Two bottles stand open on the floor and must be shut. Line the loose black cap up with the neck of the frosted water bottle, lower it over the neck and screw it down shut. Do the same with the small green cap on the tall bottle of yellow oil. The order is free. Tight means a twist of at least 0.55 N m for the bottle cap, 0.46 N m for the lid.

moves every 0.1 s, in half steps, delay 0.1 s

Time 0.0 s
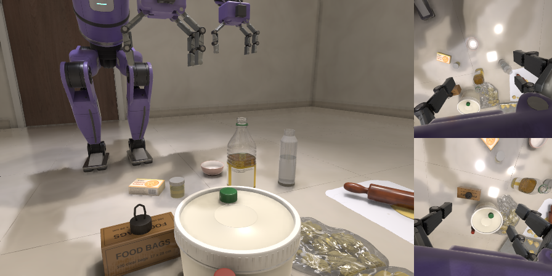C514 R477491390500600500593500536128e393434398 L525477486500600500593500536128e525403569

hold
R500506500e499486488 L500506500e498510499
R500516500e498472475 L500516500e497528501
R501526498e498474471 L500528500e496540500
R501528498e499482478 L501530498e496538500
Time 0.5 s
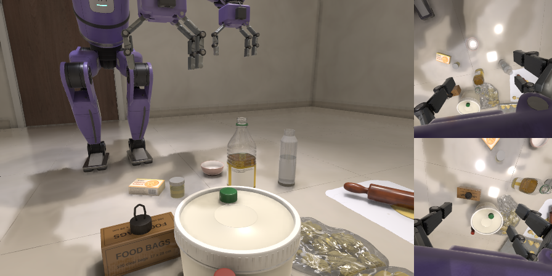C514 R477494390500600500593500536128e393431396 L525479486500600500593500536128e524405569

R500520500e500482485 L500520500e495528502
R499508502e500482491 L499508502
hold
hold
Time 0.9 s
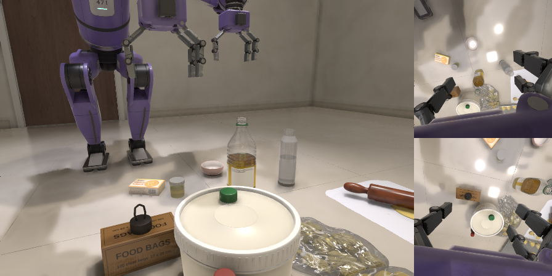C514 R477497390500600500593500536128e393427392 L525483486500600500593500536128e523411569

hold
R496514494497498496496 L506516496495496496500
R491532487493496492487 L512534493491492491496
R484548482491494491500 L516552490486488487500
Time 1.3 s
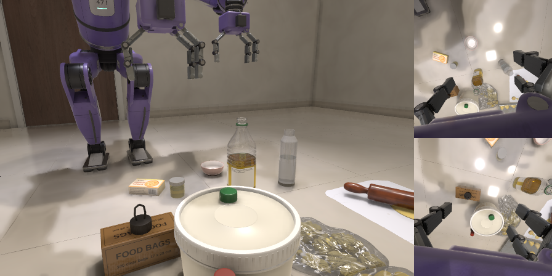C514 R476500389502600498593499537128e392427392 L526485485502600498593499538128e523412570

R480560477491492491475 L522568486480484482492
R473578472491490491500 L530586483474478475500
R468592465490490493485 L535600481471474471492
R469596463488490492500 L536606479468474470500
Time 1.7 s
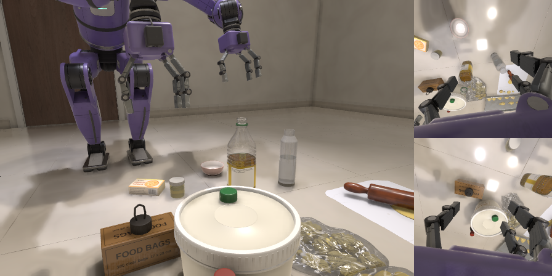C514 R471515383509599491590496543101e385433392 L532502482519597484585492551118e517422573

R469596463488488492481 L534608478468474470496
R466596464488488492500 L534606478468472470500
R469594463488488492486 L534606478468472470496
R472582469490490493500 L533606480469474468500
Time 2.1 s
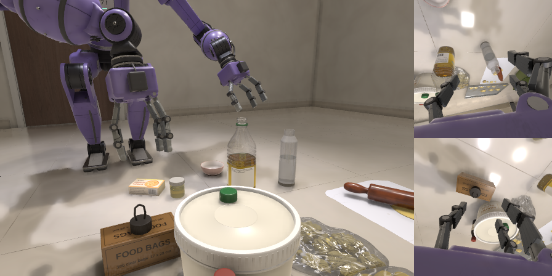C514 R464537375515598484586495551075e379442395 L540526477545584469570489570110e498447576

R477568474490492493494 L533606480469474468496
R482550481488494492500 L533602482470474470500
R488534488491496491500 L529596485471474471500
R494518493494498495500 L511566490482484483500e414558420
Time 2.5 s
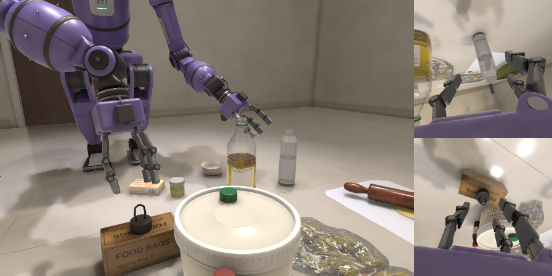C514 R459550370521595478582495557064e375449399 L549549472568562462553493584104e469473564

L495530497e492510483
Le533490515
L501500503500498500497e544484518
L510516498495494496500e518502491
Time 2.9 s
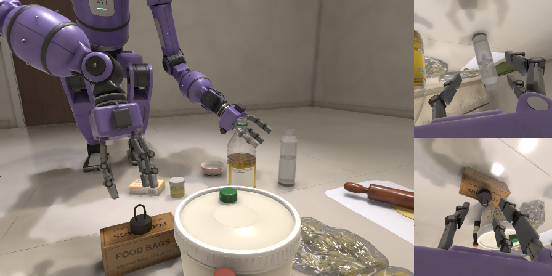C514 R459552369523594476582495557064e374450400 L549555471573557462549495587104e461480555

L518540495490488489500e473530445
L516552490487486485500e459540421
L511548492488488488496
L507536494489492490500
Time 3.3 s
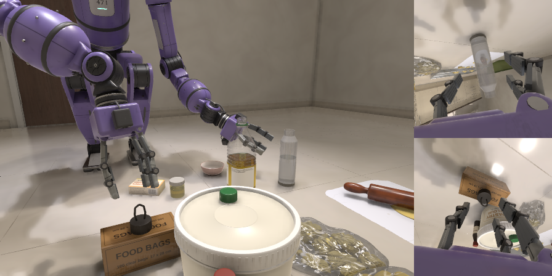C514 R459552369523594476582495557064e374450400 L552563470580548464542498591100e460484546

L504518497
hold
L500500500
hold
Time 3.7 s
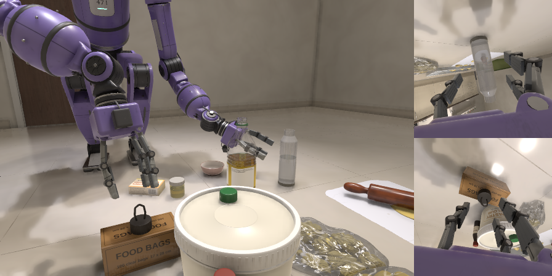C514 R459552369523594476582495557064e374450400 L553566469583544465539500592100e459486540

R501504498 L505502498
R505516494 L519506493
R511530490502500501500 L534512485
R518546486 L553516476
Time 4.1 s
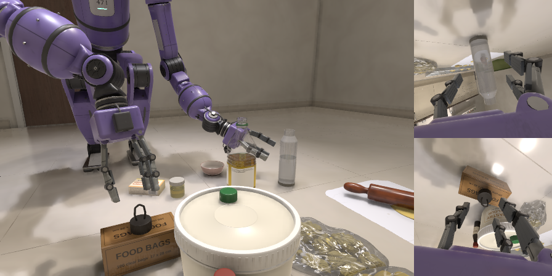C514 R460554368523594476582495557064e376451400 L556567468583544465539500592100e461486539

R519554482502500501500 L564514472
R515550487 L558512476501498503500
R509542491 L544510481501498503478
R504532495 L534508485
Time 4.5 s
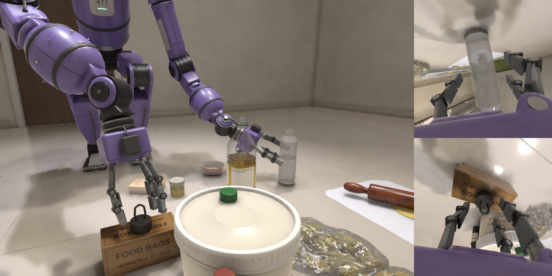C514 R463565365522595478582494557064e388455408 L568570463583544465539500592100e473486530

R504522497 L525506489
R501510498
L503500499
hold
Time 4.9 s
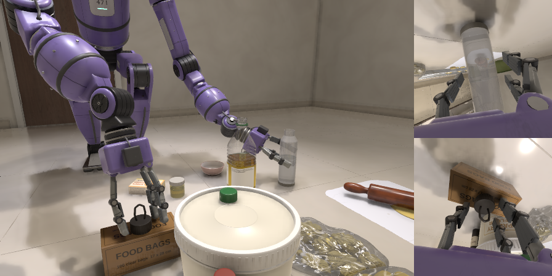C514 R464569365522595478582494557064e394458412 L573571461583545465539500592087e478486525

L500500500
hold
hold
R502500501499500502500
R502500501499502502476 L500500500500500500470
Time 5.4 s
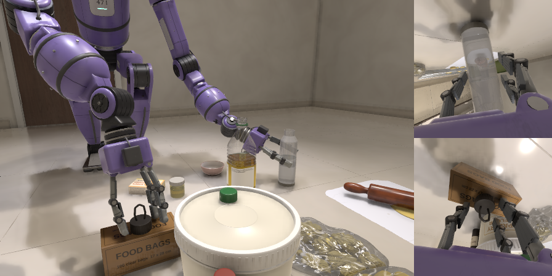C514 R464569365522595477582495557064e393458412 L573571461583544465538500592078e478486525

hold
hold
hold
hold
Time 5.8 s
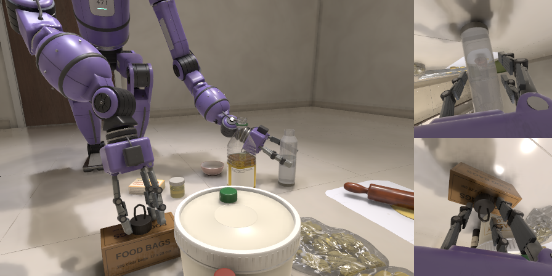C514 R464569365521595477582495556043e394458413 L573571461583544465538500592077e478486525

hold
hold
hold
hold
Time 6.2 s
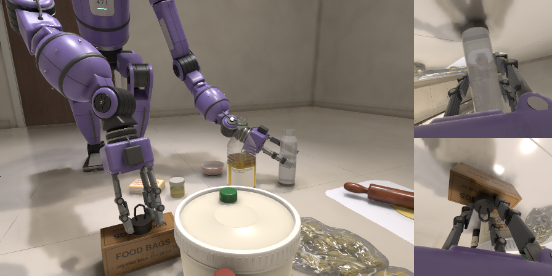C514 R464569365521595477582495556043e394458413 L573571461583544465539500592058e478486525

hold
L500498500
R499492502 L498490499
R497482507500498500500 L496478500
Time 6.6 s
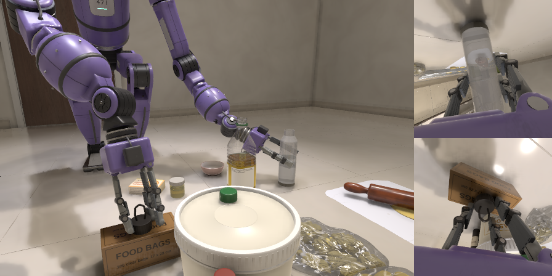C514 R464569365521595477582495556043e394458413 L573571461583545466538500592058e478486525

R492476516500496500500 L483474499501506498500
R490478526500492500500 L468476498499512497500e470500537
R488486536500484500500 L443486494498518499500
R483492545500478500500 L426494492500524500500
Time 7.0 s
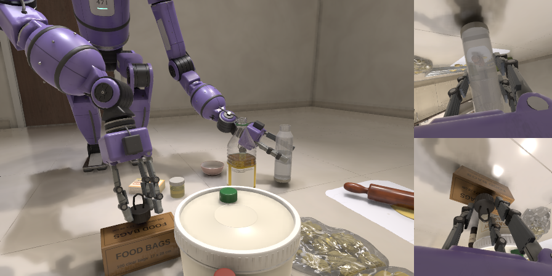C514 R462564369522595477579496561043e386456407 L567566460580544460544500590058e472486530

R479502554502476501500 L417500490500528500500
R476510562502478501500 L417498490498528499500
R476520562501484498500 L418498491498528499500
R478528562501488498500 L418498491500528500500
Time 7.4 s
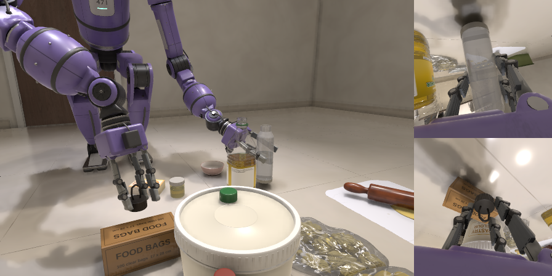C514 R458565382526595482568496573043e376455404 L549566458571544445561500579058e468484542

R478532561502492501500 L417500490500528500500
R478534561502492501500 L416500492500528500500
R478534561500492500500 L416500492500528500500
R477532558500492500500 L417498490498528499500e520482527
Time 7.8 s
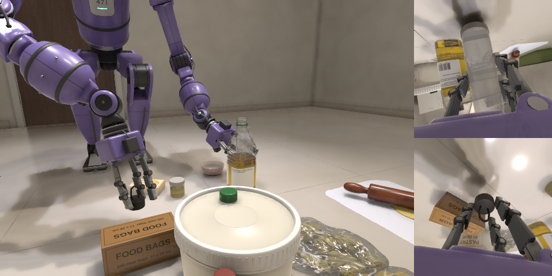C514 R453573395527595484563495578043e371460407 L530567456558545432577500564058e470480552

R480532552500494500500 L416498492498528499500e520484523
R484532543500494500500 L419500493500528500500e522484519
R488532534500494500500 L431502492500526500500
R489532524 L442504493500522500500
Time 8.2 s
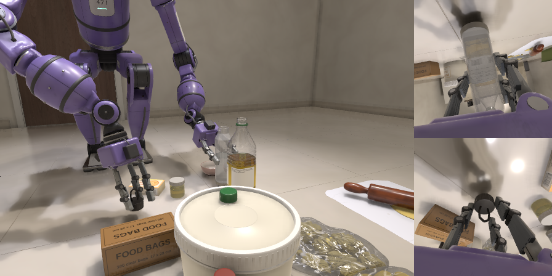C514 R449579405528595485559495580043e368465412 L514567455544544422587500549058e474476557

R492530516 L458510496500516500500
R496526509 L473516496500508500500
R499522506 L487518499500504500500
R499516502500500500521 L496516498
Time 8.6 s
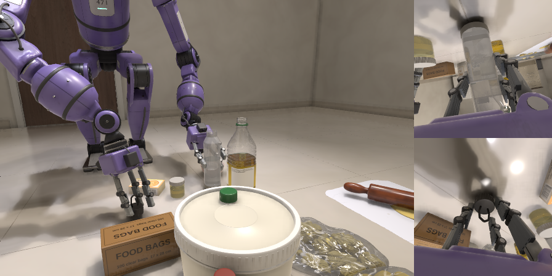C514 R447586410528595486558495581043e369468416 L503569453534544417592500538058e478475556

R500508500 L500510500
hold
hold
hold
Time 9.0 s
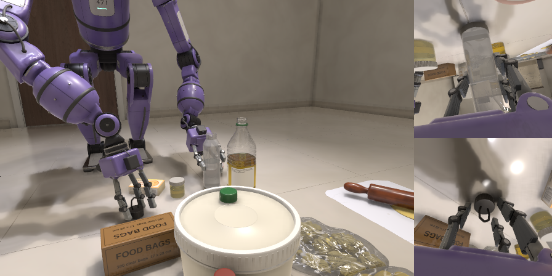C514 R447588410528595486558495581064e370469418 L503571453534544417593500538058e479476554

hold
hold
hold
R500500500500498500500
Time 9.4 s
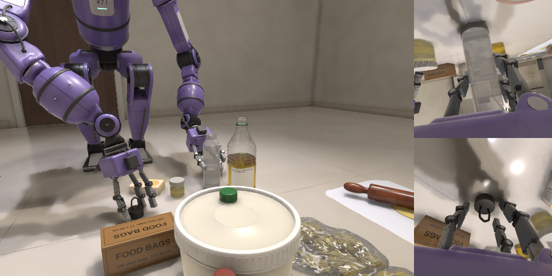C514 R447588410528595486558495581064e370469418 L503571453534544417593500538058e479476554

R500502500502496505500
R498504499503494512500
R496504500507490519500
R493504501511486525500
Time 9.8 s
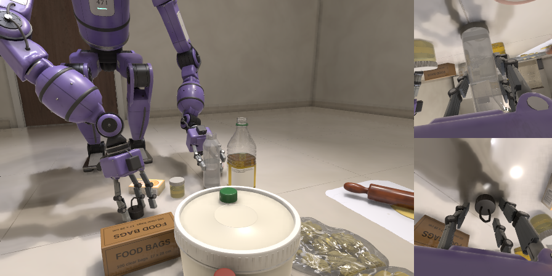C514 R447589410522597488555497583064e373468417 L503571453534544417593500538058e479476554

R494504499511486525500
R496504500511486525500
R496504500508488521500
R499502502506492516500
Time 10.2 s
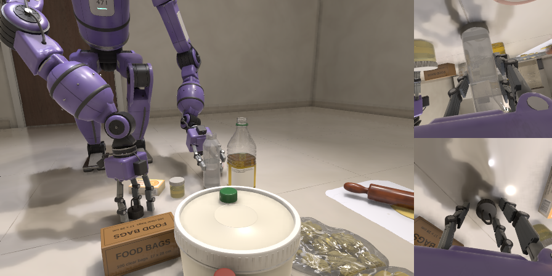C514 R445589409507600496547500588064e385466417 L503571453534544417593500538058e479476554

R498500499503496508500
hold
R498500499
hold
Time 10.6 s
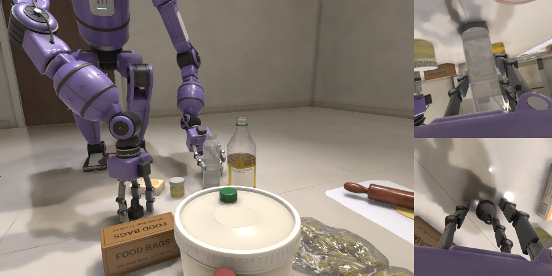C514 R445590410500600499544501590064e389465419 L503571453534544417593500538058e479476554

R500502500
hold
R498504499503500499463
hold
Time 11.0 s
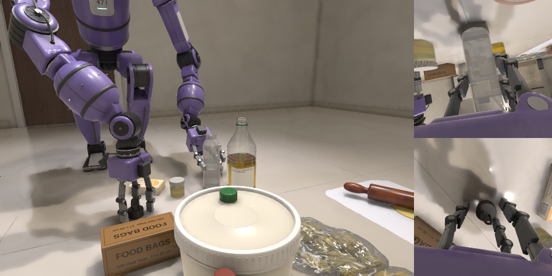C514 R445590410500600500544500590064e389466419 L503571453534544417593500538058e479476554

hold
hold
hold
hold
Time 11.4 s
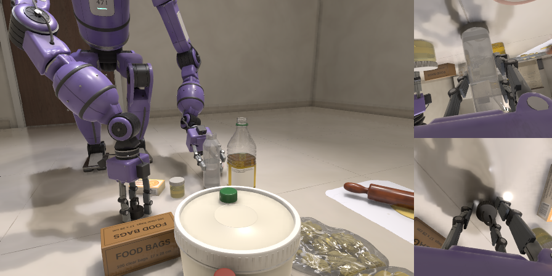C514 R445590410500600500544499590037e389466419 L503571453534544417593500538058e479476554

hold
hold
hold
R500496500
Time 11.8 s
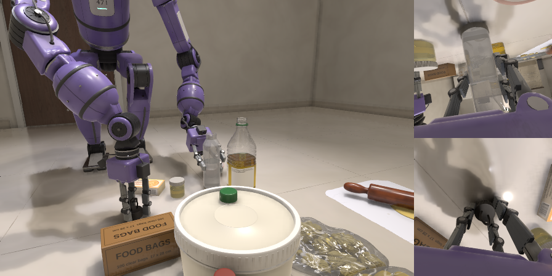C514 R445590409500600500544499590036e389466419 L503571453534544417593500538058e479476554

R500490500
R500482500
R501472503
R511456510500498500500
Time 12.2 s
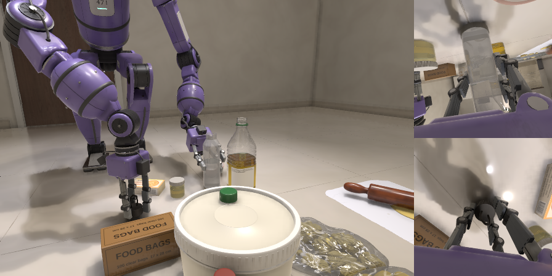C514 R445587410501600500544500590036e388464417 L503571453534544417593500538058e479476554

R524440515500494500500
R540426528501490503500
R555420539501484503500
R567418546502482501500
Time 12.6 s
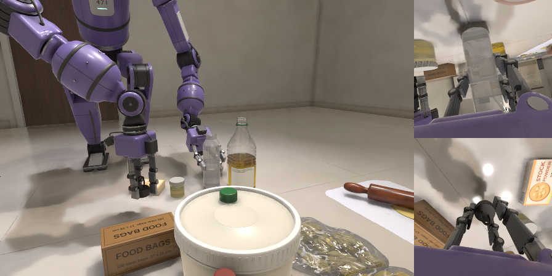C514 R452573414500600500538500592036e386458409 L503571453534544417593500538058e479476554

R571420551502482501500e542472495
R572422553500480500500
R572422553500480500500
R571422551500482500500
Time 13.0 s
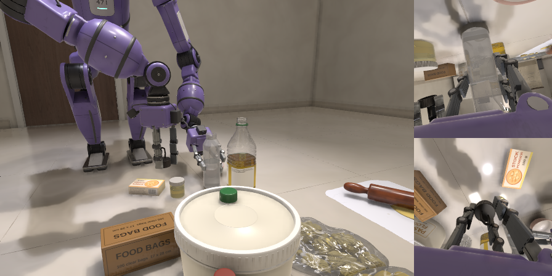C514 R465557424500600500526500597036e396451407 L503571453534544417593500538058e479476554

R572422549500482500500
R573424552502480501500
R575430553502480501500
R578446554500482500500
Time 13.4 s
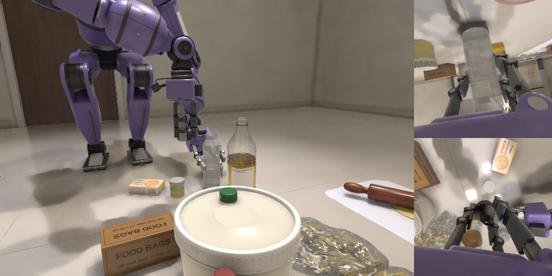C514 R484537437500600500509500600036e409443410 L503571453534544417593500538058e479476554

R581462558500482500500
R574480554500484500500
R565492546499488497500
R550500534499490497500
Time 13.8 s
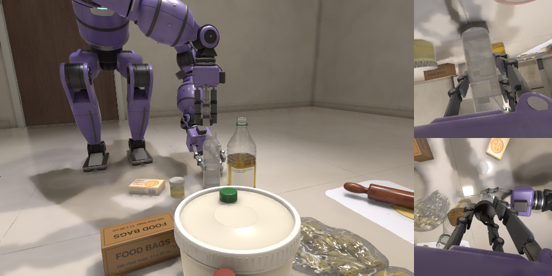C514 R500530449499600501496499600036e425438421 L503571453534544417593500538058e479476554

R536502523499492497500
R518502513
hold
R501502498500500500500
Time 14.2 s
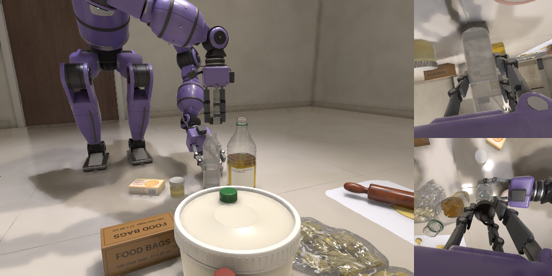C514 R507530454500600500492500600036e432438430 L503571453534544417593500538058e479476554

R499500497
R498500499
R496504498
R495508497
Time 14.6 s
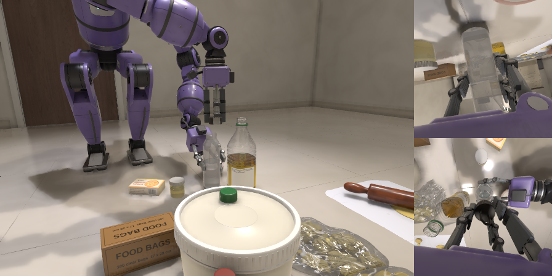C514 R507530454500600500491500600036e432438430 L503571453534544417593500538058e479476554

R495508497
R494508499
R492508498
R492508498
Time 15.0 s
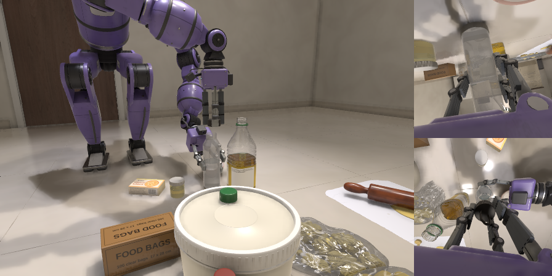C514 R506532453500600500492500600036e431439430 L503571453534544417593500538058e479476554

R495508497
R495508497
R495508497
R495508497
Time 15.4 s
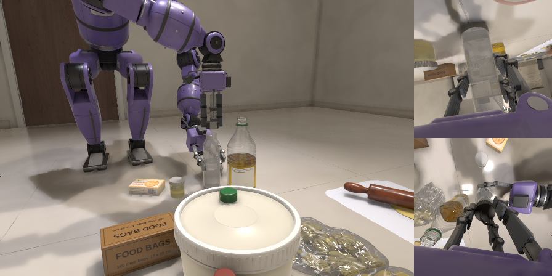C514 R504534453500600500491500600036e430440429 L503571453534544417593500538058e479476554

R496508498
R498508499
R498510499
R498510499
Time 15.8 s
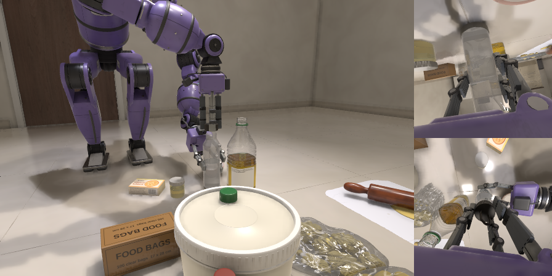C514 R503536452500600500492500600036e429441429 L503571453534544417593500538058e479476554

R499510502
R499510502
R500510500
R500510500
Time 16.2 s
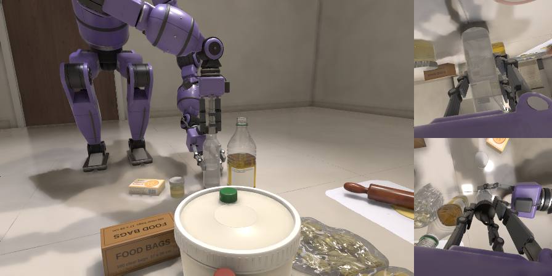C514 R503538452500600500492500600036e429442430 L503571453534544417593500538058e479476554

R500510500
R500500500 L500500500
hold
hold
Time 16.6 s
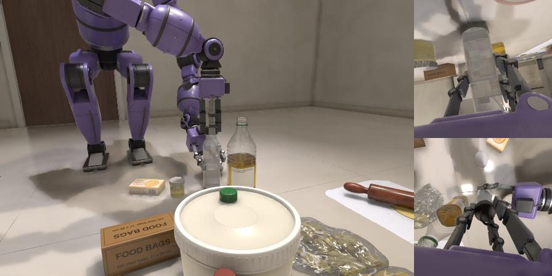C514 R503539452500600500492500600036e429442430 L503571453534544417593500538058e479476554

hold
hold
hold
hold
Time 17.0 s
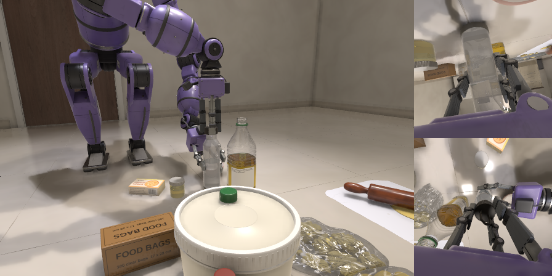C514 R503539452500600500491500600036e429442430 L503571453534544417593500538058e479476554

R501502498
R502506496
R504508497
R504506500
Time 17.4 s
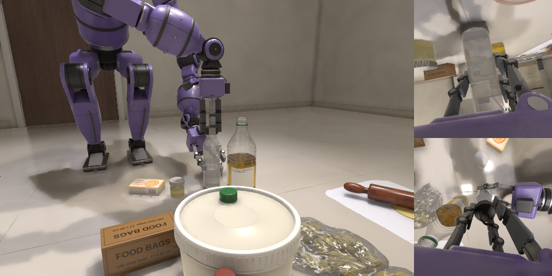C514 R503539452500600501491499600036e429442431 L503571453534544417593500538058e479476554

R504504502
R501504503
R498504504
R494502504500500500500
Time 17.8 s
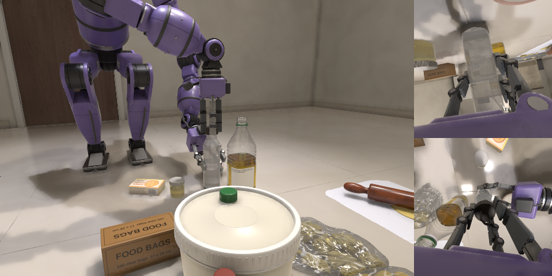C514 R503539453500600500491500600036e430442431 L503571454534544417593500538058e479476554

R494502499
R495504497
R496504494
R499504493
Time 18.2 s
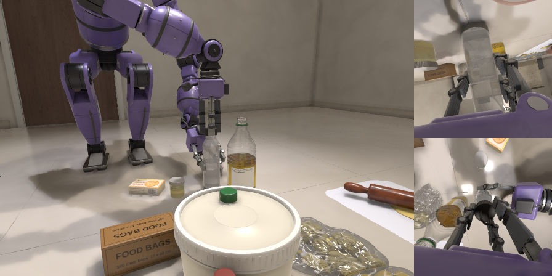C514 R503540453500600500491500600036e429443430 L503571453534544417593499538058e478476554

R502504492
R504504495
R506504496
R506502501
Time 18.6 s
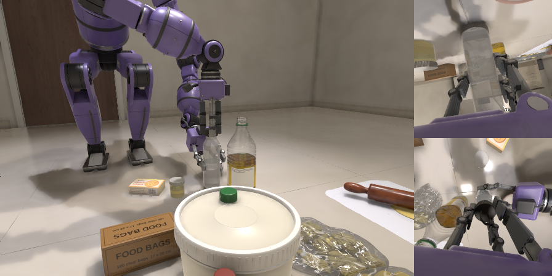C514 R503540452500600501491499600036e429443431 L503571453534545417593500538058e478476555

R504502502
R499502502
R497502501
R496502498
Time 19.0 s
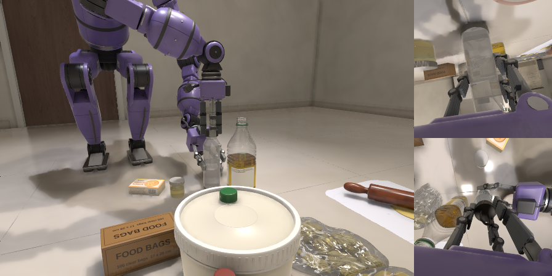C514 R504541453500600500491500600036e430443432 L503571453534544417593500538058e479476554

hold
hold
hold
R500504500
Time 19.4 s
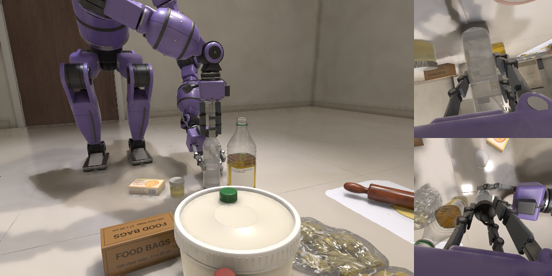C514 R503541453500600500491500600036e430443432 L503571453534544417593500538058e479476554

R500506500
R500508500
R500508500
R501506498
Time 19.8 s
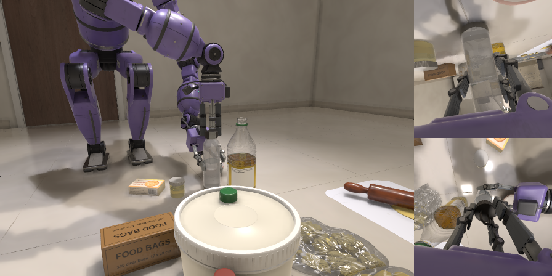C514 R503542453500600500492499600036e430444433 L503571453534544417593500538058e479476554

hold
R498504499
R498504499
hold
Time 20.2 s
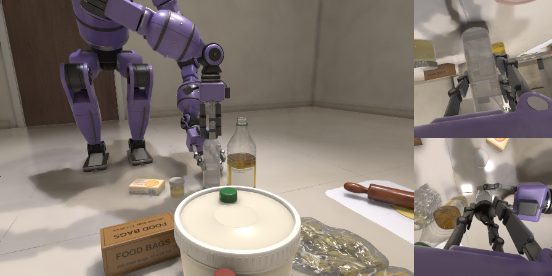C514 R503542453500600500491500600036e430444433 L503571453534544417593500538058e479476554

hold
Le520496494
Le531494490
R498504499500514500500 L500500500500498500500
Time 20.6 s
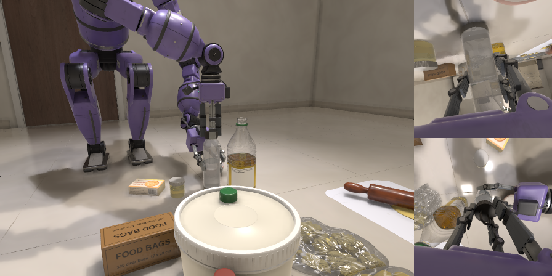C514 R503542453500600500491500600036e430444433 L503571453534544417593500538058e480475554

R498504499500536500500 L500500500500494500500
R498504499499564502500 L500500500500486500500
R497504501499590502500 L502500501500480500500
R496504500500602500500 L499500502500478500500
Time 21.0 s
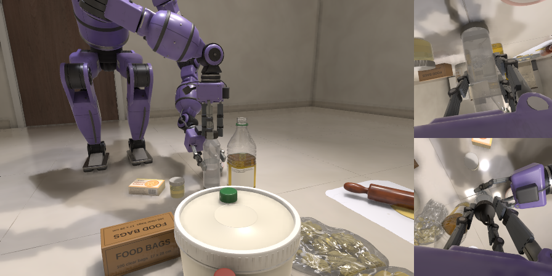C514 R503542452499600500519500598036e429445433 L503571453538544419590500543058e479476554

R496504503500606500500 L499500502500478500500
R496504503500606500500 L499500502500478500500
R498504504500606500500 L501500503500478500500
R499504502500606500500e487522509 L500500500500478500500
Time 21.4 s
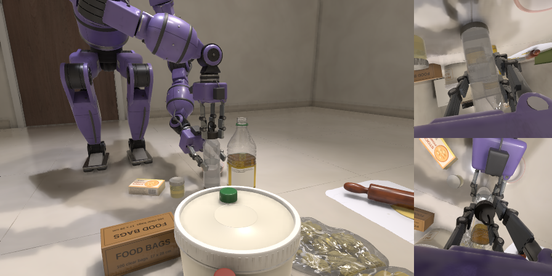C514 R502543453500600500588500547036e427447433 L503571453553544427581500559058e467479553

R499504502500606500500 L499500502500478500500
R499504502500608500500 L499500502500478500500
R499504502500608500500 L497500501500478500500
R502504501501606498500 L499500502500480500500
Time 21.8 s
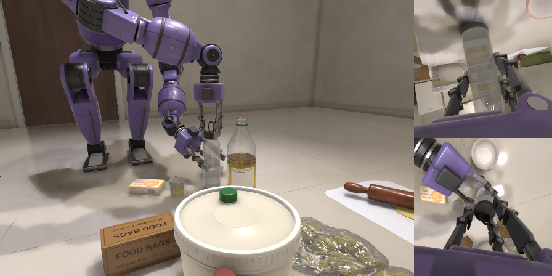C514 R502543454500600500595500468036e425451435 L503571453564544437570500572058e457482550

R502504501501606498500 L499500502500486500500
R504504500500606500500 L499500502499492502500
R504504500500606500500 L499500502500496500500
R504504500501608498500
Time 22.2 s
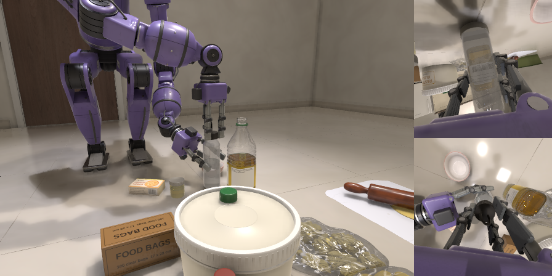C514 R502543454500600500551500414036e424455438 L503571453570544443563500578058e452484547

R504504497499608497500e490522522 L499500502
R504504497500606500500
R504504495500606500500
R504504495498606499500e501504507
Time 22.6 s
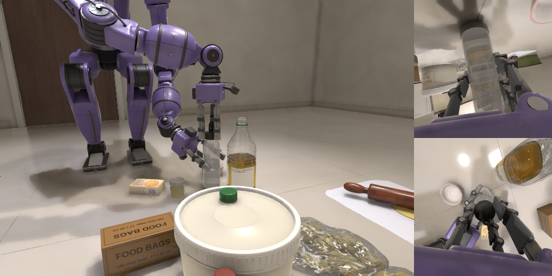C514 R503543454500600500463500407036e423458443 L503571453570544444563500578058e451484547

R503504495498606499500
R503504495498608499500e499498502
R503504495498608499500e504494497
R501504494500606500500
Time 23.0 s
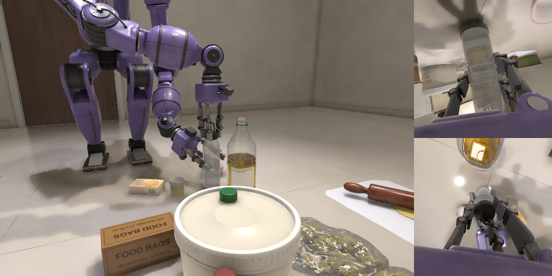C514 R504543454500600500407500464036e423459444 L503571453570544444563500578058e451484547

R501504494498606499500e500500500
R499504493498606499500
R499504493500606500500e500500500
R498504495498600499500e501500498
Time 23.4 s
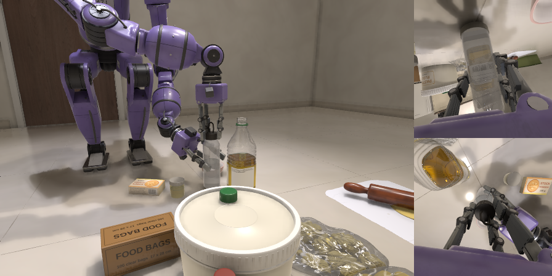C514 R504543453500600500409500542036e423459444 L503571453570544444563500578058e451484547

R498506495500590500500
R497506496500578500500
R497506496499566502500
R497508496499550502500
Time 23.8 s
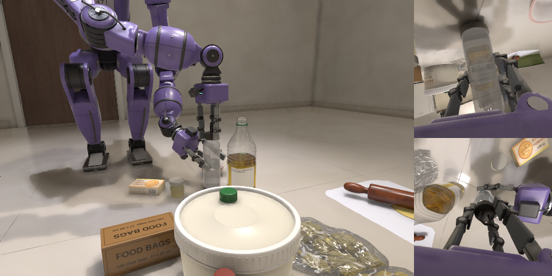C514 R504543453500600500450500586036e422460445 L503571454569544442565500576058e453483548

R498508499500532500500
R499506497500520500500
R499506497500518500490
R499506497500518500500
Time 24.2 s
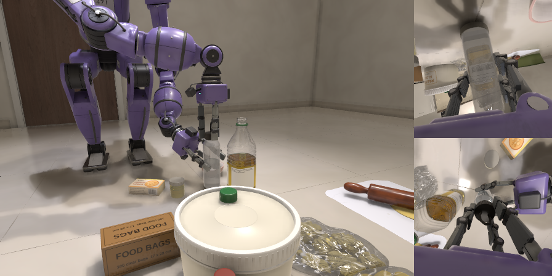C514 R503543453500600500464500593035e422460446 L503571454568544442565500576058e453483548

R499506497500516500500
R499506497500516500500
hold
R500500500500498500500 L500500500500500500500
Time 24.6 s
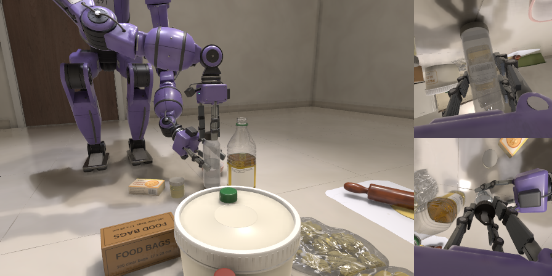C514 R503543453500600500469500595035e422461446 L503571454568544441566499575058e453483548

hold
hold
hold
hold
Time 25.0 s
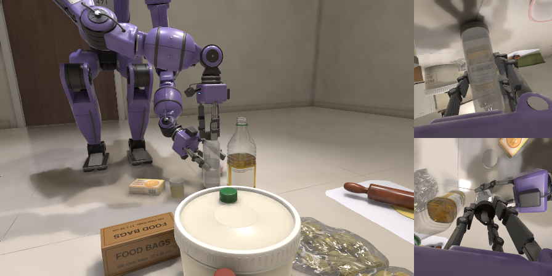C514 R503543453500600500469500595035e422461446 L503571454568544442565499576058e453483548

Le513500501
Le532498502
Le546496501
Le552496498
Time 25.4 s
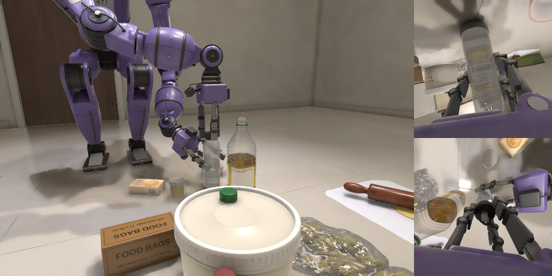C514 R503543453500600500468500595035e422461446 L503571454568544442565499576058e456483548

L500498500500500500500e546496495
L500498500500494500500e518502491
L500498500500486500500
L500498500500476500500
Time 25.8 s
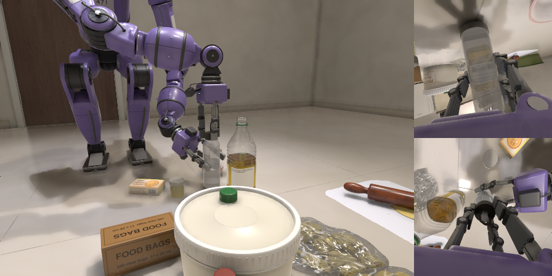C514 R503543453500600500467500594035e422460446 L503571453570544443563499577058e464483547

L502500501500468500500
L500498500500470500500
L498500504500476500500
hold
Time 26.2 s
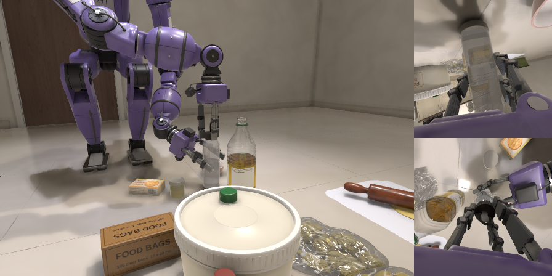C514 R503543453499600500465499594035e422460446 L504571453578544455550499586059e458485542

L496500503
hold
hold
R500500500500500500500
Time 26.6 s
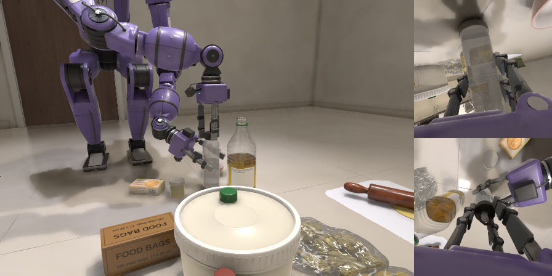C514 R503543453499600500466499594035e422460446 L504571453579544457548499588058e456486541

hold
hold
hold
R500500500500500500500
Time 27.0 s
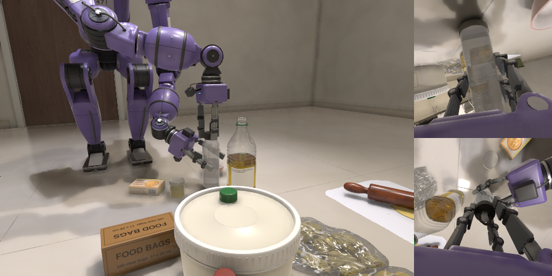C514 R503543453499600500465499594035e422460446 L504571453579544458547499588058e456486540

hold
hold
hold
R500500500500502500526
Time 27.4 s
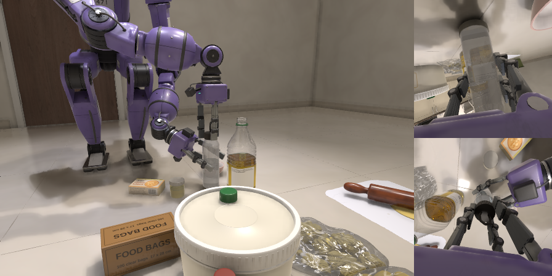C514 R503543453499600500464499593035e422460446 L504571453580544459546499589058e456486540

R503500499500504500500
R504500497499508497500
R504500497499508497500
hold
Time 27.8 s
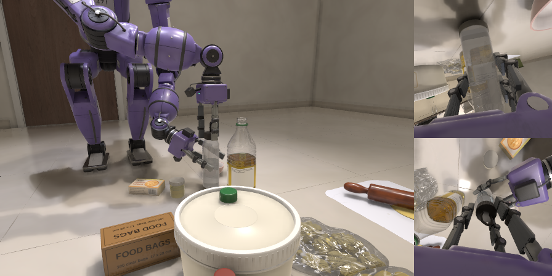C514 R503543452500600500467500594050e422460446 L503571454580544459546500589058e456486540

hold
hold
hold
R500498500
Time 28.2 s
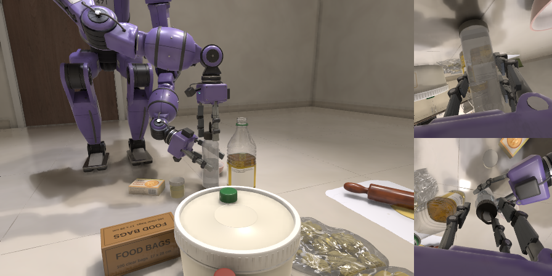C514 R503543453500600500468500595061e422460446 L503571454580544459546499589058e455486540

R500496500
R500496500
hold
hold
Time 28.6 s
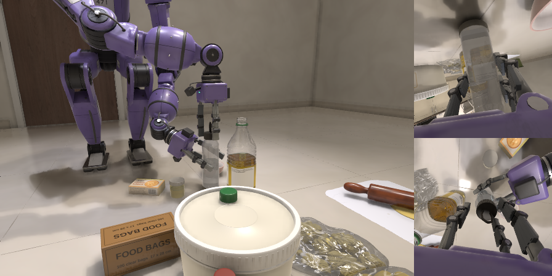C514 R503543453500600500468500595061e422460446 L503571454580544459546499589058e455486540

R500492500
R500482500
R500462500
R498442499
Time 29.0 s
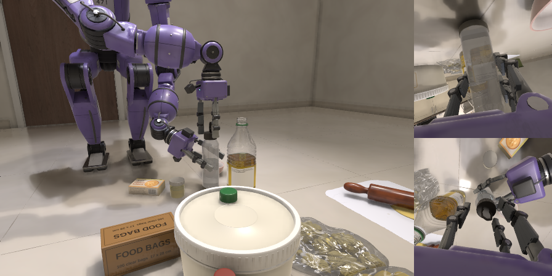C514 R503540453500600500468500595061e422460445 L503571454580544459546499589058e455486540

R489426495500494500500
R479420488500482500497
R462440478500448500500
R445468472501414503495 L500498500
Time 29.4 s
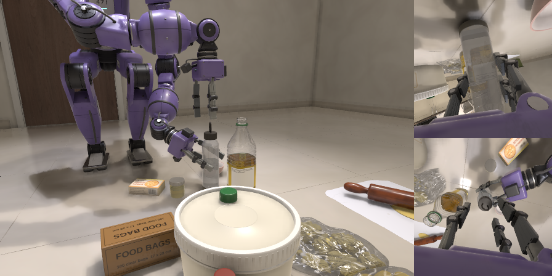C514 R501525451501600500462501592061e417460437 L503571454580544459546499589058e455486540

R434488467501398503500 L500488500
R429496463501396503497 L504476500
R425502463501396503500 L517474501
R425506463501396503500 L534480503
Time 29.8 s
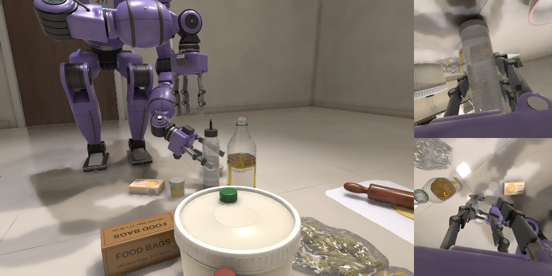C514 R485521443500600499406501535054e406458421 L504568454580545459546499589058e455485542

R427512462502396501500 L556488504498498499500
R429518463502396501500 L574496508
R430524465499396502500 L582498509
R432530466499396502500 L582498509
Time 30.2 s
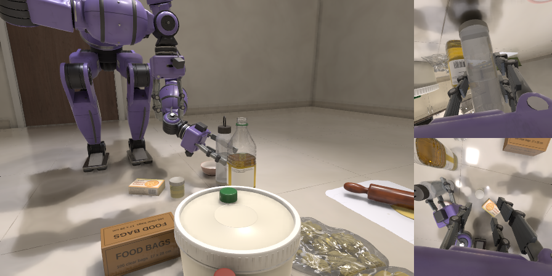C514 R469524435500600500410500456054e392452407 L518566455580544460545500589058e461484544

R433532464502398501500e451462457 L583498508500498500500
R432534466502398501500e454460461 L582500509
R433534464500396500500 L582498509
R432534466501396503500 L582498509
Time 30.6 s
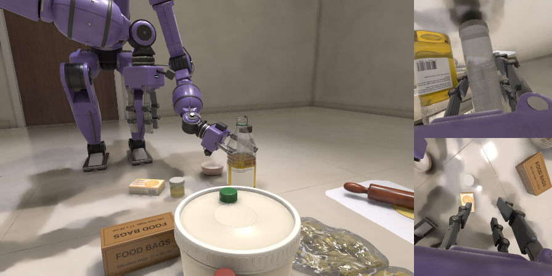C514 R454531428501600500469500405054e381444398 L536567457581544460544500590058e470483542

R432532466501398503500 L580498509502498501500
R432532466500398500500e465462475 L582498509
R434532467500396500500 L582498509
R434532467500396500500 L580500509500498500500
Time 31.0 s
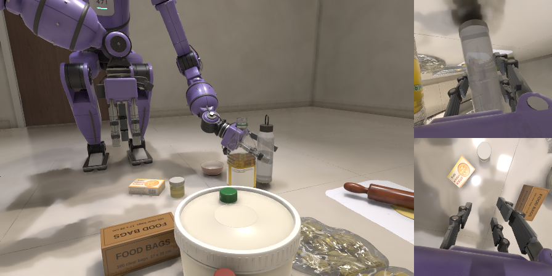C514 R439539420500600500546500411054e372436392 L555566459581544461543500590058e480481540

R433534464500398500500 L569502508
R433534464500398500500e483466485 L558502507
R435532465499396502500 L541508506
R432532466499396502500 L524516505
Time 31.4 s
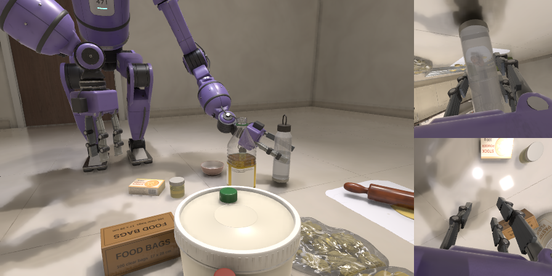C514 R424546412501600500596499472054e366429388 L570567461581544462543500590058e488480534

R431534468502396501500 L510518502
R436532468500400500500 L504518502500498500540
R449524472500420500500e478496499 L500512500500498500540
R463516480499444502500e478502501 L498504499500500500540
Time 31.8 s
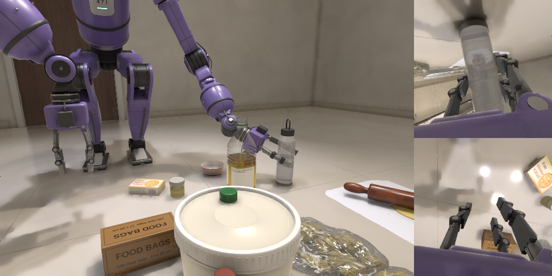C514 R409554405501600500589499546054e364424386 L572571461582544462542500591059e490480529

R480510491499470502500e491502500 L497502501500500500538
hold
L500500500
R500500500500500500500
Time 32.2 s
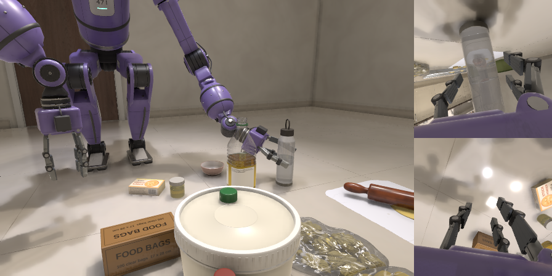C514 R406555403500600500578500563054e361424386 L572572461582544462542500591099e489480529

hold
R500500500
hold
hold
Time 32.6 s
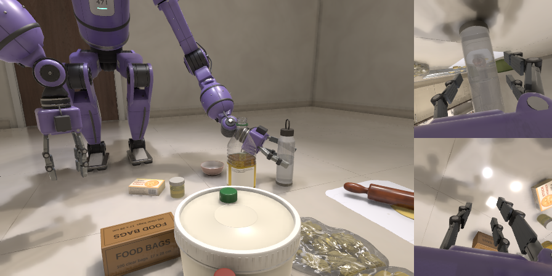C514 R406555403500600500578500563054e361424386 L572572461582544462542500591100e489480529

hold
hold
hold
hold
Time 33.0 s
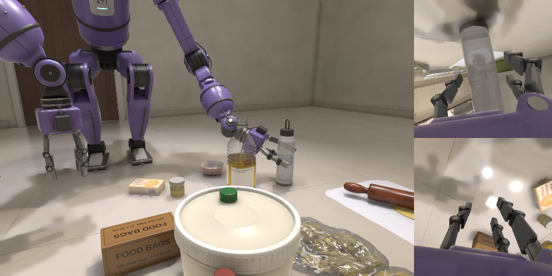C514 R406555403500600500578500563054e361424386 L572572461582544462542500591100e489480529

hold
hold
hold
hold
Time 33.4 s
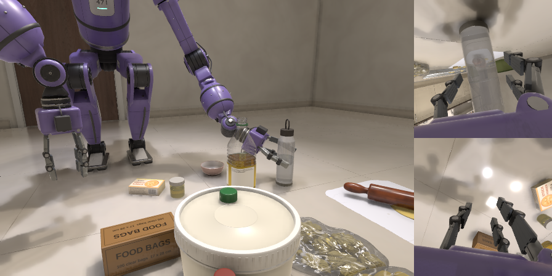C514 R406555403500600500578500563054e361424386 L572572461582544462542500591100e489480529

L495498502
L475492511
L450484523e478494556
L424468531
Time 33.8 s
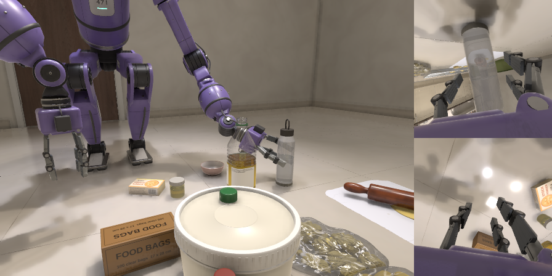C514 R406555403500600500578500563054e361424386 L568570463582544463542500591100e488480531

L409452530499502502488
L412432519503510508500
L421416503507516514474e505450599
L433400487508520517500e540434585
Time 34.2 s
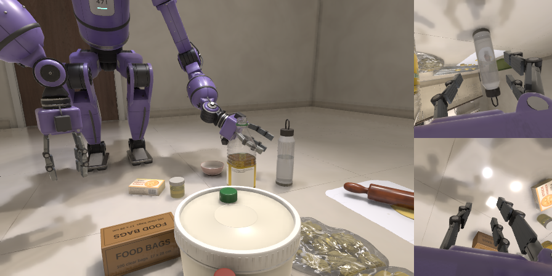C514 R406555403500600500578500563054e361424386 L549558468578549460546500589099e480476552

L437392475508524517462e564424565
L440390468507526519500e578420545
L439396461509526519489e587422521
L438410444511524518500e589438489
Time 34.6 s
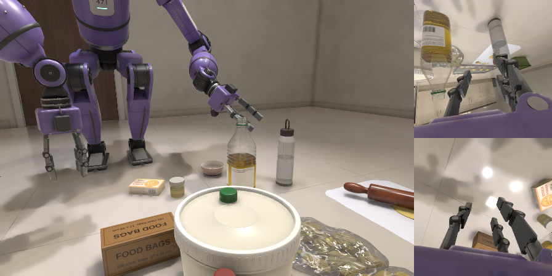C514 R406555403500600500578500563054e361424386 L535534462562562451560502580057e493460567

L437426431512524517500e583458459
L437444413514524513500e577482430
L435456399514524513500e568502401
L436464391516524514500e559512388
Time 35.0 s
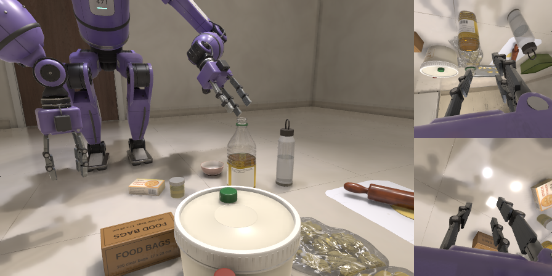C514 R406555403500600500578500563054e361424386 L521519446545573449573502568053e511451559

L439470390516524512500e548516379
L448480385516524512500
L459494384516524512500
L477514383518524508500
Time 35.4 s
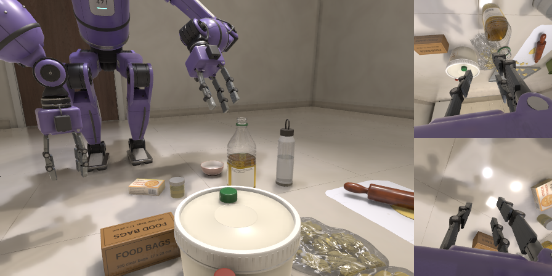C514 R406555403500600500578500563054e361424386 L508514421529583452584502554053e520455533

L491530383520522505500
L499542383520522505500
L507550382520522505500
L511552382520522505500
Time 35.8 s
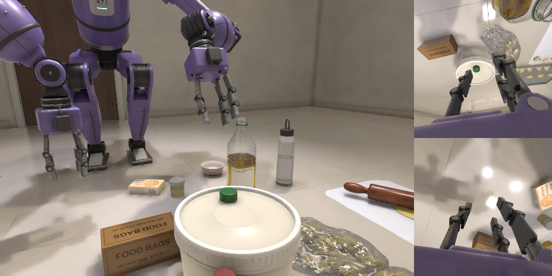C514 R406555403500600500578500563054e361424386 L506522396518591462592498539053e520459503

L509550385521522503500
L509544400519518502500
L508538417516514503500
L507528437513510501500
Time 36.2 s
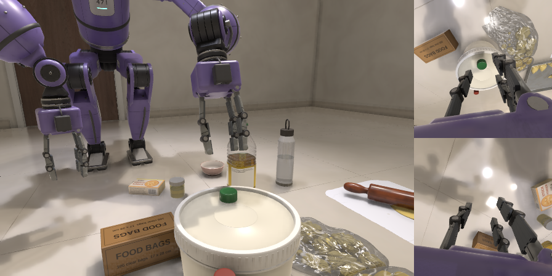C514 R406555403500600500578500563054e361424386 L508533372510596475597496524053e510458473

L505520456508508502500
L501512478504504500500
hold
L502500501
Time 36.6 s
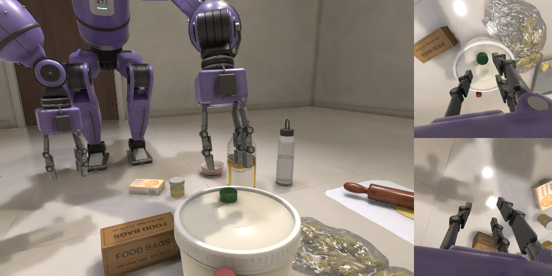C514 R406555403500600500578500563054e361424386 L508536364508598480598496518053e502455458

hold
hold
hold
L502502501
hold
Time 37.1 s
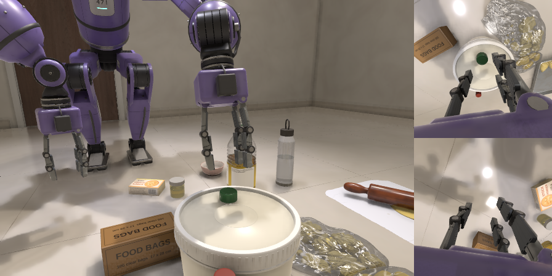C514 R406555403500600500578500563054e361424386 L509536364508598480598496519053e502455458

hold
hold
L501510498
L503524495
L504538491
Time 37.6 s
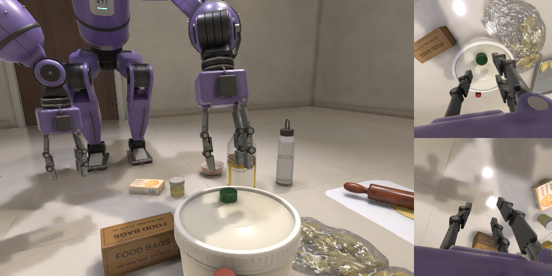C514 R406555403500600500578500563054e361424386 L509537364508598480598496519053e501455457

L503546488
L502542490498500499500
L503534495
L501526498
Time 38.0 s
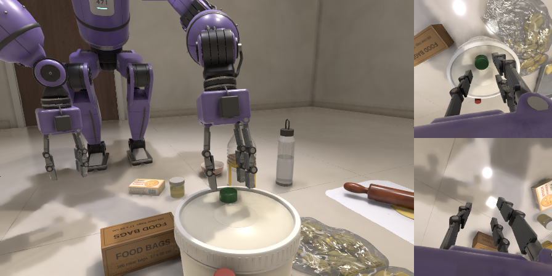C514 R406555403500600500578500563054e361424386 L510546362508598480598496519053e495455452

L499518497
L500510500
L502504501500500500500
hold
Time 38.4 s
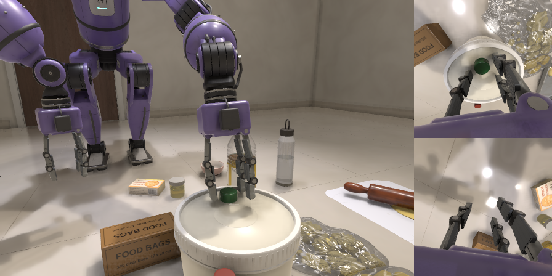C514 R406555403500600500578500563054e361424386 L510551361508598480598496519053e491455449

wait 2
L500500500
L498500499
L499498497
hold
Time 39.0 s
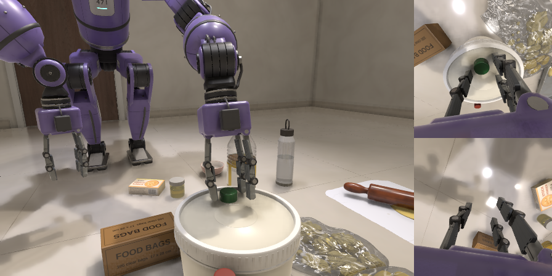C514 R406555403500600500578500563054e361424386 L510551361508598480598496519053e491455449

hold
hold
L500502500
L500504500500500500477
hold
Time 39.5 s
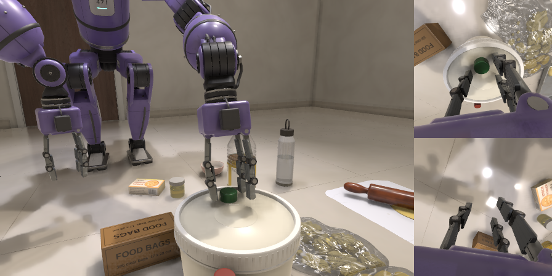C514 R406555403500600500578500563054e361424386 L510551361508598480598496519053e491455449

hold
hold
hold
hold
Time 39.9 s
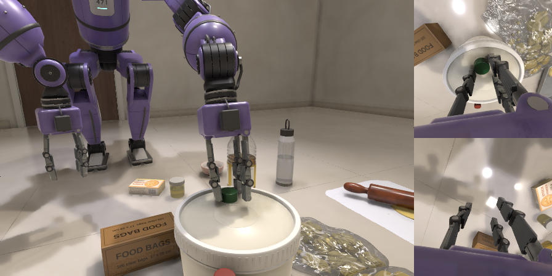C514 R406555403500600500578500563054e361424386 L510551361508598480598496519035e490455448

hold
L500500500500500500495
L497498501
L496486503
L491476509
L482474520
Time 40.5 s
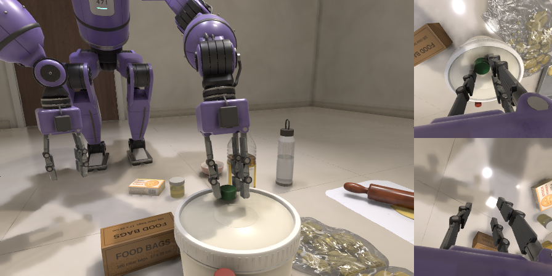C514 R406555403500600500578500563054e361424386 L509549361508598479598496519035e492455450

L468476531e542514548
L452486546e537520559
L437496559e525528565
L430508565e515530562
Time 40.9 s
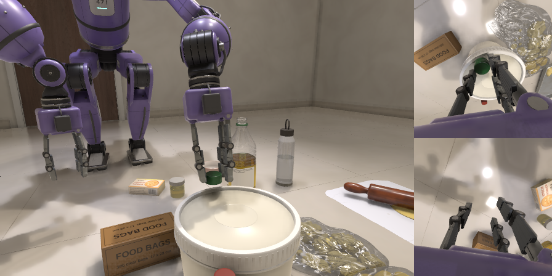C514 R406555403500600500578500563054e361424386 L501545370509597479598495519035e500459461

L433520564
L436538561
L438548557
L439552555
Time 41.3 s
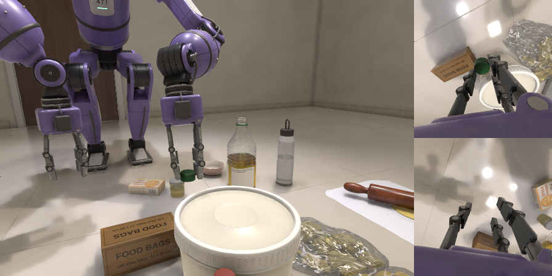C514 R406555403500600500578500563054e361424386 L486550384508598479598496519035e501466474

L442552554
L439554555
L441554556
L439552555
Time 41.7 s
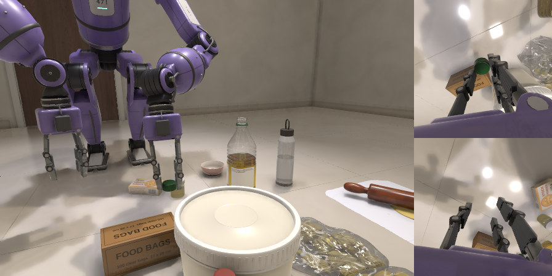C514 R406555403500600500578500563054e361424386 L472562396508598480598496519035e496473482

L441552556e475524530
L441552556
L444552553
L449550547
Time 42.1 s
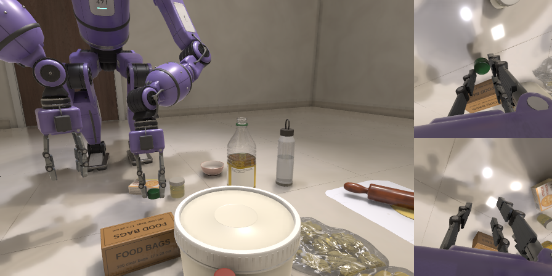C514 R406555403500600500578500563054e361424386 L459574408508598480598496519035e490479489

L462546535
L476542524
L484538515
L494532508
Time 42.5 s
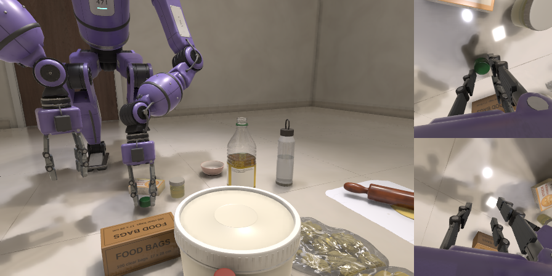C514 R406555403500600500578500563054e361424386 L452584415508598480598496519035e482483493

L499524502500500500518
L501512498
hold
hold
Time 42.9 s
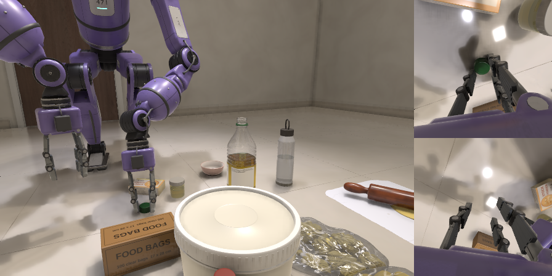C514 R406555403500600500578500563054e361424386 L451588416508598480598496519035e479484492

hold
hold
hold
hold
R509504504 L499476506
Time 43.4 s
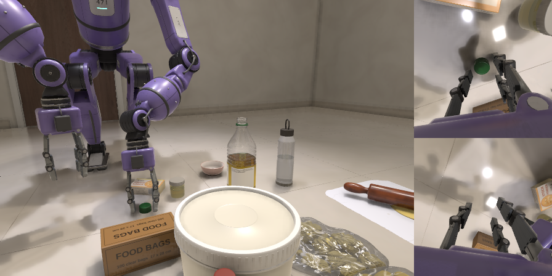C514 R406555403500600500578500563054e361424386 L451588416508598480598496519053e479484492

R521508507500498500500 L502448514498500499507
R533512511500496500500 L522432528490498498500e555488557
R542518513500494500500 L545424541480494495516
R556522517500494500500 L569428552473492492500
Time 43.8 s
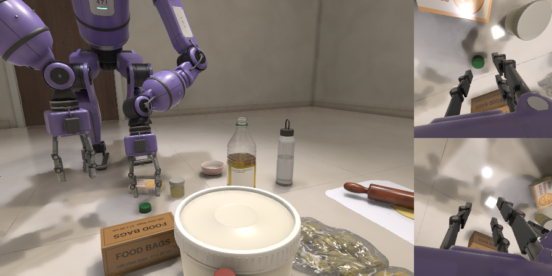C514 R411558405500600500576500564054e365426387 L454576420510596474598495520053e486483500

R563526521498494499500 L583436554469492490523
R568528521498492499500 L594446555465490490500
R568528521500492500500 L599454553461488489515e535458618
R567530522500494500500 L604468551458488487500e517460616
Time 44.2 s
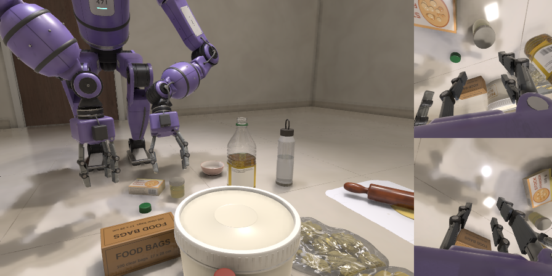C514 R423563409500600500573500568054e377433391 L470564431517588456596495527080e499476525

R565532521500494500500 L610478547456488486517e489468614
R565532521498492499500 L614482549456488486500e462478610
R562532518498492499500 L610482547456488486513e423496603
R551530517501494498500 L594486544464490488500e405510581
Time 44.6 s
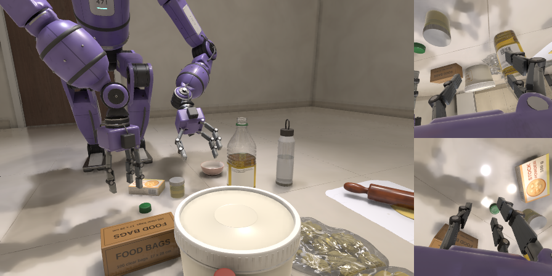C514 R438570414500600500569500572054e390441398 L494558441530568433593496537104e498469549

R542526513501496498500 L577492543472490489505e421510551
R531522510498496499500 L559496534477492492500e458506524
R523514507498496499500 L542498524483494494500e489500508
R514508504 L525498512490496498500e503498499
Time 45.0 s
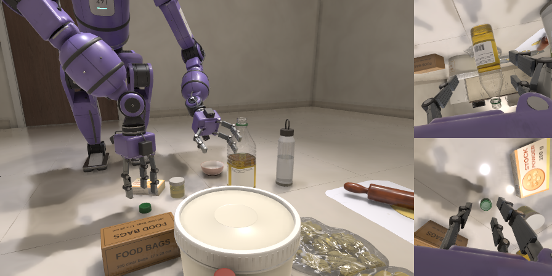C514 R449576417500600500566500575054e398448406 L513555450539547421590499544116e484470561

Le501500498
hold
L500500500
hold
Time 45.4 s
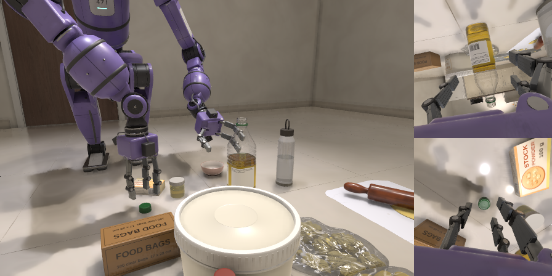C514 R450577418500600500566500575054e399449408 L515555451540544420589500545116e484469561

hold
R499516497 L506504487498500499500
R500532496 L513510473
R499542497 L521514459
R501542498 L526516448
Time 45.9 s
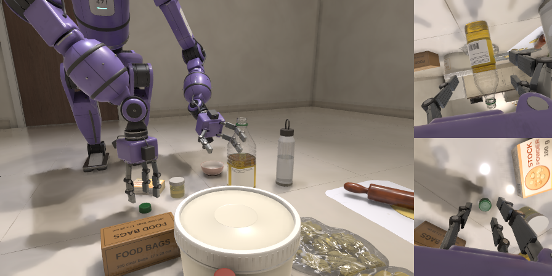C514 R450581417500600500566500575054e399452410 L516556448541543420589500545116e485471558

R500536496 L529518443
R501526498 L529516443
R501514498 L527510451
L521508459500498500480
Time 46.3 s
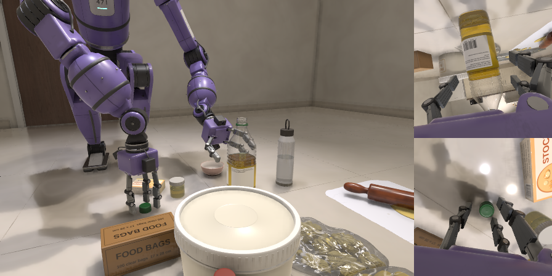C514 R450588416500600500566500575054e400459417 L522560436540543419589500545116e488475546

L515506472
L509504480502500501460
R498500499 L507502490503500499460
L502500496501500498465
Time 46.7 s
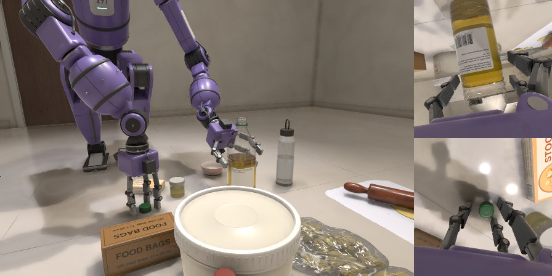C514 R450589416500600500566500575054e400459418 L526561429541544420589500545105e489477540

hold
hold
hold
hold
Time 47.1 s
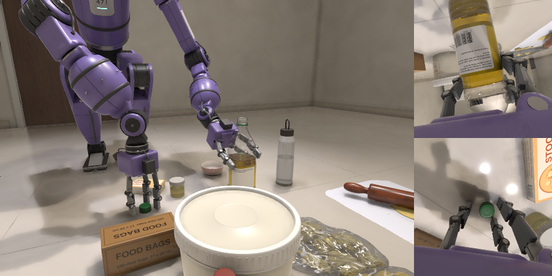C514 R450589416500600500566500575054e400459418 L526561428541543420589499545076e489478539

hold
hold
hold
hold
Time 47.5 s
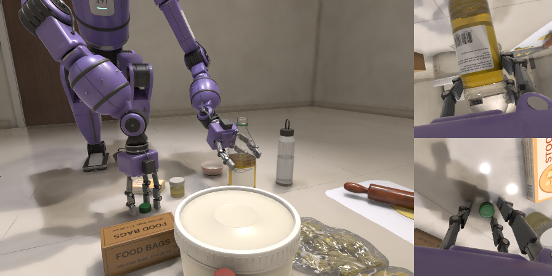C514 R450589416500600500566500575054e400459418 L526561428541543420589500545076e489478539

hold
hold
hold
R498502499
R495504497500500500467
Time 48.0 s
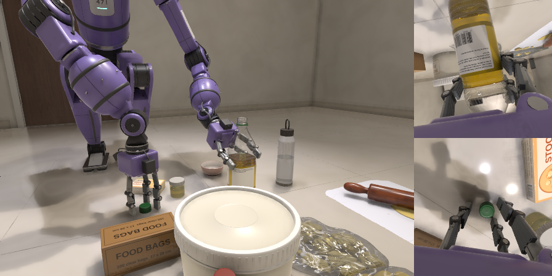C514 R450589416500600500566500575054e400459418 L526561428541543420589500545076e489478539

hold
hold
hold
hold
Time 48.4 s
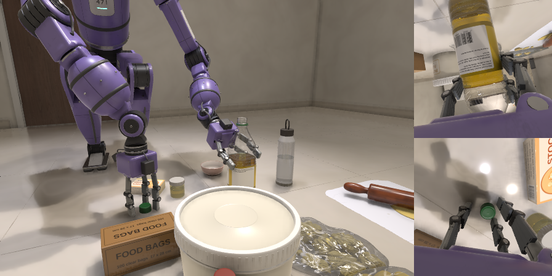C514 R449590416500600500566500575054e400459418 L526561428541543420589500545076e489478539

hold
hold
hold
R500500500500500500496
R500496500 L500492500
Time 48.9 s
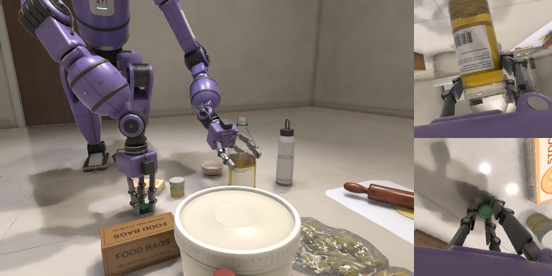C514 R449589416500600500566500575024e400459418 L526561428541543420589500545076e489478539

R500492500 L497480501
R500480500 L486472498
R502468501 L471474495
R511450501 L448482498498498499500
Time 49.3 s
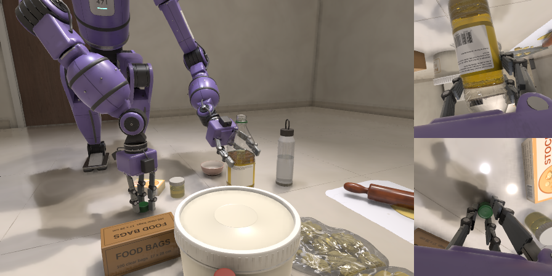C514 R449587416500600500566500575024e399457416 L525558428541544420589499545076e487478542

R520430505502498501500 L435488498
R537410506502492501500e520432456 L435496496
R549398508502488501500e531422462 L448504498
R558394509501488503500e533426471 L461508499499500502500
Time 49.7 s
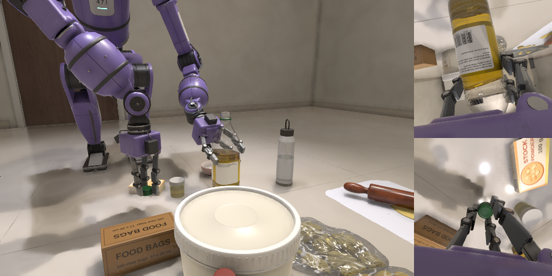C514 R454572417501600500564500577024e401445406 L512557428542544421588499547076e479480545

R561396511499486502500 L476512500
R565396513500486500500 L489516499
R566394511502486501500 L496516500
R566394511502488501500
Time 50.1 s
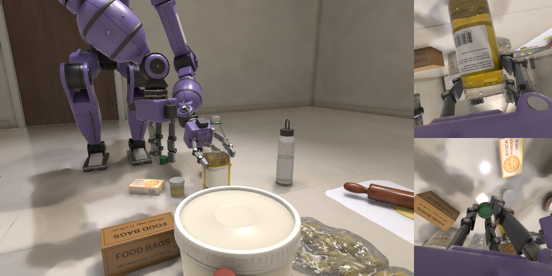C514 R467549419500600499556500583024e408430401 L506560428542544420588500547076e476481543

R565396513500488500500
R566400511500486500500
R567406512502486501500
R577424514500488500500
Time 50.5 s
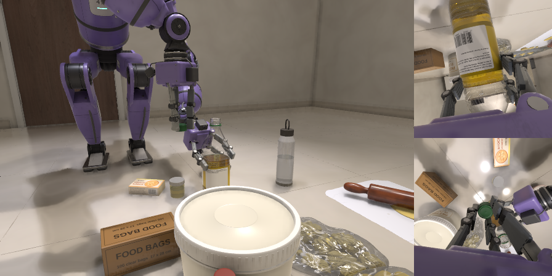C514 R480528421500600500548500588023e415416400 L506561428542543420588500547076e476482543

R586446514500488500500
R584472515500488500500
R576490513498490499500
R559500510498494499500
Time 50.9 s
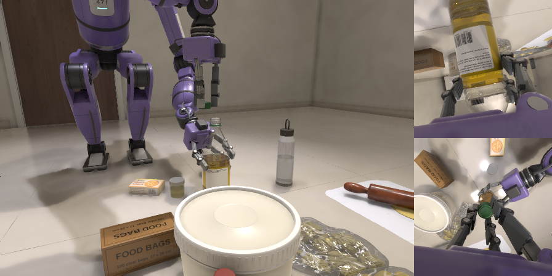C514 R499513424499600501538500592023e426413409 L506561428542543420588500547076e476482543

R544502505499496497500
R523502502
hold
R500502500
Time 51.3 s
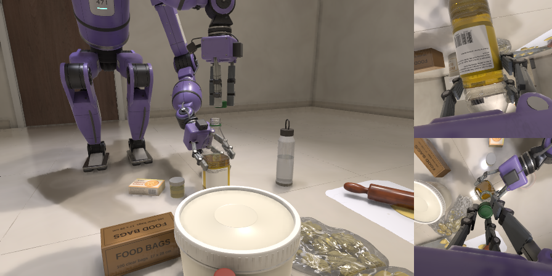C514 R509513426500600501535500594023e433416418 L506561428542543420588500547076e476482543

hold
hold
R497504501
R493506501
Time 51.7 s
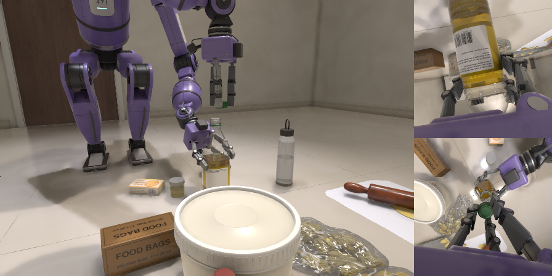C514 R509513426500600500535500594023e433416418 L506561428542543420588500547076e476482543

R493508501
R493508501
R493508501
R493508501
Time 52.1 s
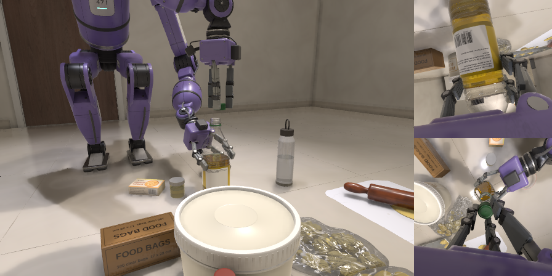C514 R508515427500600500535500594023e432417417 L506561428542543420588500547076e476482543

R494508504
R494508504
R493508501499500502500
R493508501
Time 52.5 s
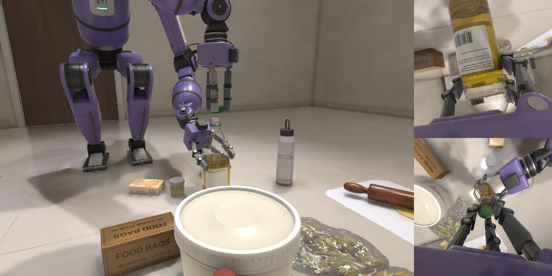C514 R506517427500600500535500594023e431418416 L506561428542543420588500547076e476482543

R495508502e502498501
R497510501
R500510500
R500510500
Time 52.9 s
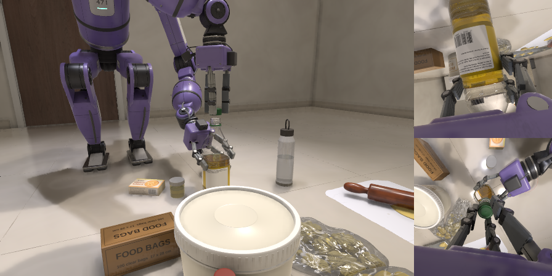C514 R505518427499600500535500594023e432418416 L506561428542543420588500547076e476482543

R499510502
R500510500
R500512500
R500512500
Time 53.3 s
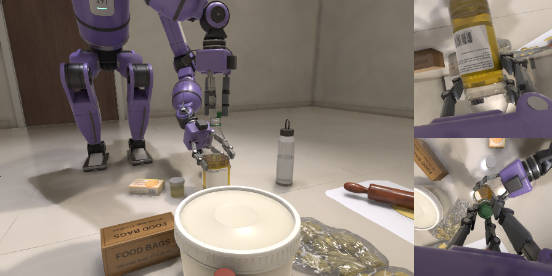C514 R505521427499600500535500594023e432420417 L506561428542543420588500547076e476482543

R500510500
R500510500
R500510500
R500510500
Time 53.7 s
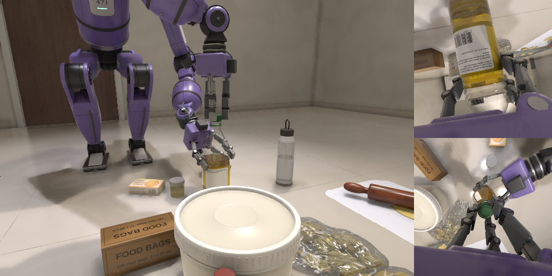C514 R505523427499600500535500594023e432421419 L506561428542543420588500547076e476482543

hold
hold
R498504499500520500504
R497504501500546500500
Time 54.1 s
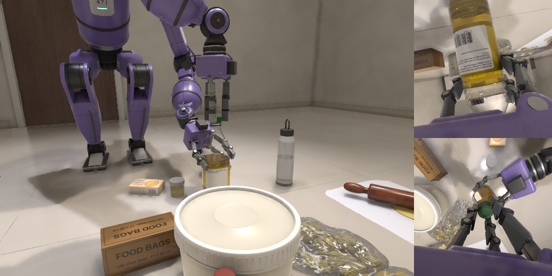C514 R505524427499600500535500594023e432422419 L506561428542544420588500547076e476482543

R496504503501570498500
R496504503501590498500
R496504503500598500500
R497504505500600500500
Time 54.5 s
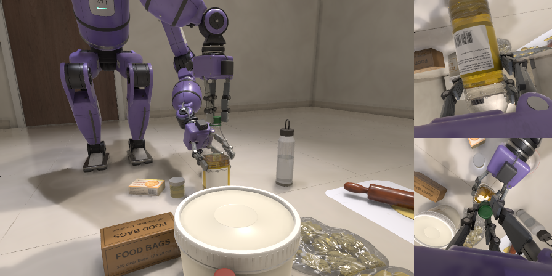C514 R505524428500600500576500565023e432422418 L506561428542543420589500546076e476482543

R497504505500600500500
R500504504501600498500e502496501
R500504504501602498500
R502504505500602500500
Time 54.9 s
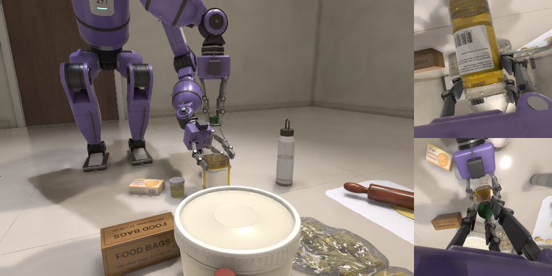C514 R504524429500600500600500495023e432421418 L506561428542544420589500546076e476481543

R502504505500600500500
R503504504501600498500
R503504504501600498500
R505504503500600500500
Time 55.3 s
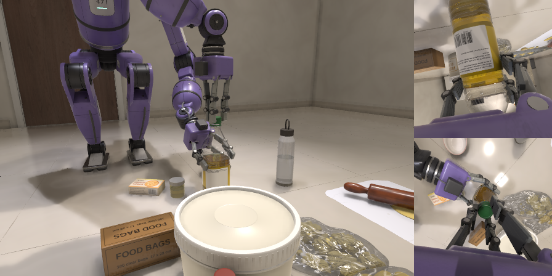C514 R505525430500600500568500427023e432421419 L506561428542543420589500546076e476481543

R505504503500600500500e500514504
R506504501500600500500
R505504498500600500500 L500502500
R505504498498600499500
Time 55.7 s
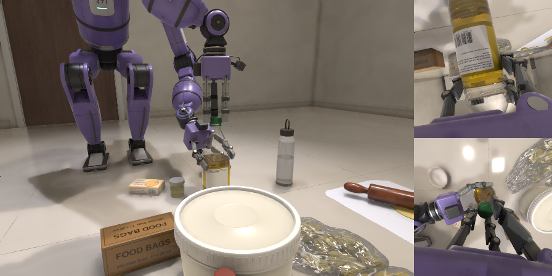C514 R506525430500600500499500400023e433423420 L506561428542544420589500546076e476481543

R505504498498600499500
R504504495501600498500e496516500
R504504495501602498500
R503504495500602500500
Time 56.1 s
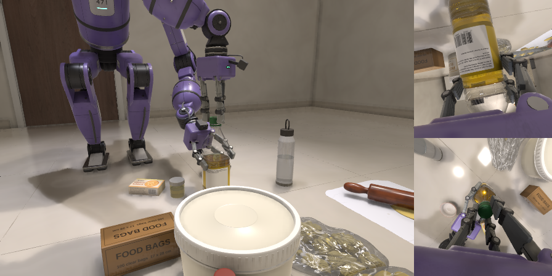C514 R507525430500600500430500428023e432424421 L506561428542543420589500547076e476481543

R503504495500600500500
R503504495498598499500
R501506494500590500500
R500506496500578500500
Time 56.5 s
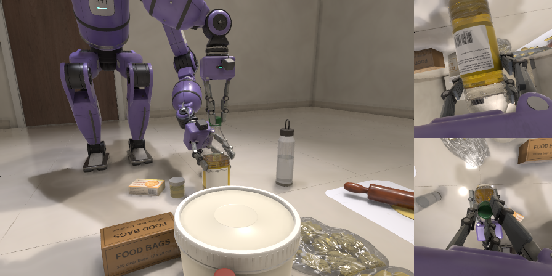C514 R507525429500600500401500487023e432425421 L506561428542544420589500546076e476482543

R500508496500568500500
R499508497500558500500
R497508496498546499500
R499508497498536499490
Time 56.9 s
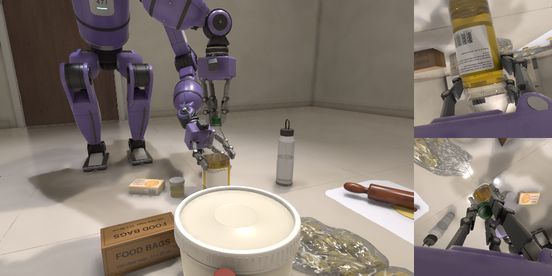C514 R507525428500600500410500543024e432426421 L506561428540544419590500545076e478481543

R499508497499522502490
R501508498499512502500
hold
hold
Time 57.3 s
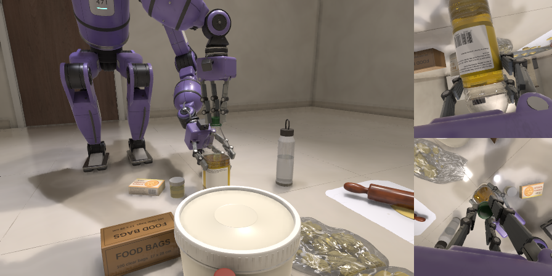C514 R507525428500600500417500555024e432426421 L506561428540544419590500544076e478481543

hold
hold
hold
R500500500500500500500
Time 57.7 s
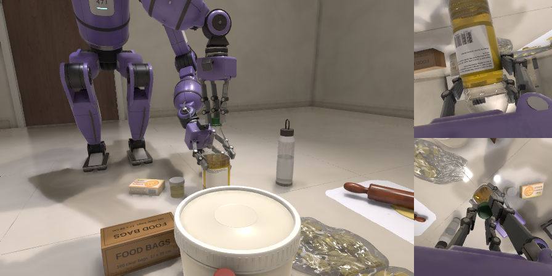C514 R507525428500600500417500555024e432426421 L506561428540544419590500544076e478481543

hold
hold
hold
R500500500500500500500
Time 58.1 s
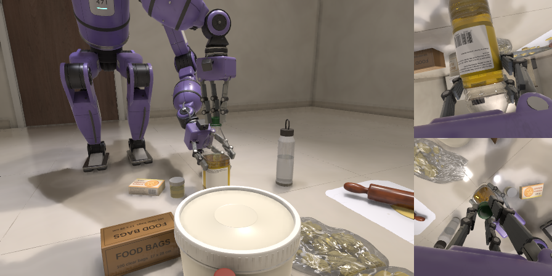C514 R507525428501600500416501554024e432426421 L506561428541544420589500545076e477481543

hold
hold
hold
R500500500500502500512
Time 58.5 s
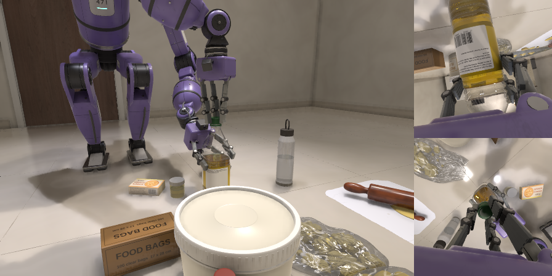C514 R507525428501600500415501553024e432426420 L506561428541544420589500546076e477481543

hold
hold
hold
hold
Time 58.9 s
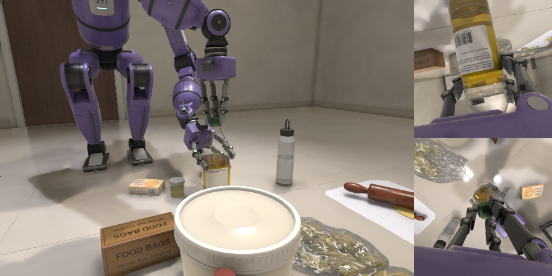C514 R507525428501600500415501553028e432426420 L506561428542543420589500546076e476481543

hold
R499502502499504502515 L503502499
R497504501499518502500
R496506500499526502500
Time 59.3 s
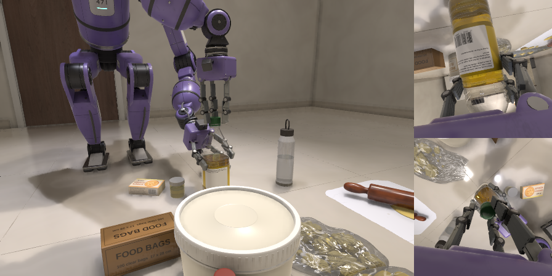C514 R508525428501600500416501555042e432426421 L506561428542543420589499546076e476481543

R496506500499524502500
R497502501501520503500
R498500499499516502500
R500500500500512500500
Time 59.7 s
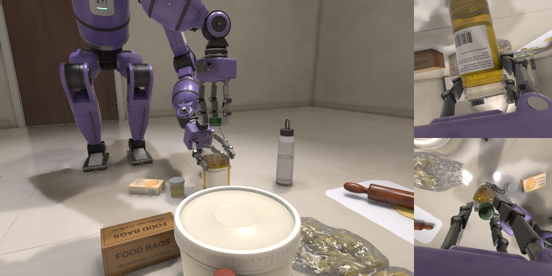C514 R507526428501600500426501568050e432427421 L506561428542544421589500546076e476481543

hold
hold
R500494500
R500486500
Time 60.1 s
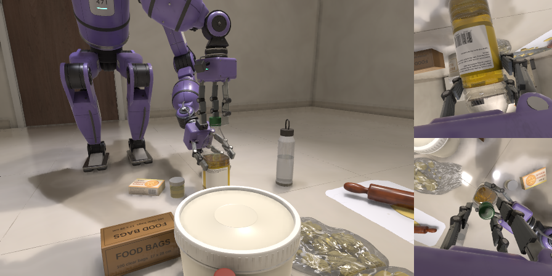C514 R507526428500600500431500573052e432426421 L506561428542544421588500547076e476482543

R501476498
R501466498
R500450500
R499438502501500503500
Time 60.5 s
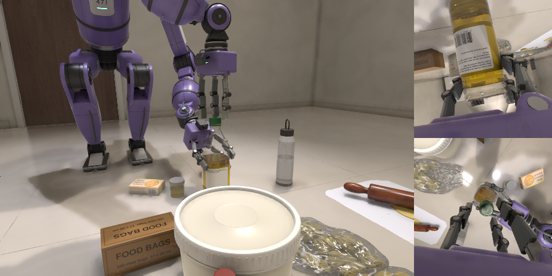C514 R507522428500600500431500573052e431423418 L506561428542544421588500547076e476482543

R501440498
R500450500 L500500500
R500464500 L500490500
R500474500 L504480500
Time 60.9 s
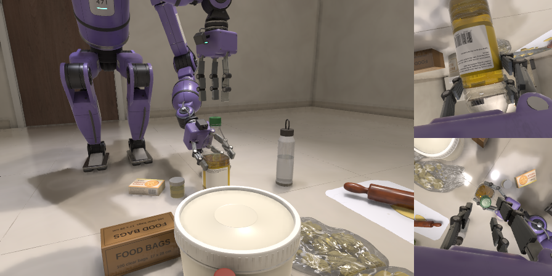C514 R507509428500600500431500573052e430415414 L506561428542544421588500547076e476482543

L517472497
R500496500 L530476496
L552484498
L567492498498502499500
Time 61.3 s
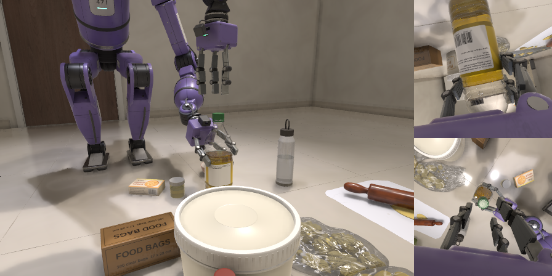C514 R507504428499600500431500573052e430412413 L508558428542544421588500547076e478480545

L564500501
L555504501
L538508500501500498500
L522512499
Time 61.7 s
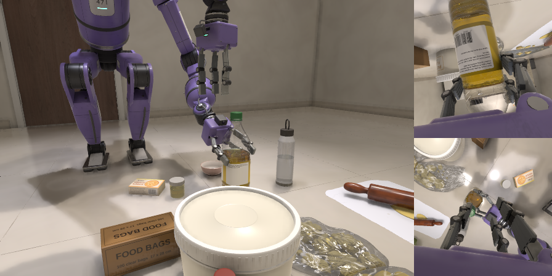C514 R507504428499600500431499573052e430412413 L523558428541544420589500546076e485479542

L510516502
L504518500500500500540
L500512500
hold
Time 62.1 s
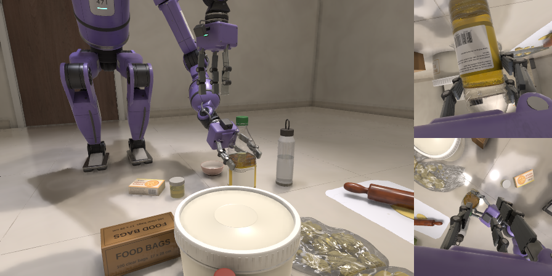C514 R507504428499600500431499573052e430413413 L527561427541543420589500545076e488478538

R500500500
hold
hold
hold
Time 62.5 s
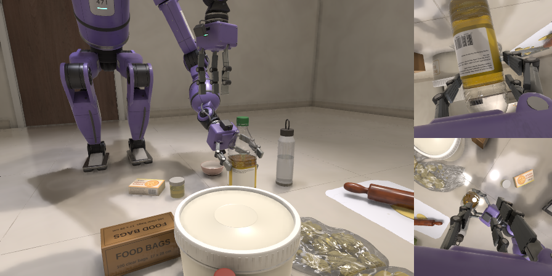C514 R507504428499600500431499573052e430412413 L526562427541543420589500545105e488478538

hold
hold
hold
hold
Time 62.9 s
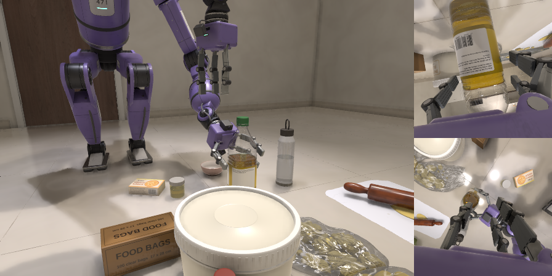C514 R507504428499600500431499573052e430412413 L526562427541543420589500545116e488478538

hold
L498500504
L492496516
L482490534
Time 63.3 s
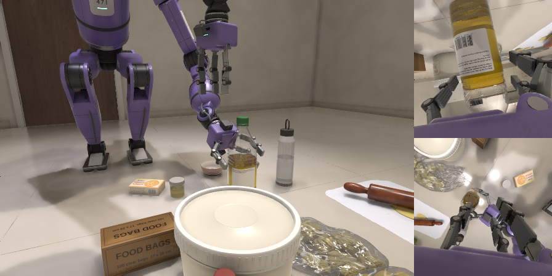C514 R507504428499600500431499573052e430412413 L526562428541544420589500545116e488478539

L472484555
L466480568
L464472567
L468466558
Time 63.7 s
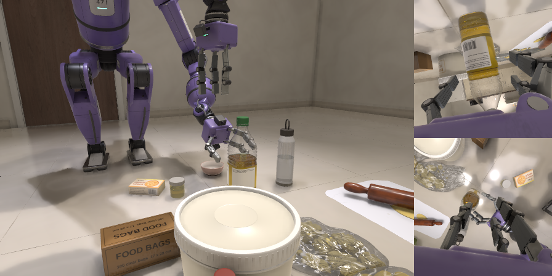C514 R507504428499600500431499573052e430412413 L522559437541544420589500545116e485475550

L477464544
L485464528
L492466512
L496470503
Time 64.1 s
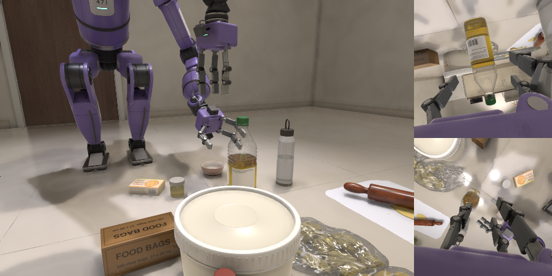C514 R507504428499600500431499573052e430412413 L515551449541544420589500546116e482469563

L500482500
hold
hold
hold
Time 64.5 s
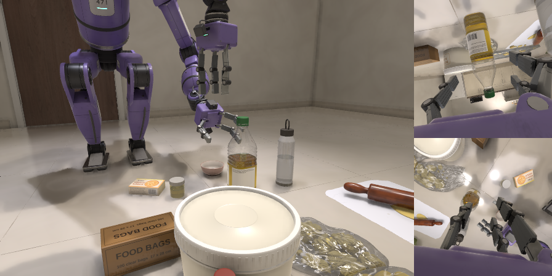C514 R507504428499600500431499573052e430412413 L515547450541544420589500545116e481468565

hold
hold
hold
hold
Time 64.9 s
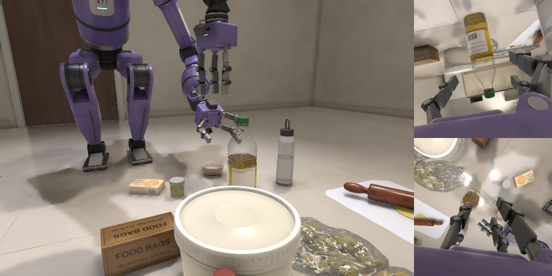C514 R507504428499600500431499573052e430412413 L515547450541544420589500545116e481468565

hold
hold
hold
hold
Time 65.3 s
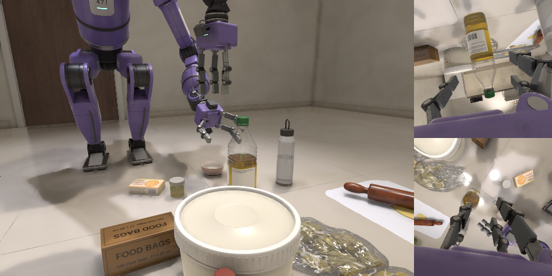C514 R507504428499600500431499573052e430412413 L515547450541544420589500545116e481468565

done
